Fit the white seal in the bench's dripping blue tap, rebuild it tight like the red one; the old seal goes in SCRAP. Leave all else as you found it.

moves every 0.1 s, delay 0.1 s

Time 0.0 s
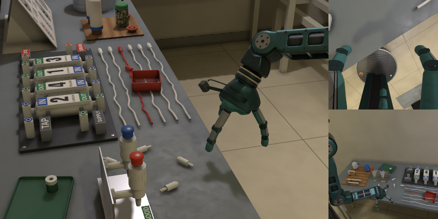C530 R543674523491599514571497570148t500416653i573542653m427542653e613590497

hold
R496496497500500501500t500506500i495497500m505497500
R490491493499499502500t500512500i490494500m510494500
R482483487498498504500t500511500i490494500m510494500
R474476481497497506500t500509500i491495500m509495500
R469471477497497507500t500506500i491495500m509495500
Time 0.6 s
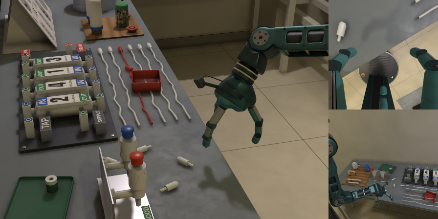C530 R537669519487598512570501571128t500428653i562536653m438536653e614590498

R466469476496497508500t500505500i491495500m509495500
R465468476496497509500t500505500i491495500m509495500
R465468475496497508500t500507500i491495500m509495500
R466468475496497508500t500508500i491495500m509495500
R465468475496497508500t500508500i490494500m510494500
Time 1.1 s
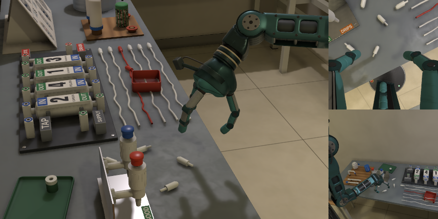C530 R520653505473596505565515574101t500438653i549528653m451528653e612591503

R466469475496497508500t500508500i490494500m510494500
R465468475496496508500t500508500i490494500m510494500
R465468476496496509500t500508500i489494500m511494500
R465468475496497509500t500509500i495497500m505497500
R467470476496497508500t500512500i495497500m505497500
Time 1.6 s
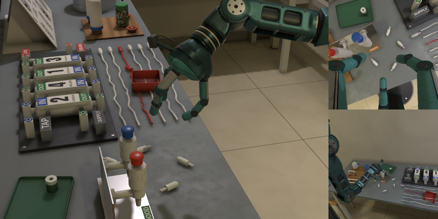C530 R501636492459591496558529577070t500450653i534520653m466520653e602592505

R468470477496497507500t500512500
R473475481497497506500t500505499i491495498m509495498
R480482486498498505500t500518494i474485489m526485489
R489490492498499503500t500505499i495497499m505497499
Rt500500501i508504502m492504502
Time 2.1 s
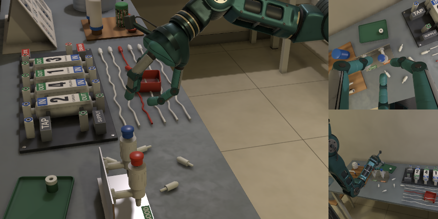C530 R488623481450586490551539577031t500470650i517510648m483510648e591591505

R500499499
hold
R500500500
R500503501
R500510501e500509500
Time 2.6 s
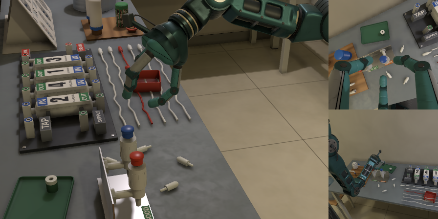C530 R487623481450586489550540577053t500465652i530517652m470517652e590591505

R500516500e500517500
R500517500e500520500
R500511500e500513500
hold
hold
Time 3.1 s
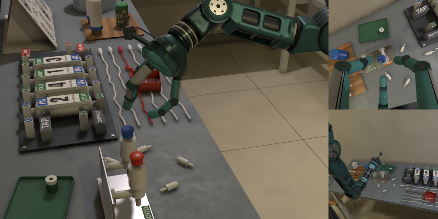C530 R487630481450586489550540577054t500465652i530518652m470518652e590598505

hold
hold
R499502499501502497500
R497503499501504494500
R495505498501507490500
R494507497501510488500
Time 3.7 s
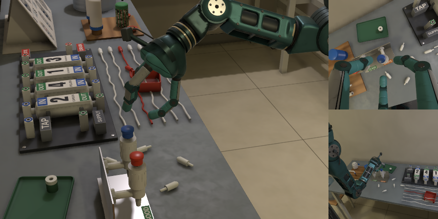C530 R487630481453588491554537576054t500465652i530518652m470518652e588598505

R493507497501512486500
R493507497502512485500
R493507497502512485500
R493508497502512485500
R493508497501512485500
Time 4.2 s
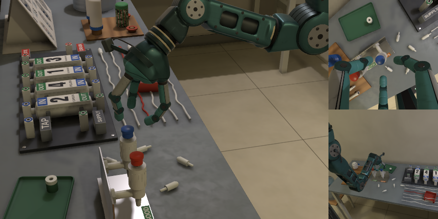C530 R484634479475597501575519564054t500465652i530518652m470518652e575595501

R493508497501512485500
R494508498501512485500
R494509498502512485500
R493512498502511486500
R494516498501509488500
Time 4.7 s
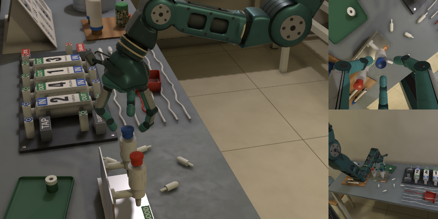C530 R482639478503600506589494546054t500465652i530518652m470518652e559589497

R497520499500506493500
R499520500500502497500
R500513500
R500504500
R500500500500500501500
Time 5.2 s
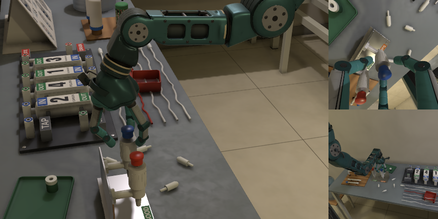C530 R480648478516598507591482538054t500465652i530518652m470518652e551584495

hold
Rt500503500i498499500m502499500
R501504500t500505500i496498500m504498500
R501507500500500499500
R501509500t500505500i496498500m504498500
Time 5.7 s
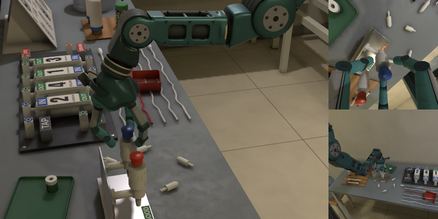C530 R480648478516599507591483537050t500468652i529517652m471517652e552584495

R500507500501500499500t500505500i496498500m504498500
R501506500t500505500i496498500m504498500
Rt500505500i496498500m504498500
Rt500502500i496498500m504498500
Rt500499500i496498500m504498500
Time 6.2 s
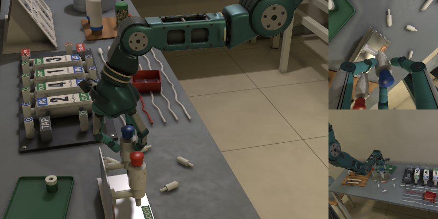C530 R481651477517598508591481537036t500475652i523513652m477513652e551583494

Ri496498500m499500500
Rt500502499i499500499m501499499
Rt500518493i481489490m520488490
Rt500529485i468481477m534480477
R500500500500499500500t500529484i466480475m535480475
R500499500500491500500
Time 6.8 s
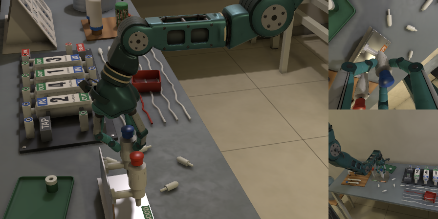C530 R481651477517598508591481537030t500477652i519511652m479512652e551583494

R501499500500481500500t500531482i463479471m538478470
R501499500500468500500t500534479i460477466m542476465
R502499500500458499500t500537475i457476460m544475459
R502499500500450499500
R502499500500444499500m544475460
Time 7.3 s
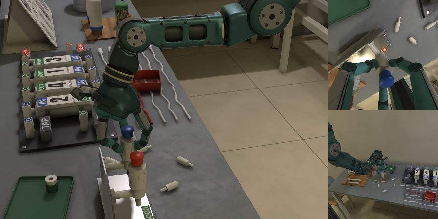C530 R481652477512598514568481571029t500478651i519511651m479512651e550583495

R503498501500442499500t500536476
R503498502500441500500
R502499502501442500500
R502498502501442499500
R502498503501442499500
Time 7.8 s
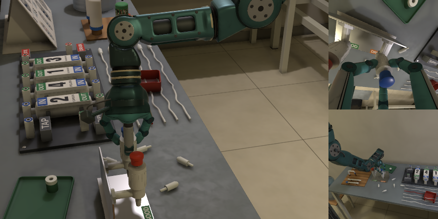C530 R481652477494598518476481595029t500478651i519511651m479512651e544578495

R501499503501442499500
R501498504501442500500
R500498504501442500500
R500498504501442500500
R499498504502442500500i457476460m545476460
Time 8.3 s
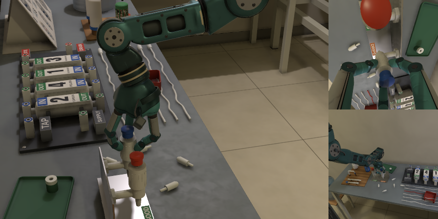C530 R481651477481598504406480528029t500478651i519511651m480512651e538572493

R498498504502442500500i457476460m545476460
R498498503501442500500i457476460m545476460
R498498503501442501500i456476460m545476460
R497499503501442501500i456476460m545476460
R497498502501442501500i456476460m545476460
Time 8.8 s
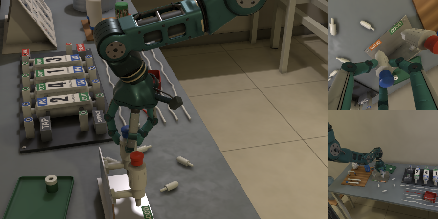C530 R482651478486598486428481433028t500478651i519511651m480512651e538571490

R497498501501442501500i456476460m545476460
R497499501500442501500i456477460m545476460
R497499500500442501500i456477460m545476460
R497498500500442501500i456477460m545476460
R498499499500443501500t500535477i456477460m545476459
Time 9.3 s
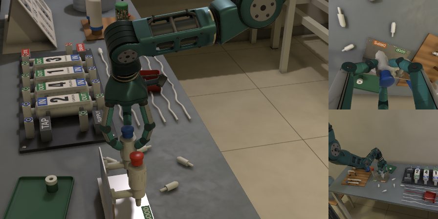C530 R481651478504598482521481404028t500478651i519511651m480512651e544577490

R498499499500443500500i456477460m545477459
R499499499500443500500i456477460m545477459
R499499499500447500500i456477460m545477459
R500499499499452500500i456477460m545477459
R500498499499462500500i456477460m546477459
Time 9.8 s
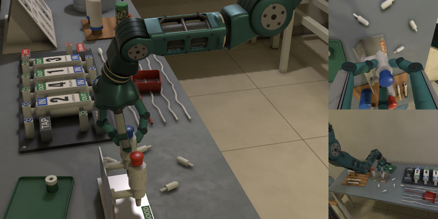C530 R481651478518598494592481467028t500478651i519511651m479512651e550582492

R500499500500473500500t500534479i458478464m544478463
R500499500500486500500t500529484i462481472m539481471
R500498500500495500500t500527486i464483474m538482473
Rt500526487i465484476m537483475
R500499500i465484476m537483475
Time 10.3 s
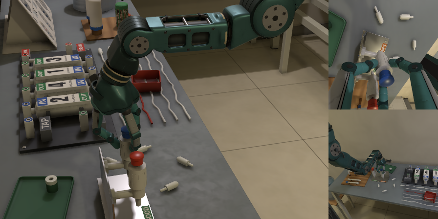C530 R481651478518598502598482507029t500478651i519511651m479512652e551583494

Rt500522489i471486481m531486481
Rt500508497i489495495m512495495
Rt500499500i500500501m500500501
Rt500499500i501500500m499500500
Rt500498499i501501499m499501499
R501500500500501500500t500498499i501501499m499501499
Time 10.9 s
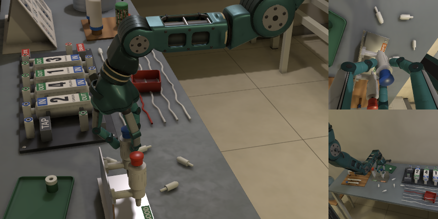C530 R481651478518598502598482507034t500476652i521512652m477513653e551583494

R501500500500502500500t500494500i505503500m496502500
R501501501500509500500i506504500m495503500
R501502501500518500500t500495501m496502500
R501502501500531500500i503501500m498501500
R500501501500541500500
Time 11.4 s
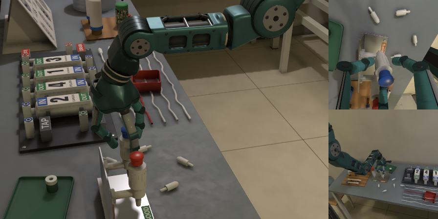C530 R481651478518598498598482489047t500469652i527516652m472516652e551583493

R500500501500550500500
R500500501500555500500
R500499500500557500500
R501500500500558500500
R501500500500558500500
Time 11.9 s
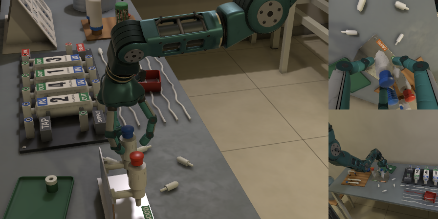C530 R481651478509598484550481415047t500468652i528516652m472516652e547580491

R501500500500558500500
R501499500500558500500
R501499500500558500500
R501500500500557500500
R501500499500557500500
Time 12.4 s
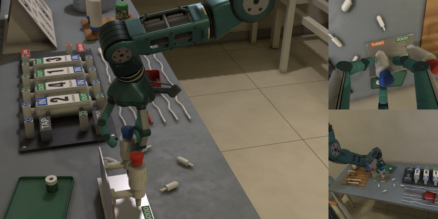C530 R481651478490598484452481414047t500468652i528516652m472516652e540573489

R501500499500558500500
R500499500500558500500
R500499500499558500500
R499499499499558501500
R500500499500557500500
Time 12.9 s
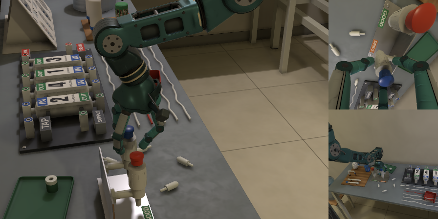C530 R481651477480598500402480498047t500468652i528516652m472516652e536570491

R500500500500557500500
R499500500499558500500
R499501499499558500500
R499500500500558500500
R499500500500557500500
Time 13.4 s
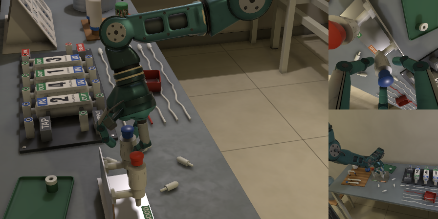C530 R481651477490598517448481583047t500468652i528516652m472516652e540574494

R500500500499558501500
R500500500500558501500
R500500501500557500500
R499500501500557500500
R499501501499553501500
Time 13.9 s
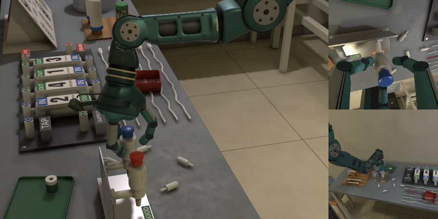C530 R481651478509598518545480587047t500468652i528516652m472516652e547581495

R499500500500547501500
R500500500500537500500
R500500499500527500500
R501500500500515500500
hold
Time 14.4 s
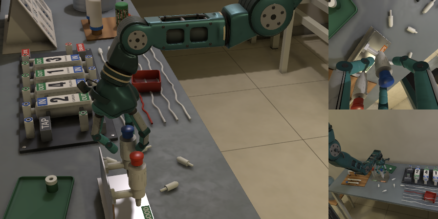C530 R481651477517598508590481539047t500468652i528516652m472516652e550583495

R500500500
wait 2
Rt500502500i499499500m502499500
Rt500504500i497498500m504498500
hold
Rt500504500i497498500m504498500
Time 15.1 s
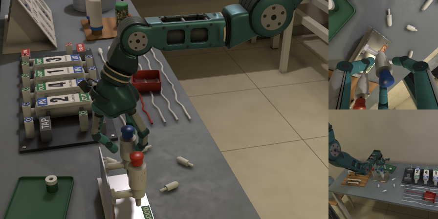C530 R481651477517598508591481537044t500470652i527515652m474515652e550583494

Rt500504500i497498500m504498500
Rt500504500m504498500
Rt500504500i497498500m504498500
Rt500499500i497498501m499500500
hold
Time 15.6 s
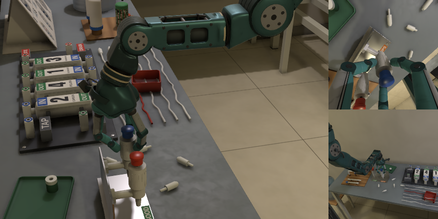C530 R481651477517598508591481537035t500475652i523513652m478513653e550583494

Rt500501500i501500500m502499499
Rt500513495i487492493m516491493
Rt500520491i478487487m525486487
R500500500500499500500t500517493i481489490m521488489
R500500500500491500500t500519491i478487487m524486486
R501500500500481500500t500521489i474485484m527484483
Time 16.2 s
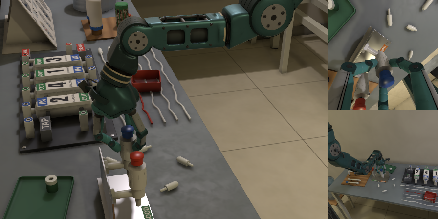C530 R481652477517598508591481538030t500477652i520512651m479512652e551583494

R501500500500469500500t500521490
R501500500500459500500
R502499500500450500500t500524488i471484481m531483480
R502499500501444499500t500527486i468482478m534481477
R502500500501442499500t500530483i465480474m536479473
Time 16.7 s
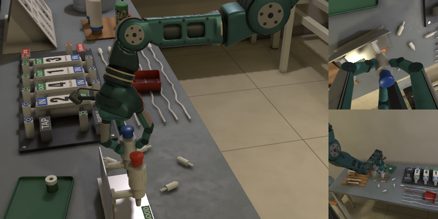C530 R481651477510598516554481582030t500477651i520511651m480512652e549582495

R502499501500442499500
R502499501500442499500
R502499502500442499500
R501499502501442500500
R501499502501442500500
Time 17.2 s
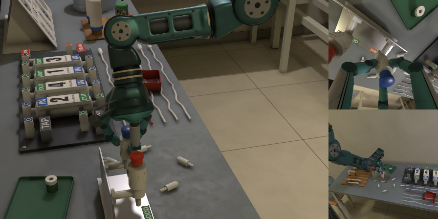C530 R481651477491598517457481588029t500478651i520511651m480512652e542576495

R501499503501442500500
R500499503501442499500
R499499503501443500500
R499499502501442500500
R499499502501442500500
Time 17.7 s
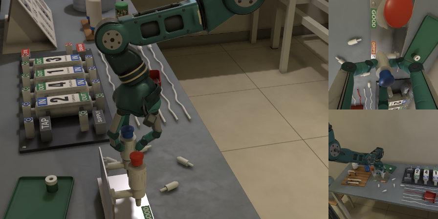C530 R481651477481598501402481508029t500478651i520511651m480512652e536570492

R498499502501442501500
R498499502501442501500
R498499501501442501500
R498499501500442500500
R498499501500442500500
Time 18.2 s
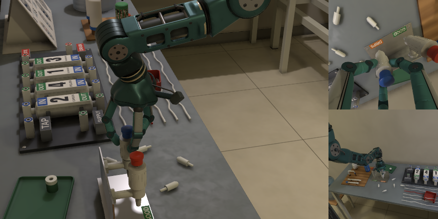C530 R481651478489598485444481420029t500478651i520511651m480512652e539572489

R498499500500442501500
R498499500500442501500t500529484m537480473
R498499499500442501500m537480473
R498499499500443500500m537480473
R499499499500443500500m537480473
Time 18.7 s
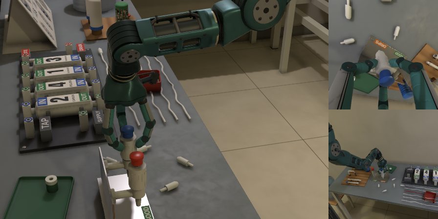C530 R481651478508598483541481411029t500478651i520512651m480512652e546579490

R499499499500443500500m537481473
R500499499500447500500m537481473
R500499499500452500500m537481472
R500499499499462500500m537481472
R500499500499473500500m537481472
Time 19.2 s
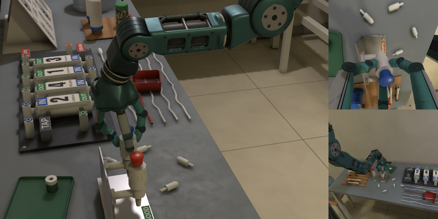C530 R481651478519598497597481482029t500478651i520511651m480512652e550583493

R500499500500486500500t500523488i471483481m532484479
R500499500500495500500t500520491i475486485m528486483
Rm529486483
Rm529486483
Rt500516493i480489489m522489488
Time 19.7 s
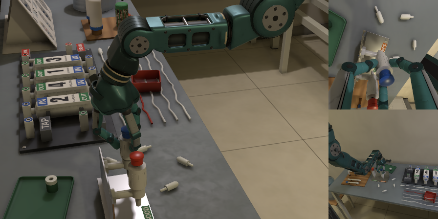C530 R481651477518598502598482507030t500477651i520512651m480512652e551583494

R500500500t500506498i493496497m508496497
Rt500499500i501500500m499500500
Rt500499500
Rt500498500i501501500m499501500
R501500500500501500500t500498500i501501500
R501500500500503500500t500494500i505503500m495503500
R501501500500509500500t500494500i505503500m495503500
R500502501500518500500
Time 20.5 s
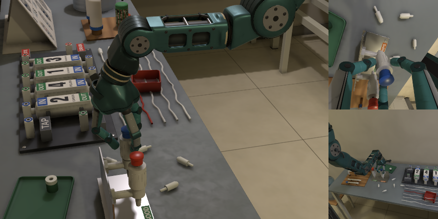C530 R481651477518598501598482504041t500471652i525514652m475514652e551583494

R500502501500530500500
R501501501500541499500t500499500
R501500501500550500500
R500499501500555500500
R500500501500557500500
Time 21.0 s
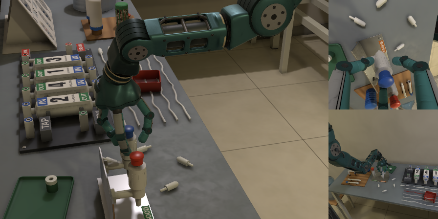C530 R481652478515598489579481442047t500468652i528516652m472516653e550582492

R501500500500558500500
R501500500500558500500
R501499500500558500500
R501500500500558500500
R501500500500557500500
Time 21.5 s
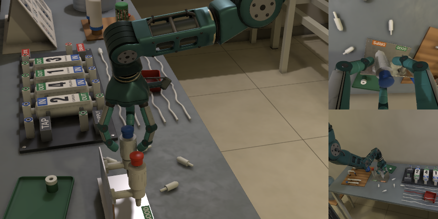C530 R481651478497598481490481402048t500468652i528516652m472516653e543576489

R500499500500557500500
R500499499500558500500
R501500499500558500500
R501500500499558500500
R500500500499558500500
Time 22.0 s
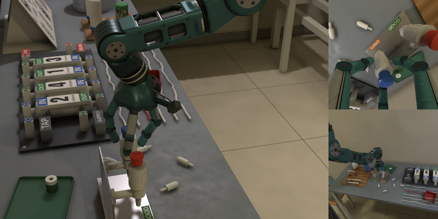C530 R481652477482598492411480458048t500468652i528516652m472516653e537570489

R499499499500557500500
R499500499500558500500
R499500500499558500500
R500500500499558500500
R500500499499557500500
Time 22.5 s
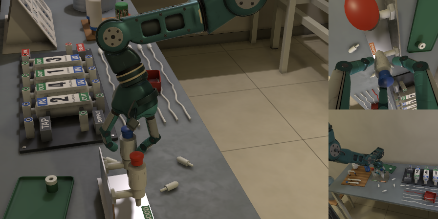C530 R481652477484598511419480555048t500468652i528516652m472516653e537572493

R500500500500558500500
R499500500500558500500
R499500500499558501500
R499500500499558501500
R500500501500558500500
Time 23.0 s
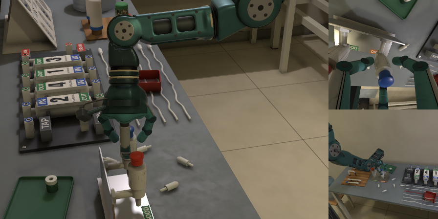C530 R481651477501598519507481598048t500468652i528516652m472516653e544578495

R499500501500556500500
R499501500500553500500
R500500500500547501500
R500500500500537501500
R500500500500527500500
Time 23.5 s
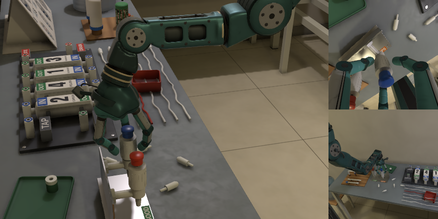C530 R481652478516598511582481553048t500468652i528516652m472516653e550582495

R500500500500515500500
hold
hold
hold
Rt500504500i496498500m505497500
hold
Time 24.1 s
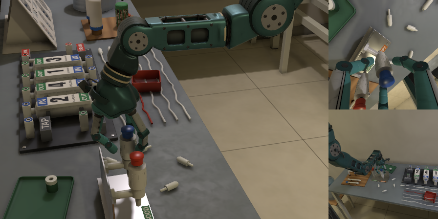C530 R481651477517598508591481537047t500468652i528516652m472516653e551583494

Rt500504500
Rt500504500i496498500m505497500
Rt500504500m505497500
Rt500504501i496498501m505497500
Rt500502500i496498500m500500499
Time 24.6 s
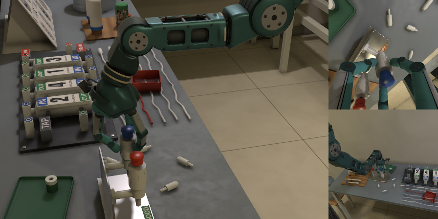C530 R481651477517598508591481538034t500474652i522513652m478513653e551583494

Ri499499500m503498499
Rt500512494i485491492m518490491
Rt500522490i474485484m529483483
R500500500500495500500t500522489i473485483m530483481
R500499500500487500500
R501499500500475500500m528484482
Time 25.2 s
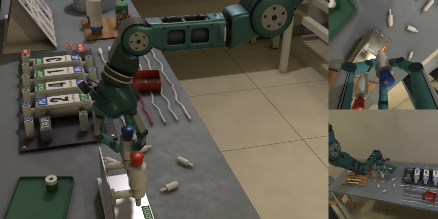C530 R481652477517598508589481542030t500477652i520512652m480511652e551583494

R501499500500463500500
R501499500500454499500t500522489i472484482m530483481
R501499500501447499500t500525486i469482478m533481477
R501499500501443500500t500528484i466480475m536479473
R501499500500442500500t500529483i464480473m537479471
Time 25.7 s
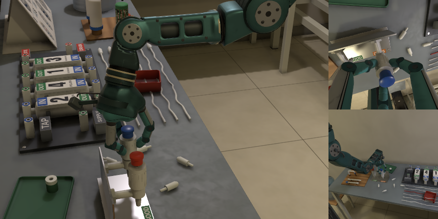C530 R481652477506598519536480591029t500477651i520512652m481511652e548581495

R501499501500442499500
R501499501500442499500
R501499501501442499500
R501499502501442499500
R500499502501442500500
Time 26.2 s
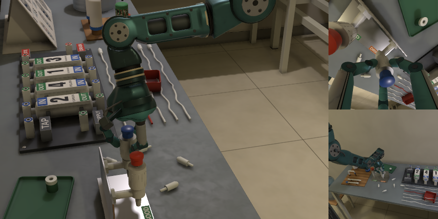C530 R481652477487598515440480578029t500477651i520512652m481511652e542576495

R500499502501441500500
R500499502501442500500
R499499502501442499500
R499499501501442500500
R499499501501442500500
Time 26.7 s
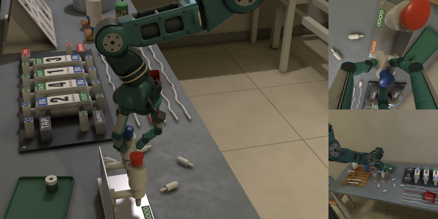C530 R481652478481598497403481488029t500477651i520512652m481511652e536570491

R499499501501442501500
R499499501501442501500
R499499501501442500500
R498499500501442500500
R499499500500442500500
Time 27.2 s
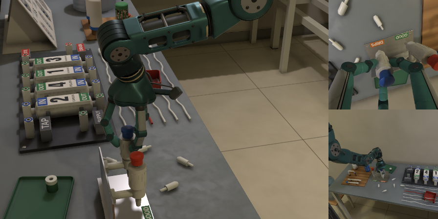C530 R481651478493598483461481410029t500477651i520512652m481511652e539573489

R499499500500442501500
R499499500500443500500
R499499499500442500500
R499499499500442500500
R500499499500442501500
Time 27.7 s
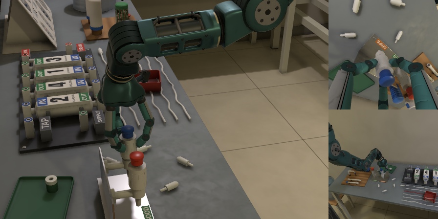C530 R481651477512598485558481421029t500477651i520512652m481511652e546579490

R500499499500445500500
R500499499500449500500
R500499500500458500500
R500499500499468500500
R500499500500479500500t500523489i469482479m531482479
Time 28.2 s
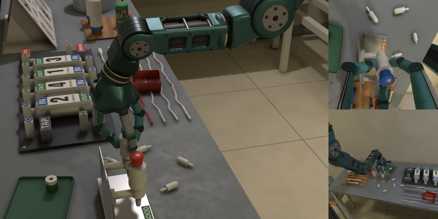C530 R481651477519598500598481494029t500477651i520512652m481511652e551583493

R500499500500490500500i470483479m531483480
Rt500526487i467481476m534481476
Rt500529484i464479472m537479472
Rm537479472
Rt500515493i480488489m521488489
Rt500499500i500500501m500500501
Ri501500500m499500500
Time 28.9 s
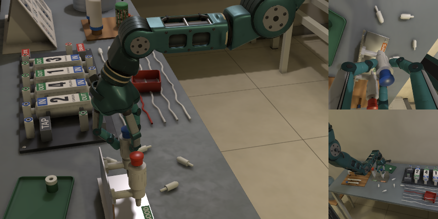C530 R481651477518598502598482507030t500477651i520512652m480511653e551583494

R500500501500501500500t500499500i501501500m499501500
Rt500499500i501501499m499500499
Rt500498500i502501499m499501499
R501501500500505500500t500493500i506503500m493504499
R501501500500513501500m493504499
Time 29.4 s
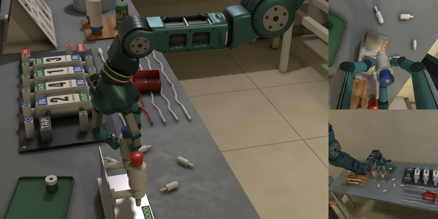C530 R481651477518598501598482506037t500473652i523513652m477513653e551583494

R501501501500525503500m495503500
R501501501501537505500
R502500500503547506500
R501500499504553506500m501500500
R500500499505555506500t500500501
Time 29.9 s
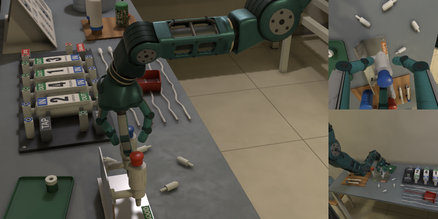C530 R481652478510599495585489449049t500468652i528516652m471517652e553584492

R500500499505552505500
R500500499505544504500
R499499500504533502500
R500499500503521501500
hold
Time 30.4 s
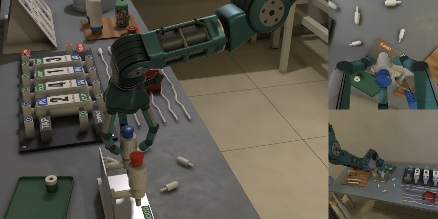C530 R481651478499600499526500403048t500468653i528516652m472516652e546577485

hold
hold
Rt500506500i496498500m504498500
hold
Rt500506500i496498500m504498500
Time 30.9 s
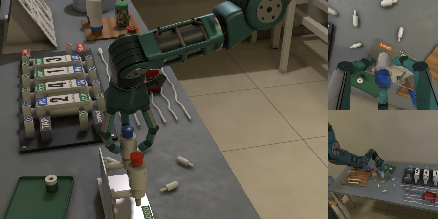C530 R481651478499600500522500402044t500471653i526515652m474515652e544576484

Rt500506500i496498500m504498500
Rt500506500i496498500m504498500
Rt500506500i496498500m504498500
Rt500500499i496498500m504498500
Rt500508497i493496497m507496497
Rt500520491i478487488m522487488
Rt500530483i467481476m534481476
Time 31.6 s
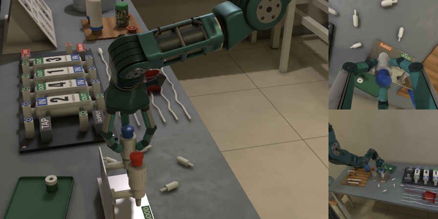C530 R481651478499600500522500402032t500477653i521512653m478513653e544576484

R500500499500496500500t500532480i464479472m536479472
R500499499500487500500t500531481i464479473m536479473
R500498499500474500500
R500498498500462500500
R500497498500453500500
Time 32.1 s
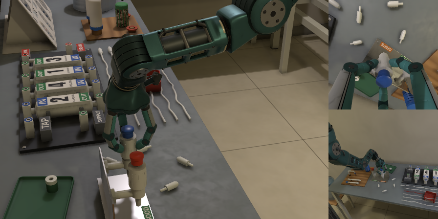C530 R481652478500600500539500408029t500479652i520512652m480512652e548579485

R501497499500446500500
R501496499500444500500
R501496499500447501500
R501495499500456501500
R502495500500466501500
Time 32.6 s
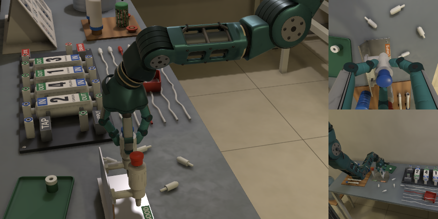C530 R481651477501600501596500474028t500479652i520512652m480512652e560589493

R501498500500479501500
R500500500499490500500
R500501500
hold
hold
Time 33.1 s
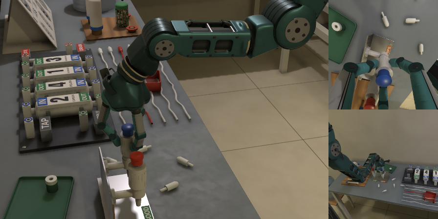C530 R481650477500600500600500508028t500480652i520512652m479512652e563590496

hold
hold
hold
R501500501
hold
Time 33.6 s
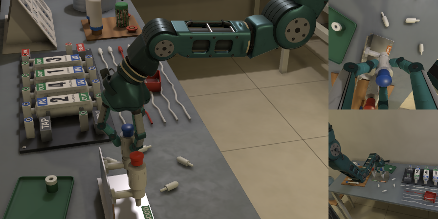C530 R481650477500600500600500508028t500480652i520512652m479512652e563590496

hold
hold
R501493500
R501486500
R500479500
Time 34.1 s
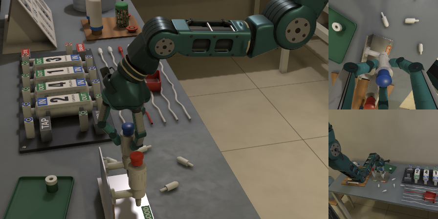C530 R481649478499600500600501508028t500480652i520512652m479512652e563590496

R498475499500502500500
R492472497500508500500
R485472494500514500500
R480473492500517500500
R479475492500519500500
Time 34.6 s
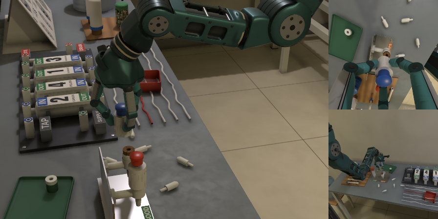C530 R477636476499600500600501494028t500480652i520512652m479512652e559588494

R481477493500519500500
R482478493500517500500
R486483495500513500500t500529483i464480473
R490488497501509500500
R496494498501505500500
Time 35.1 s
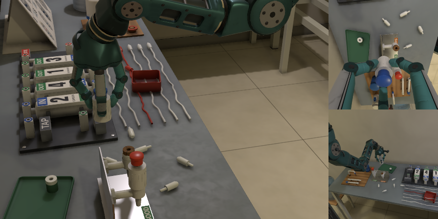C530 R468625472499600500594501466028t500479652i520512652m479512652e547579488

hold
R500500500
hold
B501500500
B509500503
B523500507
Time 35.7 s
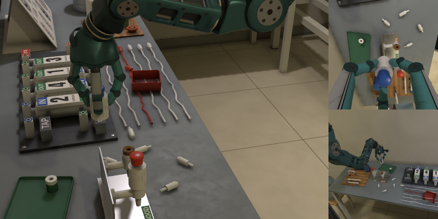C530 R467624472499600501593501463028t500479652i520512652m479512652e546578487

B539500512
R495503502499500499500 B551501515
B556501517
B553501516
B544501512
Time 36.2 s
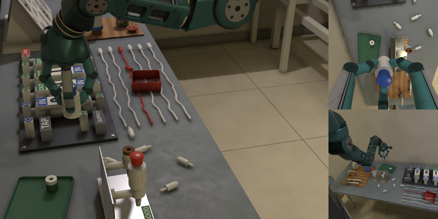C530 R450624473499600500594501467028t500479652i520512652m479512652e528578492

B530500509
hold
R505497499
Ri464481473m537480473
Ri464481473m537480473
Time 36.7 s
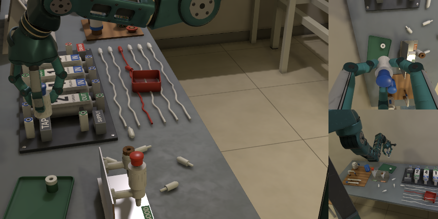C530 R438624474500600500595500470028t500479652i520512652m479512652e516578494

Ri464481473m537480473
Ri464481473m537480473
Ri464481473m537480473
Ri464481473m537480473
Ri464481473m537480473
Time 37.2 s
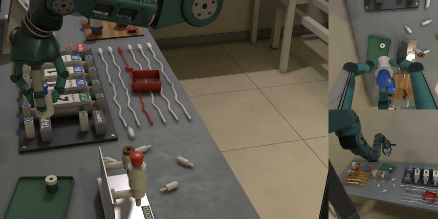C530 R438624474500600500595500470028t500479652i520512652m480512652e516578494

Ri463481473m537480473
Ri463481473m537480473
R499503500i463481473m537480473
R499509500i463481472m537480472e500508500
R500516500i463481472m537480472e500517500
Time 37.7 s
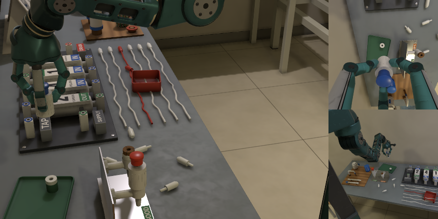C530 R439624474499600500595501470028t500479652i520512652m479512652e516578494

R501522500i463481472m537480472e500523500
R500526500i463481472m537480472e501523500
R500526500i463481472m537480472e501522500
R500523501i463481472m537480472e500521500
R500520501i463481472m537480472e500521500
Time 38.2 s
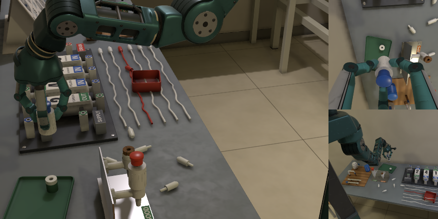C530 R439636474499600500595501470028t500479652i520512651m480512652e516588495

R500519500i463481472m537480472e500521500
R501514500i463481472m537480472e499521499
Ri463481472m537480472
R500501500i463481472m537480472
Ri463481472m537480472
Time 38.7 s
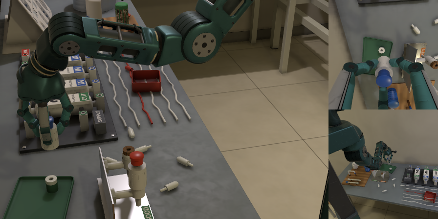C530 R439644474499600500595501470028t500479652i520512651m480512652e516598495

Ri463481472m537480472
R500500500i463481472m537480472
R500501500i463481472m537480472
R499507500i463481472m537480472
R498515500i463481472m537480472
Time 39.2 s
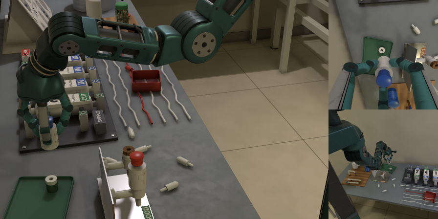C530 R439644474499600500595501470028t500479652i520512651m480512652e516598494

R496524500i463481472m537480472
R495531500i463481472m537480472
R496534500i463481472m537480472
R497531500500500500500i463481472m537480472
R499524500i463481472m537480472
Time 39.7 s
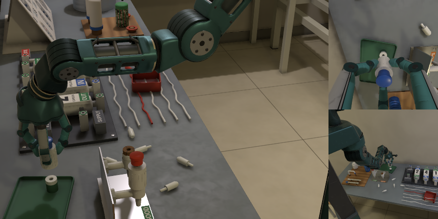C530 R437659474500600500595500470028t500479652i520512651m480512652e515597494

R500517500i463481472m537480472
R500509500i463481472m537480472
Ri463481472m537480472
Ri463481472m537480472
Ri463481472m537480472
Ri463481472m537480472
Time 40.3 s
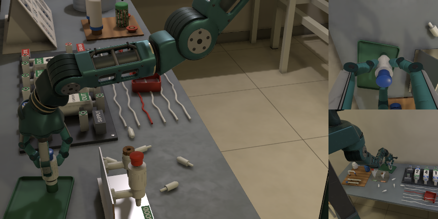C530 R437665474500600500595500470028t500479652i520512651m480512652e514596494

Ri463481472m537480472
R500500500i463481472m537480472
Ri463481472m537480472
Ri463481472m537480472
Ri463481472m537480472
Rt500529484i463481472m537480472
Ri463481472m537480472
Ri463481472m537481472
R500501500i463481472m537481472
R500502500i463482472m537481472
R500504500i463482472m537481472
R500505500i463482472m537481472
R500506500i463482472m537481472
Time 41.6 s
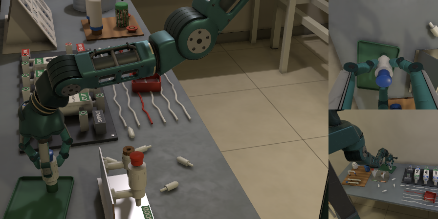C530 R437666474500600500595500470028t500479652i520512651m480512651e513595494

R500506500i463482472m537481472
R500506500i463482472m537481472
R500506500i463482472m537481472
R500506500i463482472m537481472
R500506500i463482472m537481472
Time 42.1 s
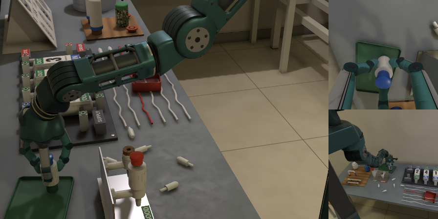C530 R437669474500600500595500470028t500479652i520512651m480512651e513594493

R500506500i463482472m537481472
R500506500i463482472m537481472
R500506500i463482472m537481472
R500506500i463482472m537481472
R501506500i463482472m537481472
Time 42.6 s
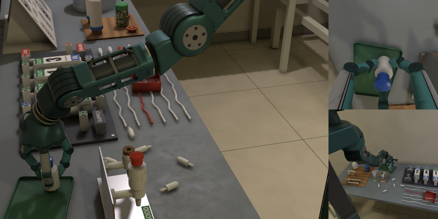C530 R437672474500600500595500470028t500479652i520512651m480512651e511593493

R501508500499500499500i463482473m537481473
R501510500i463482473m537481473
R501511501500500499500i463482473m537481473
R498502500500500500500t500530482i465480474m535480474
hold
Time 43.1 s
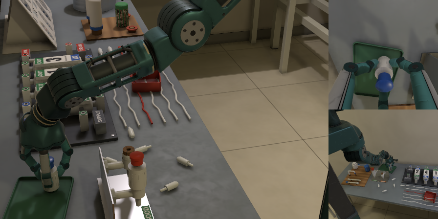C530 R436672474499600499595500470028t500480652i520512651m480512651e509591492

hold
R501502500
hold
hold
hold
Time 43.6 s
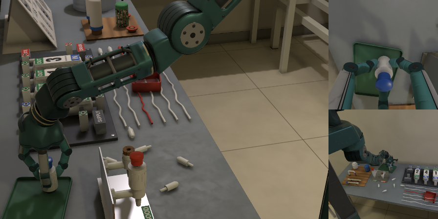C530 R436672474499600499595501470028t500479652i520512651m480512651e510592493

Rt500518491i479488488m522487488
Rt500502499i498499499m502499499
Rt500499500i501500500m499500500
Rt500499500
Rt500499500i501500500m499500500
Rt500498500i501501500m499501500
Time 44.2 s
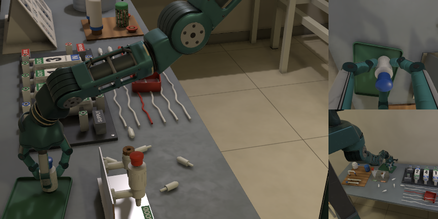C530 R436672474499600499595500470033t500477652i522513652m478513652e510592493

Rt500490500i507504500m493504500
Rt500488499i509505500m491505500
Rt500492500i506504501m494504501
Rm498501500
hold
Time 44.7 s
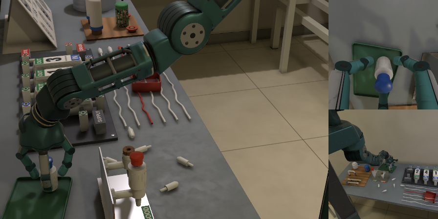C530 R436673474500600499595500470052t500466652i530517652m470517652e510592493

Rm501500500
hold
R500499500
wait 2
R500497500
R500491500
R500485500
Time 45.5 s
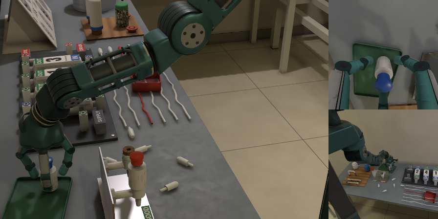C530 R436672474500600499595500470053t500466652i530517653m470517652e510592493

R500482501
R500477500
R500472500
R503468500500500501500
R509467501499499505500
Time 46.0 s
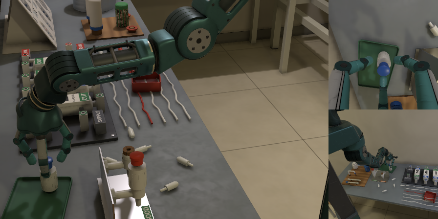C530 R436662474499600499595500470053t500466652i530517653m470517652e514596494

R517473501497498509500
R525483502496497513500
R530492503495497516500
R533495503495496517500
R538494502496495514500
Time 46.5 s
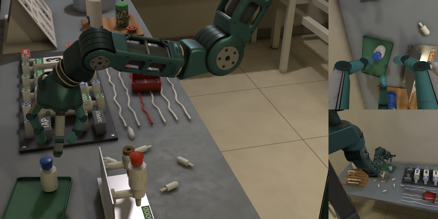C530 R445650475481598493595516473053t500466652i530517653m470517652e531609500

R545493502498494509500
R547492502500494501500
R542492502503494492500
R534493502506495486500
R528495500507495483500
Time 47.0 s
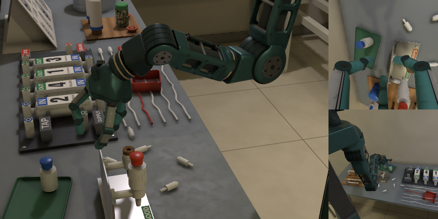C530 R466645476473596489595525481053t500466652i530517653m470517652e553617509

R524500500507496483500
R522509500506496485500
R517516500504497489500
R509520500
R503517500501500498500
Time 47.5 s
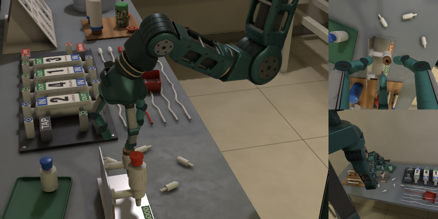C530 R480648477498600499599502490053t500466652i530517653m470517652e551616507

R500509500
hold
R499500500
hold
R500501501t500505500i495497500m504498500
R501504501
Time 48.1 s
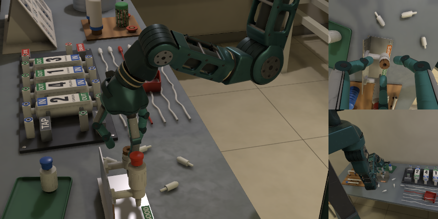C530 R480652477500600500600500490053t500466652i530517653m470517652e552616507

R502507501t500505500i495497500m504498500
R502508500t500505500i495497500m504498500
R502506500t500505500i495497500m504498500
R501503500t500505500i495497500m504498500
Rt500505500i495497500m504498500
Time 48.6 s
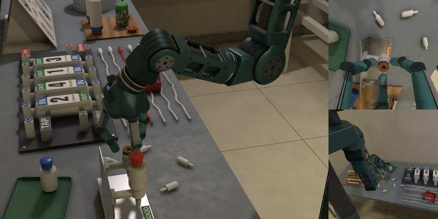C530 R481655477500600500600500490037t500474652i523513653m476514652e553617508

Rt500504500i495497500m504498500
Rt500505500i495497500m504498500
Rt500505500i495497499m504498500
Rt500505500i499499499m504498500
Rt500499500m504498500
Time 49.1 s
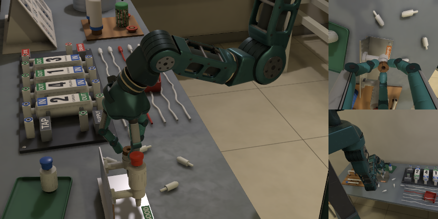C530 R481655477500600500600500490024t500481653i517510653m481511652e553617508

Rt500501499i498499499m501500500
Rt500511495i485492493m512493494
Rt500521489i474485484m523487485
Rt500528483i466480474m532482475
R500500500t500527484i467481475m531482477
hold
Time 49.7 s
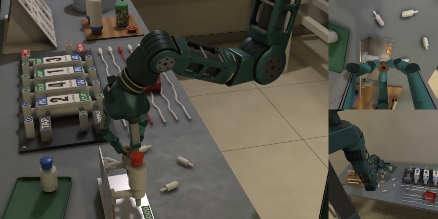C530 R481656477500600500600500490019t500483652i515509652m484509651e553617508

hold
R500496500
R500493500
R500490500
R500486500
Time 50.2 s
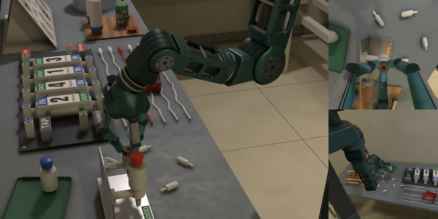C530 R481655477500600500600500490018t500483652i515509652m484509651e553617508

R500477501500500501500
R501471505500501501500
R502478522500505503500
R503489540500510506500
R504498552500514509500
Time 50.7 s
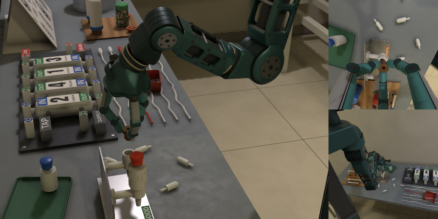C530 R481644483496600499599504486018t500483652i515509652m484509651e552616508

R505502556501515510500
R505505557501514510500
R505506556501514510500
R504506556501514509500
R504505556501514509500
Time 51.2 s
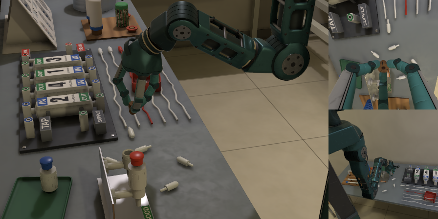C530 R482646512479598502590520461018t500483652i515509652m484509651e568618517

R504505557501514508500
R504505557502514508500
R503505557503513507500
R503506557503512506500
R503506557503512505500
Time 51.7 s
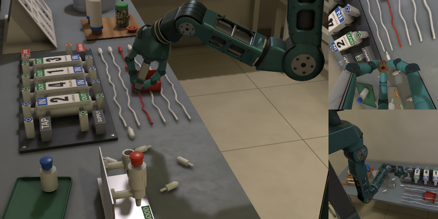C530 R483648542467594510574532441018t500483652i515509652m484509651e577618515

R503505556503512504500
R503505556504511503500
R503505557504511502500
R502505557504511502500
R502505556504511502500
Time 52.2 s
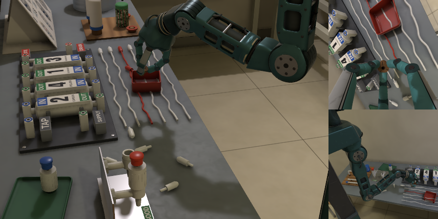C530 R484651572465591522559539429018t500483652i515509652m484509651e572618514

R502505555504510502500
R502505551504509501500
R502503541503507501500
R501502528502506501500
R501501515
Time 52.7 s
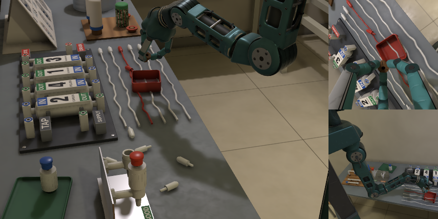C530 R485653597466589532546545423018t500483652i515509652m484509651e562618521

hold
hold
hold
Ri468480475
R499501500i468480475
R497505502498500497500i468480475
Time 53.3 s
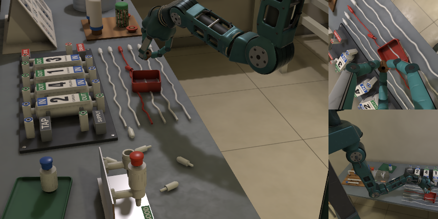C530 R485653600467588533544546423018t500483652i515509652m484509651e560618523

R495511504495500495500i468480475
R491518507491499492500i469480475
R489524509489499489500i469480475
R489529510489499489500i469480475
R491532507491500491500i469480475
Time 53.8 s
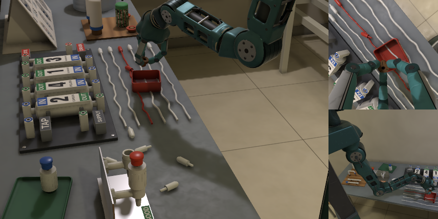C530 R482660602477595523549532419018t500483652i515509652m484509651e553616530

R495529504495500495500i469480475
R498521501i469480475
R501511500i469480475
R501503500500500500500i469480475
Ri469480475
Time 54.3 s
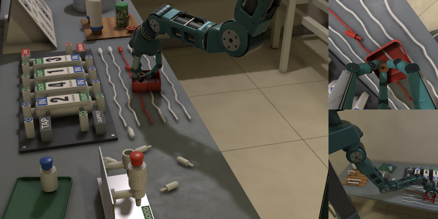C530 R480673604485598515552520417018t500483652i515509652m484509651e546613536

Ri469480475
Rt500520490i475484483m524486484
Rt500507497i491494496m509495496
Rt500499500i501500500m499500500
Rt500499500
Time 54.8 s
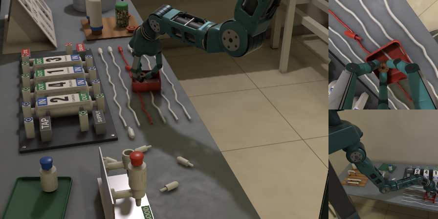C530 R480673604485598515552520417019t500483652i515509652m484509652e546613536

Rt500499499i501501499m499501499
Rt500498499i501501499m499501499
Rt500495500i505503500m495503500
Rt500493500i506504500m494504501
Rt500495501m496502501
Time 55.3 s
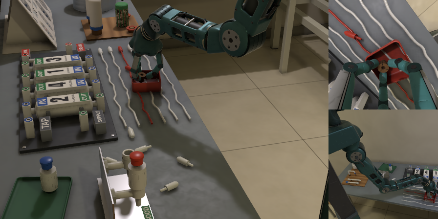C530 R480673604485598515552520417027t500479652i518511652m481511651e546613536

Ri502501500
hold
hold
hold
R500499500
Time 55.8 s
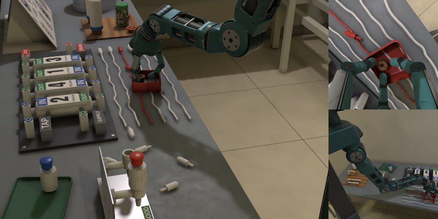C530 R480673604485598515552520417036t500474653i523513652m477513652e546613536

R500498500
R500491500
R500483499
R499474496500499501500
R497470490500498501500
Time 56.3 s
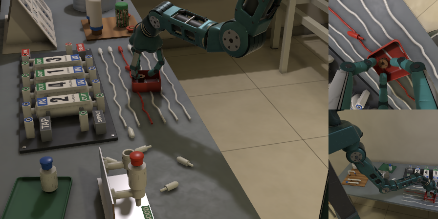C530 R480669604485598515552520417036t500474653i523513652m477513652e546613536

R492476474501495503500
R487486457502492505500
R484493448502491506500
R483494446502490507500
R484495447501490507500
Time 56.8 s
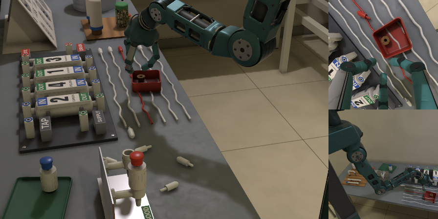C530 R475659588477596515558526423036t500474653i523513652m477513652e552616527

R484496447501490506500
R483496448501490506500
R483496447502489506500
R484496447501488506500
R484495447501488505500
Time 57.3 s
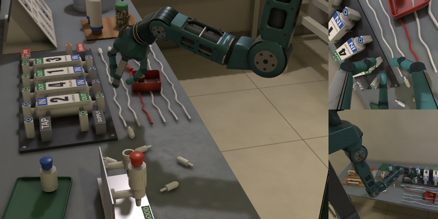C530 R467656560464592513568536436036t500474653i523513652m477513652e561618519

R484495448501488504500
R483495448501488503500
R483496448500487503500
R483496447500487502500
R483496447501486502500
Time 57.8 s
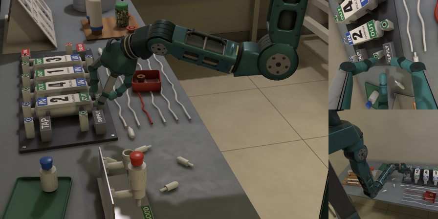C530 R459654532456589506578542453036t500474653i523513652m477513652e563618517

R483495447501486501500
R483495448501485500500
R483495448500485500500
R483495448500485500500
R483494448500485500500
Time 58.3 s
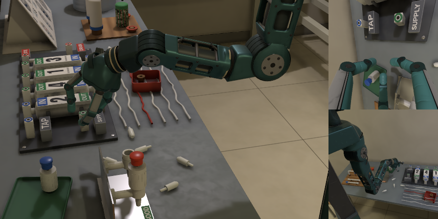C530 R451651504454589497586544475036t500474653i523513652m477513652e556617514

R483495449501485500500
R484496452501486500500
R488496463500489500500
R492497475500492500500
R496499487
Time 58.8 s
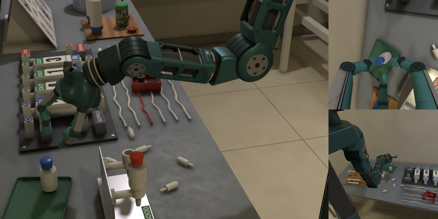C530 R443649479456589488590544497036t500474653i523513652m477513652e546615508

hold
hold
hold
hold
R498502500501499497500t500497500i503502500m497501500
R496504499502498493500t500492500i507504500m493504500
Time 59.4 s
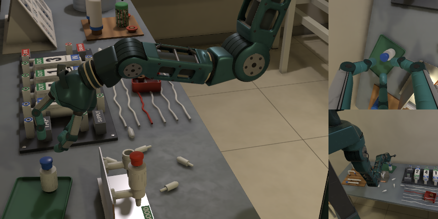C530 R442649476456589486590544500036t500474653i523513652m477513652e544615507

R493507498503498489500
R492510497505498486500
R491511497506497484500
R491511497506497483500
R490511498506497483500
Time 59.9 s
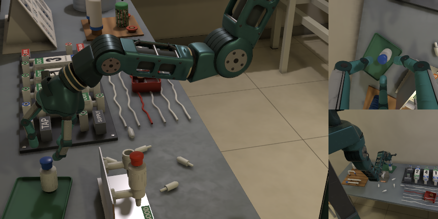C530 R439653474475597492597525507052t500466653i529517652m470517652e532610503

R491512498505497484500
R494517498504497489500
R496522499502498493500
R499524499
R500522500
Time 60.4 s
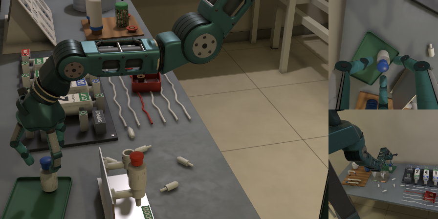C530 R436662474499600500599501513052t500466653i530517652m470517652e516599498

R501521500
R500518500
R500511500
hold
hold
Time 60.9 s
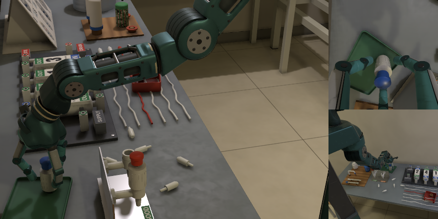C530 R436671474500600499599500513052t500466653i530517652m470517652e514597498

hold
Rt500505500i496498500m504498500
hold
Rt500505500i496498500m504498500
Rt500505500i496498500m504498500
Rt500505500i496498500m504498500
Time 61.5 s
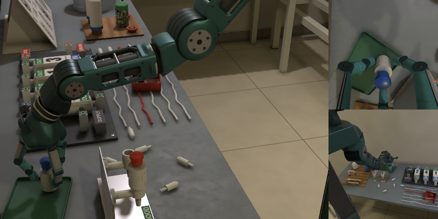C530 R436671474500600499599501513044t500471653i526515652m474515652e514597498

Rt500505500i496498500m504498500
Rt500505500i496498500m504498500
Rt500505500i496498500m504498500
Rt500501500i499500500m501500500
Rt500510495i488493494m512493494
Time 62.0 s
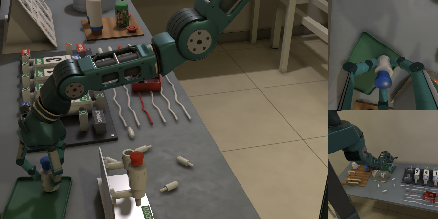C530 R436671474500600499599501513033t500477653i522513653m478513653e514597498

R500500500t500520490i476486486m524486486
Rt500527485i468482478m532482478
R500499500t500525486i469482479m531482479
R500498500
R500495500
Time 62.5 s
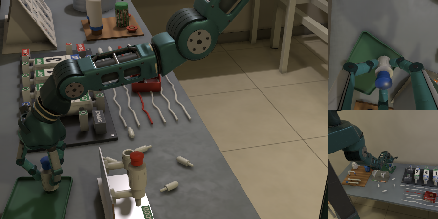C530 R436671474500600499599501513029t500479652i520512651m479512651e514597498

R500493500t500524487
R500494500
R500497500
hold
hold
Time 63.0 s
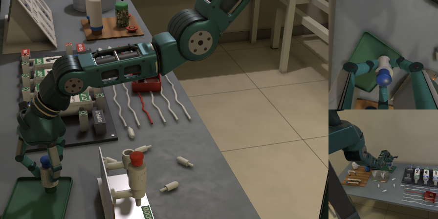C530 R436669473500600499599501513029t500479651i520512651m479512651e515598498

R500498500
R500491500e500491500
R500483500e500482500
R500475500e500477500
R501472501e501478500
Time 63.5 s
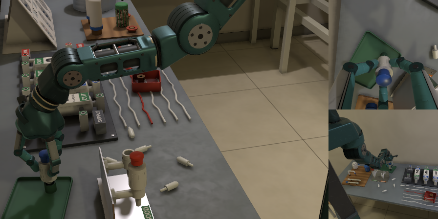C530 R436664473500600499599501513029t500479651i520512651m479512651e515594498

R501473500e501478500
R500476500e500477500
R500479500e499477499
R500482500e499477499
R500488501e498480499
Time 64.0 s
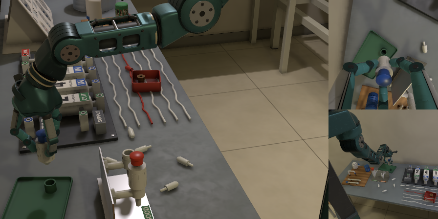C530 R436651473500600499599501513029t500479651i520512651m479512651e515583498

hold
R500499500
hold
hold
Ri469483480m531483480
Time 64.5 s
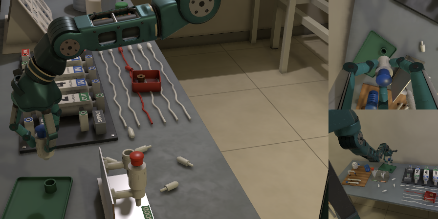C530 R436649474500600499599501513029t500479651i520512651m479512651e515578498

R502496501i469483480m531483480
R506489503i469483480m531483480
R512478506501500500500i469483479m531483479
R518467509i469484479m531484479
R522461511i469484480m532484480
R523459512500499499500i469484480m531484480
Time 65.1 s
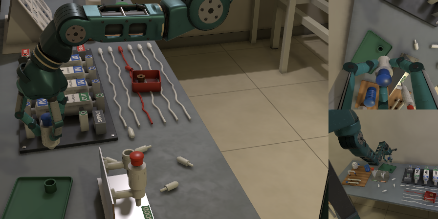C530 R440641476499600500599501513029t500479651i520512651m479512651e521583500

R520463510i469484480m531484480
R514472508i469484480m531484480
R509483505i468484480m532484480
R504492502i468484480m532484480
Ri468484480m532484480
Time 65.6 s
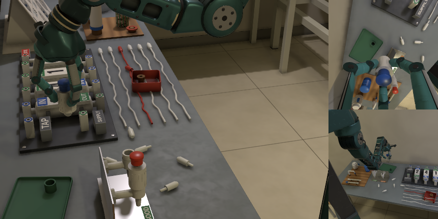C530 R449624481499600500599501514029t500479651i520512651m479512651e527587503

Ri468484480m532484480
Ri468484480m532484480
Ri468484480m532484480
Ri468484480m532484480
Ri468484480m532484480
Ri468484480m532484480 B499500500
Ri468484480m532484480 B498500499
Ri468484480m532484480 B497500499
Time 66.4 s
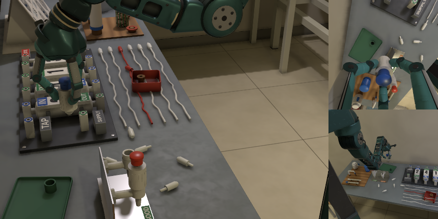C530 R450624481500600500599500514029t500479651i520512651m479512651e527587503

Ri468484480m532484480
Ri468484480m532484480 B497500499
Ri468484480m532484480 B497500498
Ri468484480m532484480 B496500498
Ri468484480m532484480 B496500498
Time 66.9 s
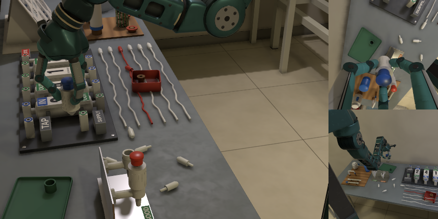C530 R451624480500600500599500513029t500479651i520512651m479512651e528587502

Ri468484480m532485480 B496500499
Ri468484480m532485480 B496500498
Ri468485480m532485480 B496500498
Ri468485480m532485480 B495500498
Ri468485480m532485480 B495500499
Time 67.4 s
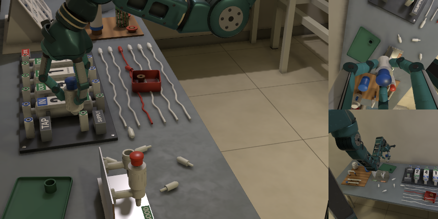C530 R453624480500600500599500513029t500479651i520512651m479512651e530587502

Ri468485480m532485480 B494500499
Ri468485480m532485480 B494500498
Ri468485480m532485480 B494500498
Ri468485480m532485480 B495500498
Ri468485480m532485480 B495500498
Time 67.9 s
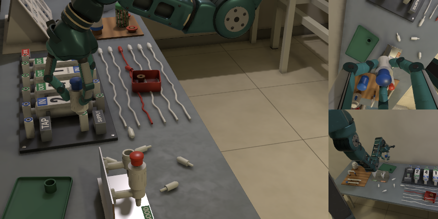C530 R456624480500600500599500512029t500479651i520512651m479512651e533587501

Ri468485480m532485480 B494500498
Ri468485480m532485480 B494500498
Ri468485480m532485480 B494500498
Rt500523488i468485480m532485480 B495500498
Ri468485480m532485480 B495500499
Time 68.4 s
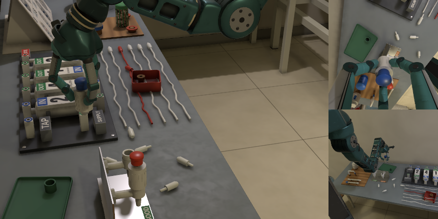C530 R458624480500600500599500512029t500479651i520512651m479512651e535587501

Ri468485480m532485480 B495500499
Ri468485480m532485480 B494500499
Ri468485480m532485480 B495500499
Ri467485479m532485479 B495500498
Ri467485479m532485479 B495500499
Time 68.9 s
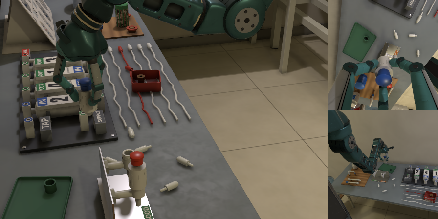C530 R461624480500600500599500511029t500479651i520512651m479512651e538587500

Ri467485480m532485480 B495500499
Ri467485480m532485480 B496500499
Ri467485479m533485479 B497500499
Ri467485479m533486480 B497500499
Ri467485479m533486480 B497500499
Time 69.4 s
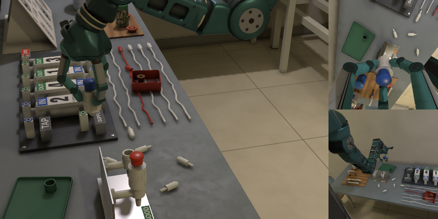C530 R463624480500600500599500511029t500479651i520512651m479512651e540587500

Ri467485479m533486480 B497500499
Ri467485479m533486480
Ri467485479m533486480 B498500500
Ri467485479m533486480
Ri467485479m533486480
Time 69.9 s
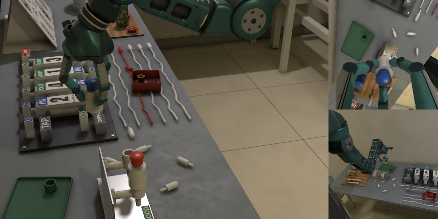C530 R464624479500600500599500510029t500479651i520512651m479512651e541587499

Ri467485479m533486480
Ri467485479m533486480
Ri467485479m533486480 B499500500
Ri467485479m533486480
Ri467485479m533486480
Ri467485479m533486480 B498500499
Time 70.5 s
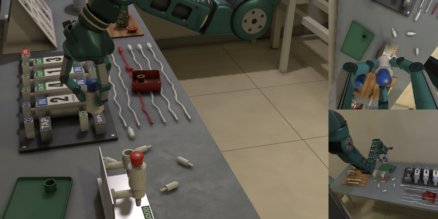C530 R464624479500600500599500510029t500479651i520512651m479512651e542587499

Ri467485479m533486480
Ri467485479m533486480 B497500499
Ri467485479m533486480
Ri467486479m533486480 B497500499
Ri467486479m533486480 B496500499
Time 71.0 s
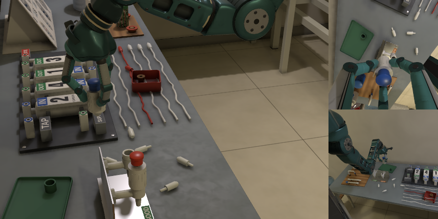C530 R465624479500600500599500510029t500479651i520512651m479512651e543587499

Ri467486479m533486480 B496500498
Ri467486479m533486479 B496500498
Ri467486479m533486479 B496500498
Ri467486478m533486479 B495500499
Ri467486478m533486479 B495500499
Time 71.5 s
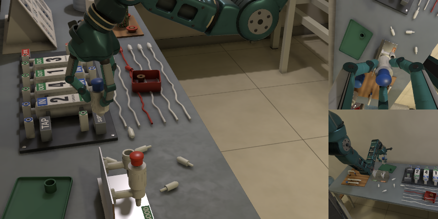C530 R467624479500600500600500510029t500479651i520512651m479512651e544587498

Ri467486478m533486479 B495500499
Ri467486479m533486479 B495500498
Ri467486479m533486479 B495500498
Ri467486479m533486479 B494500498
Ri467486479m533486479 B494500498
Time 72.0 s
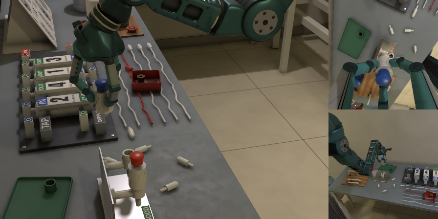C530 R469624479500600500600500509029t500479651i520512651m479512651e547587498

Ri467486479m533486479 B494500498
Ri467486479m533486479 B495500498
Ri467486479m533486479 B495500499
Ri467486479m533486479 B494500499
Rt500522488i467486479m533486479 B494500499
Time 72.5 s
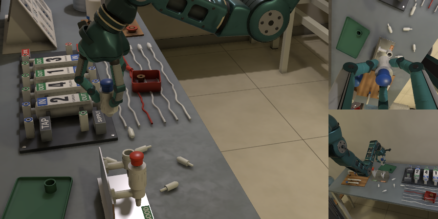C530 R472624478500600500600500509029t500479651i520512651m479512651e549587497

Ri467486479m533486479 B494500498
Ri467486479m533486479 B495500498
Ri467486479m533486479 B495500498
Ri467486479m533486479 B495500499
Ri467486479m533486479 B495500499
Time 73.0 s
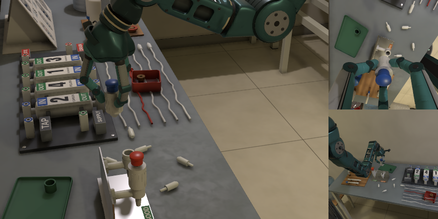C530 R474624478500600500600500508029t500479651i520512651m479512651e552587496

Ri467486478m534486479 B495500499
Ri467486478m534486479 B496500499
Ri467486479m534486479 B496500499
Ri466486479m534486479 B497500499
Ri466486479m534486479 B497500499
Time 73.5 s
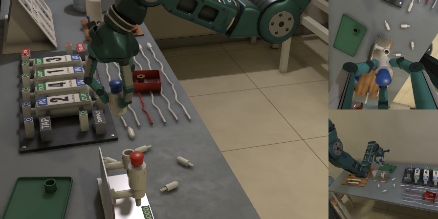C530 R476624478500600500600500508029t500479651i520512651m479512651e554587495

Ri466486479m534486479 B497500499
Ri466486479m534486479 B497500499
Ri466486479m534486479
Ri466486479m534486479 B498500499
Ri466486479m534486479
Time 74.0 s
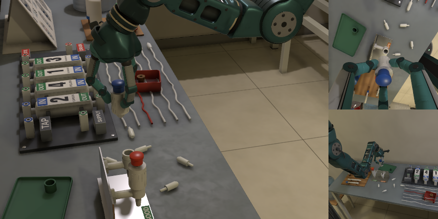C530 R477624478500600500600500507029t500479651i520512651m479512651e555587495

Ri466486479m534486479
Ri466486479m534486479
Ri466486479m534486479 B498500500
Ri466486479m534486479 B494500499
Ri466486479m534486479 B490500498
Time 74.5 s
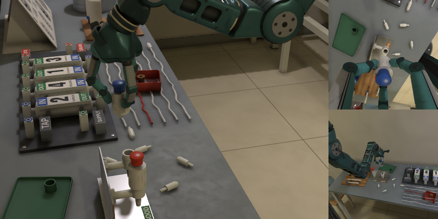C530 R478624478500600500600500507029t500479651i520512651m479512651e556587495

Ri466486479m534486479 B492500497
Rt500522489i466486479m534486479
Ri466486479m534486479
Ri466486479m534486479
Ri466486479m534486479
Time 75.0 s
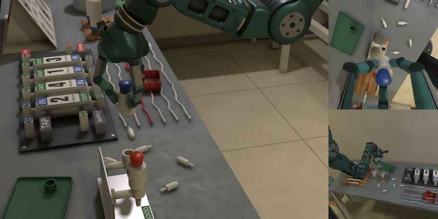C530 R481624477500600500600500506029t500479652i520512651m480512651e559587494

Ri466486478m534486478
Ri466486478m534486478
Ri466486479m534486479
Ri466486479m534486479
Ri466486478m534486478
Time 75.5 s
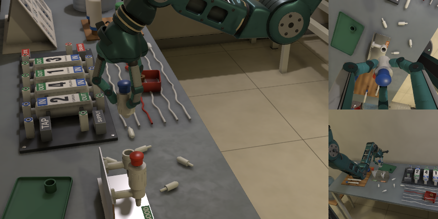C530 R481624477500600500600500507029t500479652i520512651m480512651e559587494

Ri466486478m534486478
Ri466486478m534486478
R501502500i466486479m534486479
R501512500i466486479m534486479
R500524500i466486478m534486478
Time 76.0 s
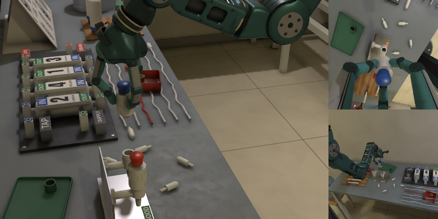C530 R480625477500600500600500507029t500479652i520512651m480512651e559587494

R500536500i466486478m534486478
R500541500i466486478m534486478
R501536500i466486478m534486478
R501524500i466486478m534486478
R501511500i466486478m534486478
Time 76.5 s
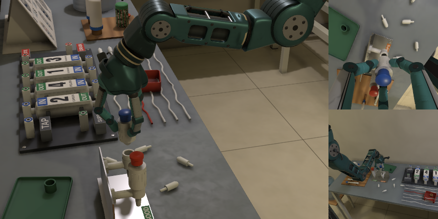C530 R480642477501600500600499507029t500479652i520512651m480512651e561588495

R500503500i466486478m534486478
Ri466486478m534486478
Ri466486478m534486478
Ri466486478m534486478
Ri466486478m534486478
R501500501500499500500i466486478m534486478
R501502501i466486478m534486478
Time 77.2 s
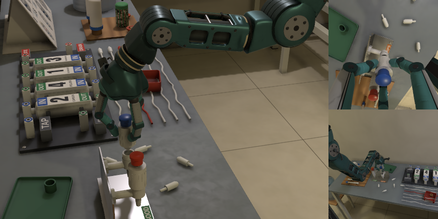C530 R480644477500600500600500507029t500479652i520512651m480512651e562589495

R500504500i466486478m534486478
R500506500i466486478m534486478
R499506500i466486478m534486478
R500506500i466486478m534486478
R500505500i466486478m534486478
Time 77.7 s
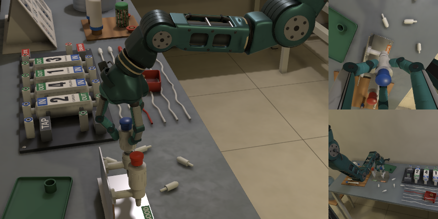C530 R480647478500600500600500507029t500479652i520512651m480512651e562589495

R500505500i466486478m534486478
R500506500i466487478m534486478
R500506500i466487478m534486478
R500506500i466487478m534486478
R500505500i466487478m534486478
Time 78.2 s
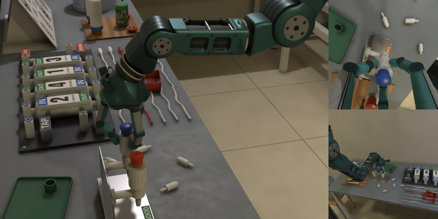C530 R480650477500600500600500507029t500479652i520512651m480512651e562589495

R500506500i466487478m534486478
R500506500i466487478m534486478
R500505500i466487478m534486478
R500505501i466487479m534486479
R499505501500500500500i466487479m534486479
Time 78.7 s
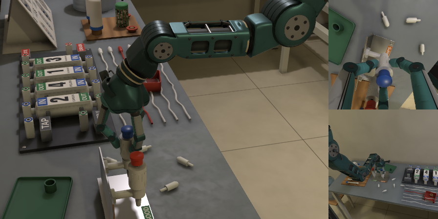C530 R481652477500600500600500507029t500479652i520512651m480512651e562589495

R498501500i466487479m534487480
R499501500i466487479m533487480
Ri466487479m534486479
Rt500521489i466487479m534486479
Ri466487479m534486479
Ri466487479m534486479
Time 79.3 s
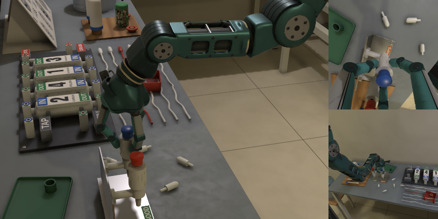C530 R481651477500600500600500507029t500479652i520512651m480512651e562589495

Ri466487479m534486479
R499501501500506500500i466487479m534486479
R499501501500515500500i466487479m534486479
R499502501500527500500i465487478m534487479
R500502501500538499500i465487478m534487479
R500502502500548499500i466487479m534486479
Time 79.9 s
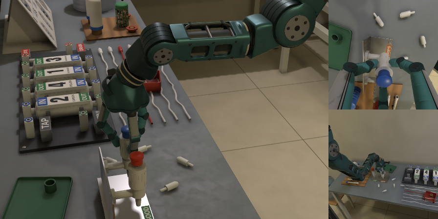C530 R481652477500600500598500481029t500479652i520512651m479512651e561588494

R500502502500555499500i466487478m535486478
R500502502501556500500i466487478m534487479
R500502501501552500500i466487478m534487479
R500502501501543500500i466487479m534487478
R500502502500533499500i466488479m535486478
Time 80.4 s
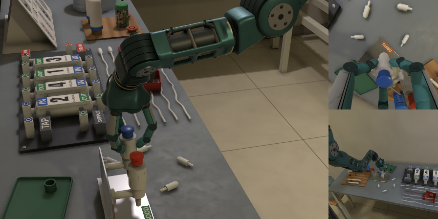C530 R481652478499600499544500410029t500479651i520512651m480512651e550580486

R500501502500520499500i466488479m535486478
R500501502500509499500i466488479m534487478
Ri466488479m534487479
Ri466488479m534487478
R500500501500500500500i466487479m534487479
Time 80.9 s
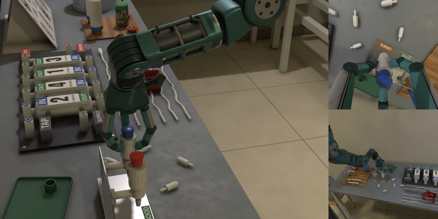C530 R481652478500600500521500402029t500479651i520512651m480512651e543573483

Ri466487479m534487479
Ri466487478m534487478
Ri466487479m535487478
Ri466487479m535487478
R500500501i466487479m534487479
Ri466487478m534487479
Ri466487479m535487479
Ri466487479m535487479
Rt500514494i477490488m524490488
R500501501t500503499i494498498m506498498
R500502502t500499500i501500500m499500500
Rt500499500
R500502501t500498500i501500500m499501500
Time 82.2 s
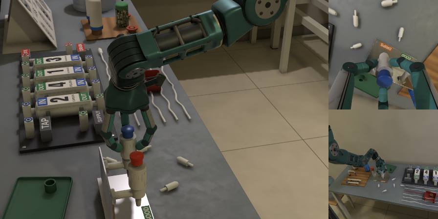C530 R481652478499600500521500402033t500478652i522513652m478513652e543573483

R500501500500499499500t500497500i501501500m499501500
R500500500500496500500t500492500i505503500m495503500
R500499499498489500500t500492500i507504500m494504500
R501498498497479499500i505503500m496502500
R501498499495467497500i501501501
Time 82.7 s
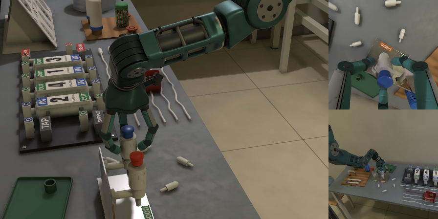C530 R481652478500600498532498405046t500470652i528516652m472516652e545575484

R500499500494456496500
R499500501494449495500
R498501501495445495500t500499501
R498500501496447494500
R498500500497453494500
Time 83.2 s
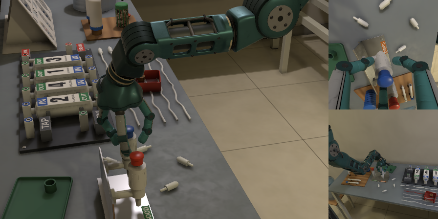C530 R481652477513599495591486461048t500468652i528516653m472516652e552582491

R499500500499464495500
R499500500500475497500
R500500500500487499500
hold
hold
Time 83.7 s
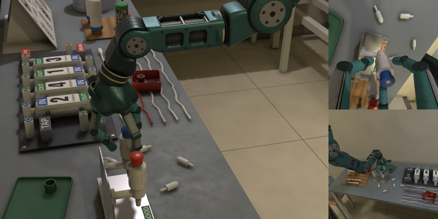C530 R481651477520598502598480507048t500467653i528516653m472516652e549581493

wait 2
Rt500502500i499499500
Rt500506500i495497500m503498501
hold
Rt500506500i495497500m504498501
Rt500506500i495497500m505497500
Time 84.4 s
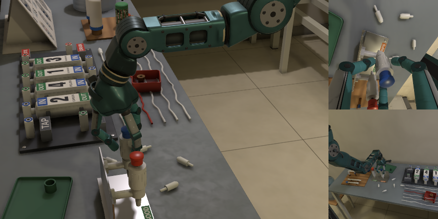C530 R481652478520598502598480507041t500472653i524514653m473515653e550581493

Rt500506500i495497500m505497500
Rt500501499i495497499m505497499
Rt500504499i496498499m503498499
Rt500517493i481489490m518490491
Rt500528486i469482479m531482480
Rt500534480i462478470m537478472
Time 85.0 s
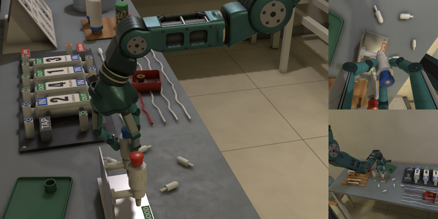C530 R481652478520598502598480507031t500477653i520512653m479512652e550581493

R501499500500507499500t500532481i463479471m536479473
R501499501500516499500t500526486i469482479m530483480
R501499501500528499500t500527486i468481477m531482479
R502499501500538500500t500529483i464479473m535480475
R502499501500548500500t500531482i463478471m537479473
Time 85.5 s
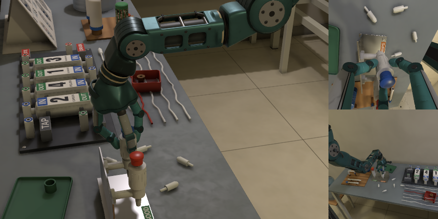C530 R481652478520598496596479479030t500478652i520511652m479512652e549580492

R502499501500554500500
R502499501500557499500
R502499500500559499500
R502499500500558499500
R502499499500558500500
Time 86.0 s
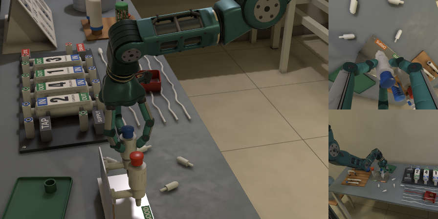C530 R481652478508598480536479409029t500478652i520511652m479512652e546577490

R501499499500558500500
R501499499500558499500
R501499499499558499500
R500499499499558500500
R500499499499558500500
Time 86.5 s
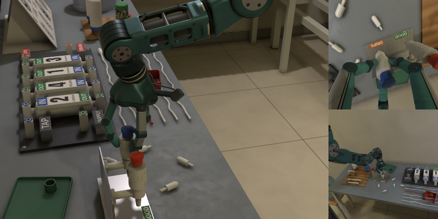C530 R482652478487598484440479423029t500478652i520511652m479512652e540571489

R499499499500558500500
R499499499500558500500
R498499499499558500500
R498499499499558501500
R498499500499558501500
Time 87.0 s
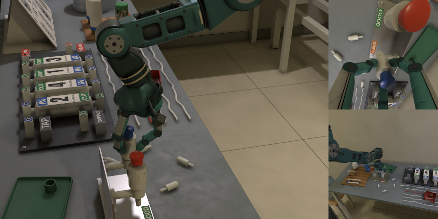C530 R482652477480598503403480512029t500478652i520511652m479512652e536568491

R498499500499558501500
R498499501499559501500
R498499501500559501500
R498499502500558501500
R498499502500558501500
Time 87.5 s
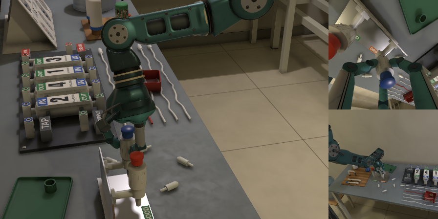C530 R481652477492598519460479589029t500478652i520511652m480512652e541574493

R498499502500559501500
R499499503500559501500
R499499503500558501500
R500499503501555501500
R500499503501550500500i462478470m537480472
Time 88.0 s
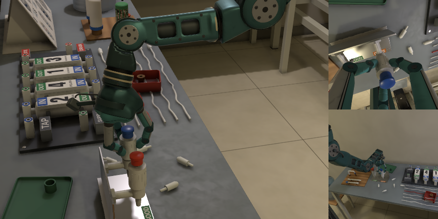C530 R481652477513598516556479580029t500478652i520511652m480512652e547579495

R500499502501541501500
R501499502501531501500
R501499502501518501500
R501499501500508500500m537480472
Rm537480472
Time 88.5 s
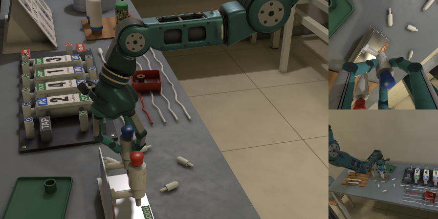C530 R480652477519598507590480537029t500478652i520511652m479512652e549581494

Rm537480473
Rt500528485i465480474m534482476
R501499501501499500500t500513495i482490491m517491492
Rt500499500i500500501m500500501
Ri501500500m499500500
R501500501500499500500t500499499i501501499m499501499
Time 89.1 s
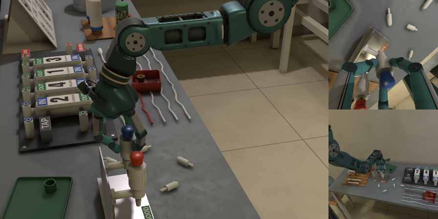C530 R481652477519598508591480537033t500476653i521512653m478513653e549581494

Rt500499499i501501499m499501499
R501500500500499500500t500498499i503502499m497502499
R500499500500493500500t500493500i506504500m493504500
R500498499500485500500t500492500m495503500
R500498500500473500500t500495500
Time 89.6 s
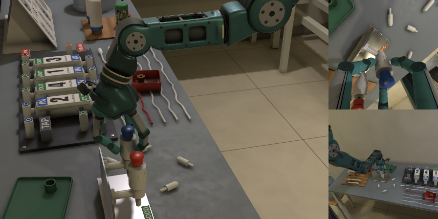C530 R481652477519598509588479543044t500470652i526515652m473515652e549581494

R501499500500462500500t500499500
R501500499500453500500
R501499499500446500500
R500499500500443500500
R501500500500442500500
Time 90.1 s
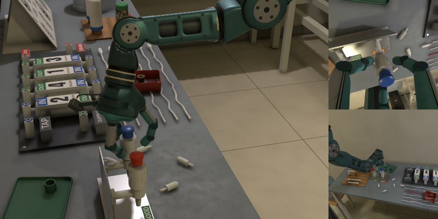C530 R481651477507598520532479592049t500467652i528516653m472516652e547579494

R501500500499442500500
R501500501499442500500
R500499501500442500500
R501500501500443500500
R501500501500443500500
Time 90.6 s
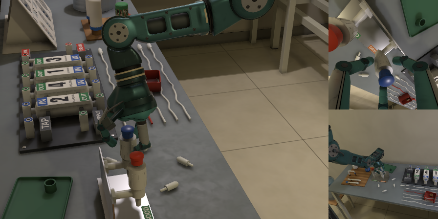C530 R481651478486598516436479574049t500467652i528516653m472516652e541574494

R501500501500443500500
R500499501500442500500
R500500501500442500500
R500499501500442500500
R500500500500442500500
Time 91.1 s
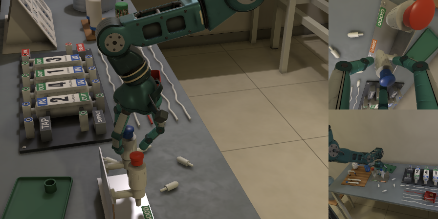C530 R481652478479598496404479484049t500467652i528516653m472516652e537569491

R500500500501443500500
R499500500501443500500
R499500500500442500500
R499500501500442500500
R499500501500442500500
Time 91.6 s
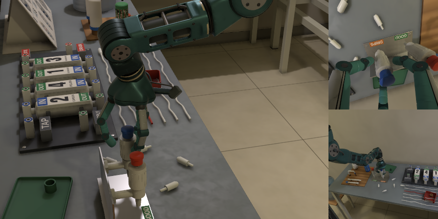C530 R481652478493598480465479409049t500467652i528516653m472516652e539571489

R499500500500443500500
R499500499500442501500
R500500499500442501500
R499500499500442501500
R499500499500443500500
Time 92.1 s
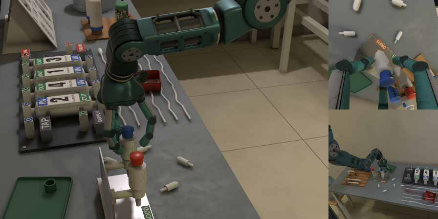C530 R481651478513598483561479424049t500467652i528516653m472516652e546577490

R500500500500446500500
R500500500500451501500
R500500500500460501500
R500500500500469500500
R500500500500482500500
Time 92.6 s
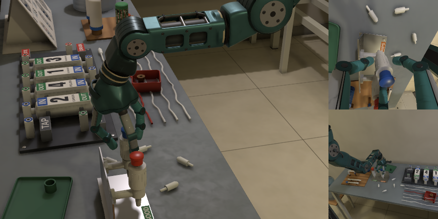C530 R481651477521598499598479496049t500467652i528516653m472516652e549581493

R500500500500492500500
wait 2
Ri499499500
Rt500504500i495497500m504498500
hold
Rt500504500i495497500
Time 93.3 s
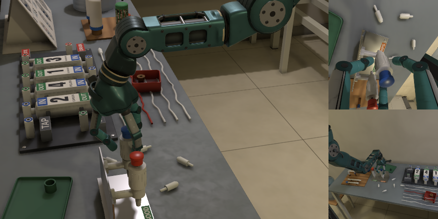C530 R481651478521598502597479508047t500468652i527515653m472516652e549581493

Rt500504500i495497500m504498500
Rt500504500i495497500m504498500
Rt500504500i495497500m504498500
Rt500504500i500500499m504498500
Rt500507497i489494495m510494496
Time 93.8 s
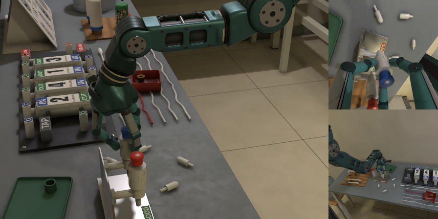C530 R481651478521598502598479507033t500475653i521512653m478513653e549581493

Rt500519491i475485484m524486486
R500500500500501500500t500522489i471483482m527484483
R500500500500507500500t500520490
R500500500500516500500
R501499501500528500500
R501499501500538500500
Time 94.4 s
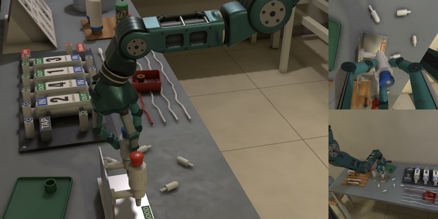C530 R481652478521598498597479492030t500477651i519511652m479512652e549581493

R501500501500547500500
R501500501500554500500
R501499501500557500500t500522489i470483480m529484481
R501500501500558499500t500525487i467481476m532482477
R501500500500558499500t500527485i464479473m536480474
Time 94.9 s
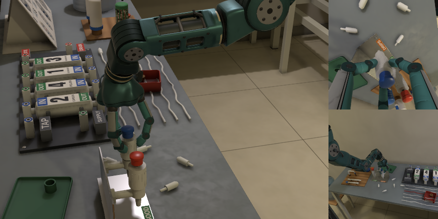C530 R481652478511598482554479419030t500477651i519511652m479512652e547579491

R501499500500558500500i463479472
R501499500500558500500i463479472m536480474
R501499500500558500500t500527485
R500499500500558500500
R500499499499558500500
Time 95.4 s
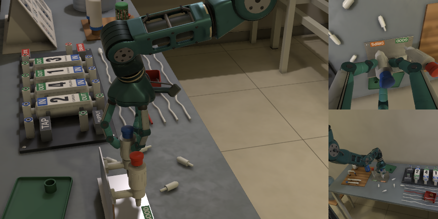C530 R481652478491598482458479412029t500478651i519511652m479512652e541573489

R500499499499558500500
R500499500499558500500
R499499500499558500500
R499499500499558500500
R499499500499558500500
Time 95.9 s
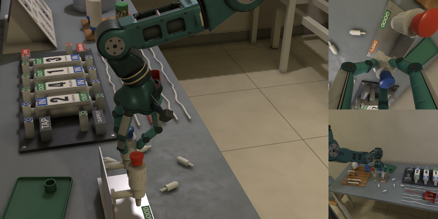C530 R481652477479598499403479491029t500478651i519511652m479512652e537568490

R499499500499559501500i463480472m536481473
R499499500500559501500
R499499500500558501500m536481474
R499499501499558501500i463480472m536481474
R499499501499559501500i463480472m536481473
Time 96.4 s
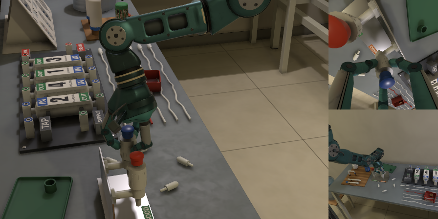C530 R481652477488598518442479579029t500477651i519511652m480512652e539572493

R499499502500559501500i463480472m536481473
R499499502500559501500i463480472m536481473
R499499502500559501500i463480472m536481474
R499499502500558501500i463480472m536481473
R500499502500555501500i463480472m536481473
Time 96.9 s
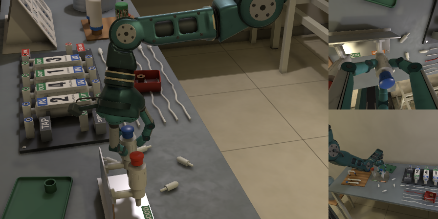C530 R481652477509598519539479590029t500477651i519511652m480512652e546578494

R500499502500550501500i463480472m536481473
R500499502500541501500i463480472m536481473
R500499501501531501500i463480472m536481473
R500499501501519501500i463480472m536481473
Ri463480472m536481473
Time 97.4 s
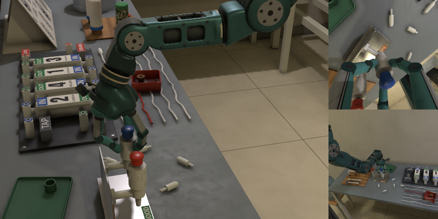C530 R481652477519598508589479540029t500477651i519511652m479512651e549580494

Ri463480472m536481473
R501499500500500500500i463480472m536481473
Ri463480472m537481473
Rt500525487i466482476m534483477
Rt500512495i483491492m517492492
Rt500499500i500500501m500500501
R501499500500499500500i501500500m499500500
Rt500499500i501501500m499501500
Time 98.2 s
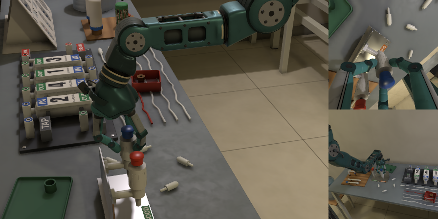C530 R481652477519598508591479537032t500475652i520512653m478513653e549581494

R500500500500499500500t500499499i501501499m499501499
R500500500500499500500t500497499i502501499m497502499
R500499500500493500500t500494500i507504499m495503500
R500498500500485500500t500494501i506504500
R500498500500473500500t500497501
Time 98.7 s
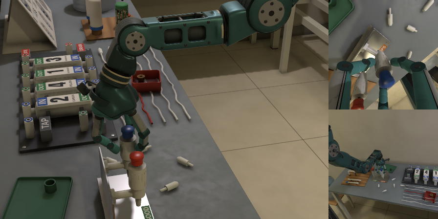C530 R481652477519598509588479543043t500470651i525514652m474515652e549581494

R500499499500462500500t500499501
R501500499500453500500
R501500499499446500500
R501500500499443500500
R500499500499442501500
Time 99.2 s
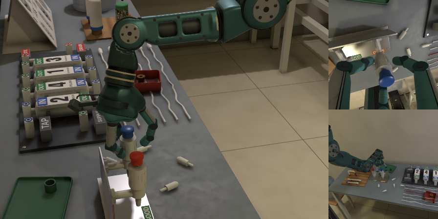C530 R481652477507598520532479592048t500468652i528516652m473516652e547579494

R501500501500442500500
R501500501500442500500
R501500500500443500500
R501500500500443500500
R501500501500442500500
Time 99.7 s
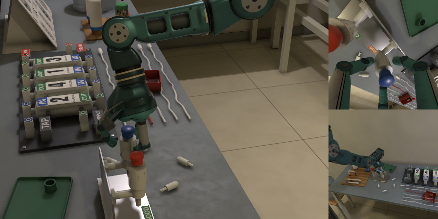C530 R481652477486598516437479575048t500468652i528516652m473516652e541574494

R500499501500442500500
R500499501500442500500
R500500501500442500500
R500500501500442500500
R500500501500443500500
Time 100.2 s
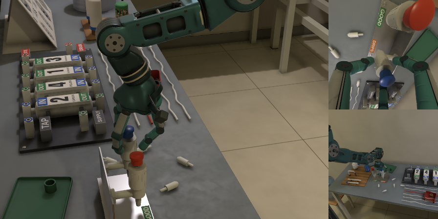C530 R481652478479598496404479483048t500468652i528516652m473516652e537569491

R500500501501443500500
R499500500501442500500
R499499500500442500500
R499500500500443500500
R500500500500442500500
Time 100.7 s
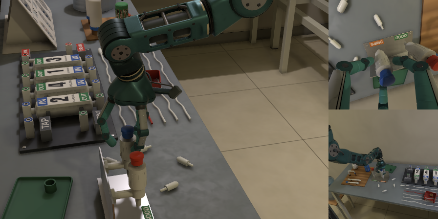C530 R481651478493598480465478409048t500468652i528516652m473516652e539571489

R499500500500442500500
R499500500500442500500
R499500499500442501500
R499500499500443501500
R500500499500443501500
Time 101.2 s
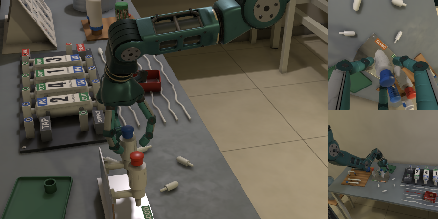C530 R481651477513598483561478424048t500468652i528516652m473516652e546577490

R500500500500446501500
R500500500500450500500
R500501500500459500500
R499500500500469501500
R500500500500482501500
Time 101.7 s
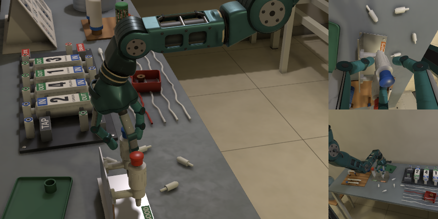C530 R481652477521598499598479497048t500468652i528516652m473516652e549580492

R500500500500493500500
R501500500
hold
Rt500501500
Rt500505500i496498500m504498500
hold
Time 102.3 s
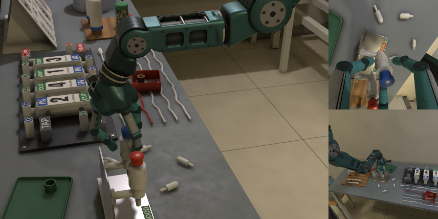C530 R481651477521598501598479507047t500469652i528516652m473516652e550581493

Rt500505500i496498500
Rt500505500i496498500m504498500
Rt500505500i496498500m504498500
Rt500499500i496498500
Rt500499500i496498500m499500500
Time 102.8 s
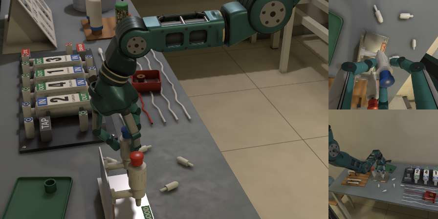C530 R481651477521598501598479507034t500475653i522513652m478513653e550581493

Rt500504499i497498499m504498499
Rt500522491i477487487m524486487
Rt500532482i465480473m537479473
R500500500500506500500t500531482i465480473m536479473
R501500501500516500500
R501499501500528500500t500528484
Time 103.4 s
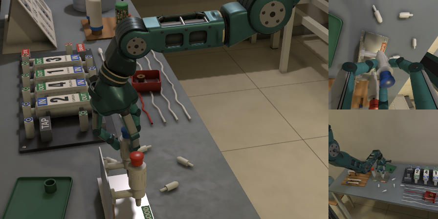C530 R481652478520598500598480501029t500478651i520511651m479512652e550581493

R501499501500539499500t500529483i464480473m537479472
R502499501500548499500t500533479i461478467m541477466
R502499501500554499500t500537475i457476461m544475460
R502499501500557500500t500538473i456475457m546474456
R502499500500558500500m546474457
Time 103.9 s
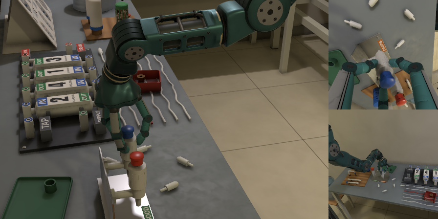C530 R481652478515598485570479432029t500479651i519511651m479512652e548579491

R502499500500559499500t500538474i456475457m546474457
R502499500500559499500t500535478i458476463m543476462
R501499499500558499500t500537475i456475459m545475458
R501499499500558499500t500535478i458476463m544476462
R501499499499558500500t500537475i456475459m545475458
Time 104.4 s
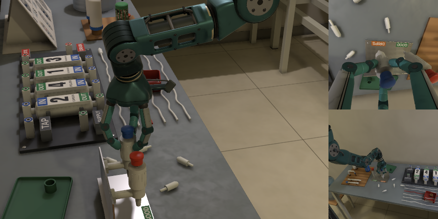C530 R481652478495598480476479405028t500479651i519511651m480512652e542574489

R500499499499558500500t500537474i455475457m546475456
R500499499499558500500i455475457m546475456
R499499499500558500500i455475458m546475457
R499499499500558500500i455475458m546475457
R499499499499559500500i455475458m546475457
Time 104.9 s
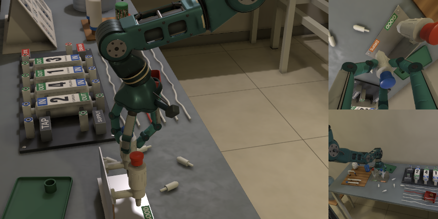C530 R482652477480598495406480473028t500479651i519511651m480512652e537569490

R498499499499559501500i455476458m546475457
R498499500499558501500t500537475i455476458m546475457
R498499500499558501500i455476458m546476457
R498499501499559501500i455476457m546476456
R498499501500559501500i455476457m546476456
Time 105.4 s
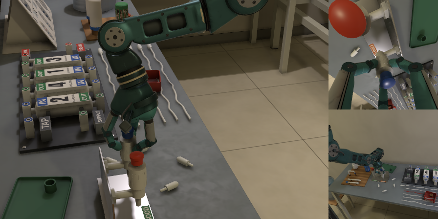C530 R481652477486598514429480567028t500479651i520511651m480512652e538571492

R498499502500559501500i455476457m546476456
R498499502500556501500i455476458m546476457
R499499502500551501500i455476458m546476457
R499499502500541501500i455476457m546476456
R500499502501531501500i455476457m546476456
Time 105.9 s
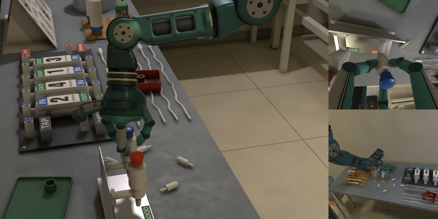C530 R481652477504598520514480597028t500479651i520511651m480512651e544577494

R500499502501519501500i455476458m547476456
Ri455476458m547476456
R501499502500502501500i455476458m547477456
Ri455476458m547477456
R501499502501501501500i455476458m547477456
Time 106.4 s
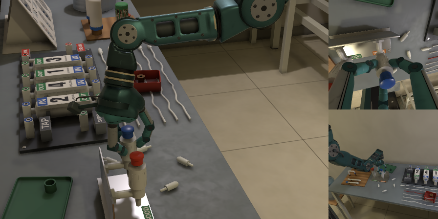C530 R481652477508598518536480591028t500479651i519511651m480512651e546578495

R501499502501504501500i455476457m547477456
R501499502501508500500i454476457m547477456
R501499502501511500500i454476457m547477456
R501499502501512500500i454476457m547477456
R501499502501512501500i454476457m547477456
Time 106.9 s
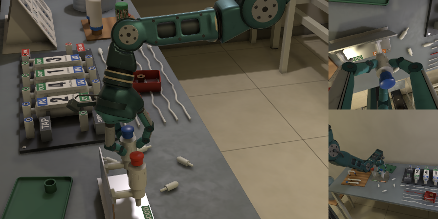C530 R481652477510598518546480586028t500479651i519511651m480512651e547579495

R501499502501512500500i454476457m547477455
R501499502501512500500i454476457m547477455
R501499502500513500500i454476457m547477456
R501499502501513501500i454476457m547477456
R501499502501512501500t500537476i454476457m547477456
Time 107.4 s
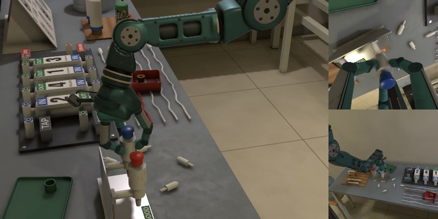C530 R481652477514598515563480575028t500479651i519511651m480512651e548580494

R501499502501512500500i454476457m547477456
R501499502501513500500i454476457m547477456
R501499502501511500500t500536476i455477458m547477455
R501499500500497500500i455477458m547477455
Ri454477459m548477455
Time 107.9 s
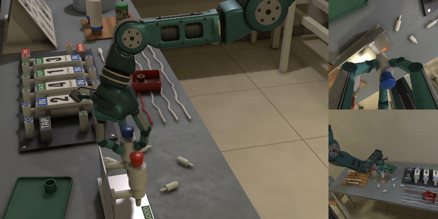C530 R480652477516598513574479564028t500479651i520511651m479512652e548580494

Ri454477459m548477455
Rt500535477i454477458m548477455
Ri454477458m548477455
Rt500523488i468484479m534483477
Rt500504499i493497498m507497498
Rt500499500i500500501m499500500
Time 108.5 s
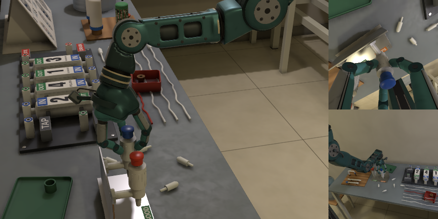C530 R480652477516598513570479568029t500479651i520512651m479512652e548580494

Rt500499500i501500500
R501500501t500499499i501500499m499501499
Rt500499499i501500499m499501499
Rt500492500i506503500m494504500
Rt500487501i510506500m492505501
Ri508505500
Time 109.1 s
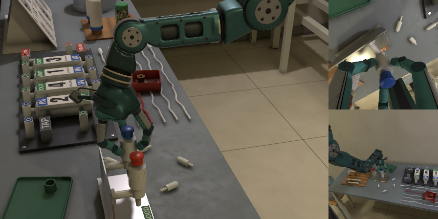C530 R481652477516598514571479568042t500471651i525515652m474515652e548580494

Rt500495500
Rt500499500i501501500m498501500
hold
Rt500500501
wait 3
R500496500
R500488500
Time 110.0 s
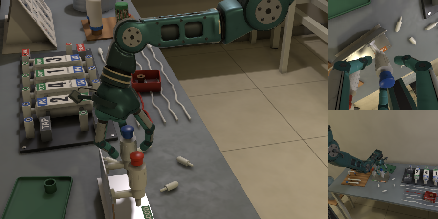C530 R481652477516598514571479568056t500464653i532518652m469518652e548580494

R501480500
R501473500
R503471501499498503500
R508471502498495508500
R514475503497493512500
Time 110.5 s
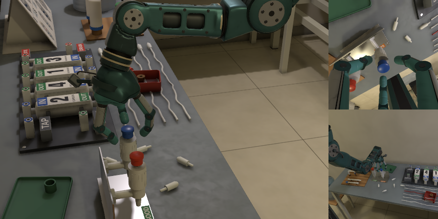C530 R481641477513598513571481568056t500464653i532518652m469518652e550582495

R518478504496491514500
R519482505496490516500
R519484505496490517500
R518484504496490516500
R518484504496490516500
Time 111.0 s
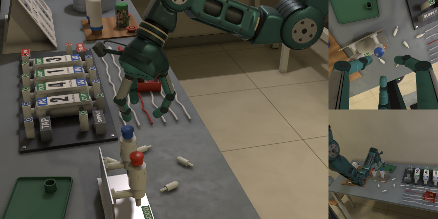C530 R489630479486599506561504579056t500464653i532518652m469518652e570593500

R518485504496490516500
R517486504496490515500
R515487504496491514500
R511490504497494511500
R508494502498496507500
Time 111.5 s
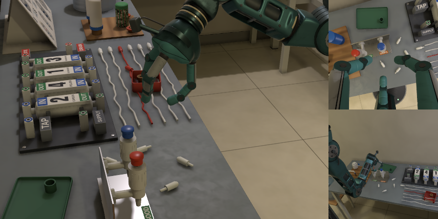C530 R497622481459591493542525587056t500464653i532518652m469518652e589597504

hold
hold
hold
hold
hold
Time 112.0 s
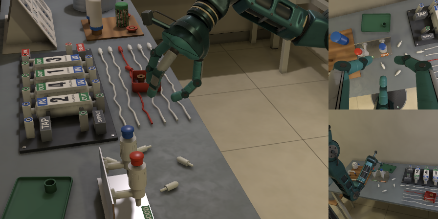C530 R499620481454588490537529588056t500464653i532518652m469518652e594598505

hold
hold
hold
hold
hold
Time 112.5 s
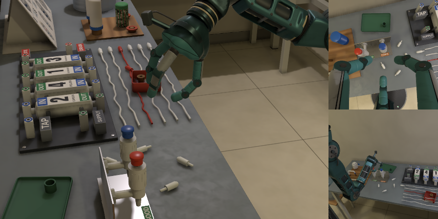C530 R499620481454588490537529588056t500464653i532518652m469518652e594598505

hold
hold
hold
hold
hold
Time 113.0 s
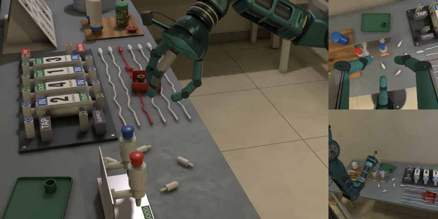C530 R499620481454588490537529588056t500464653i532518652m469518652e594598505

done
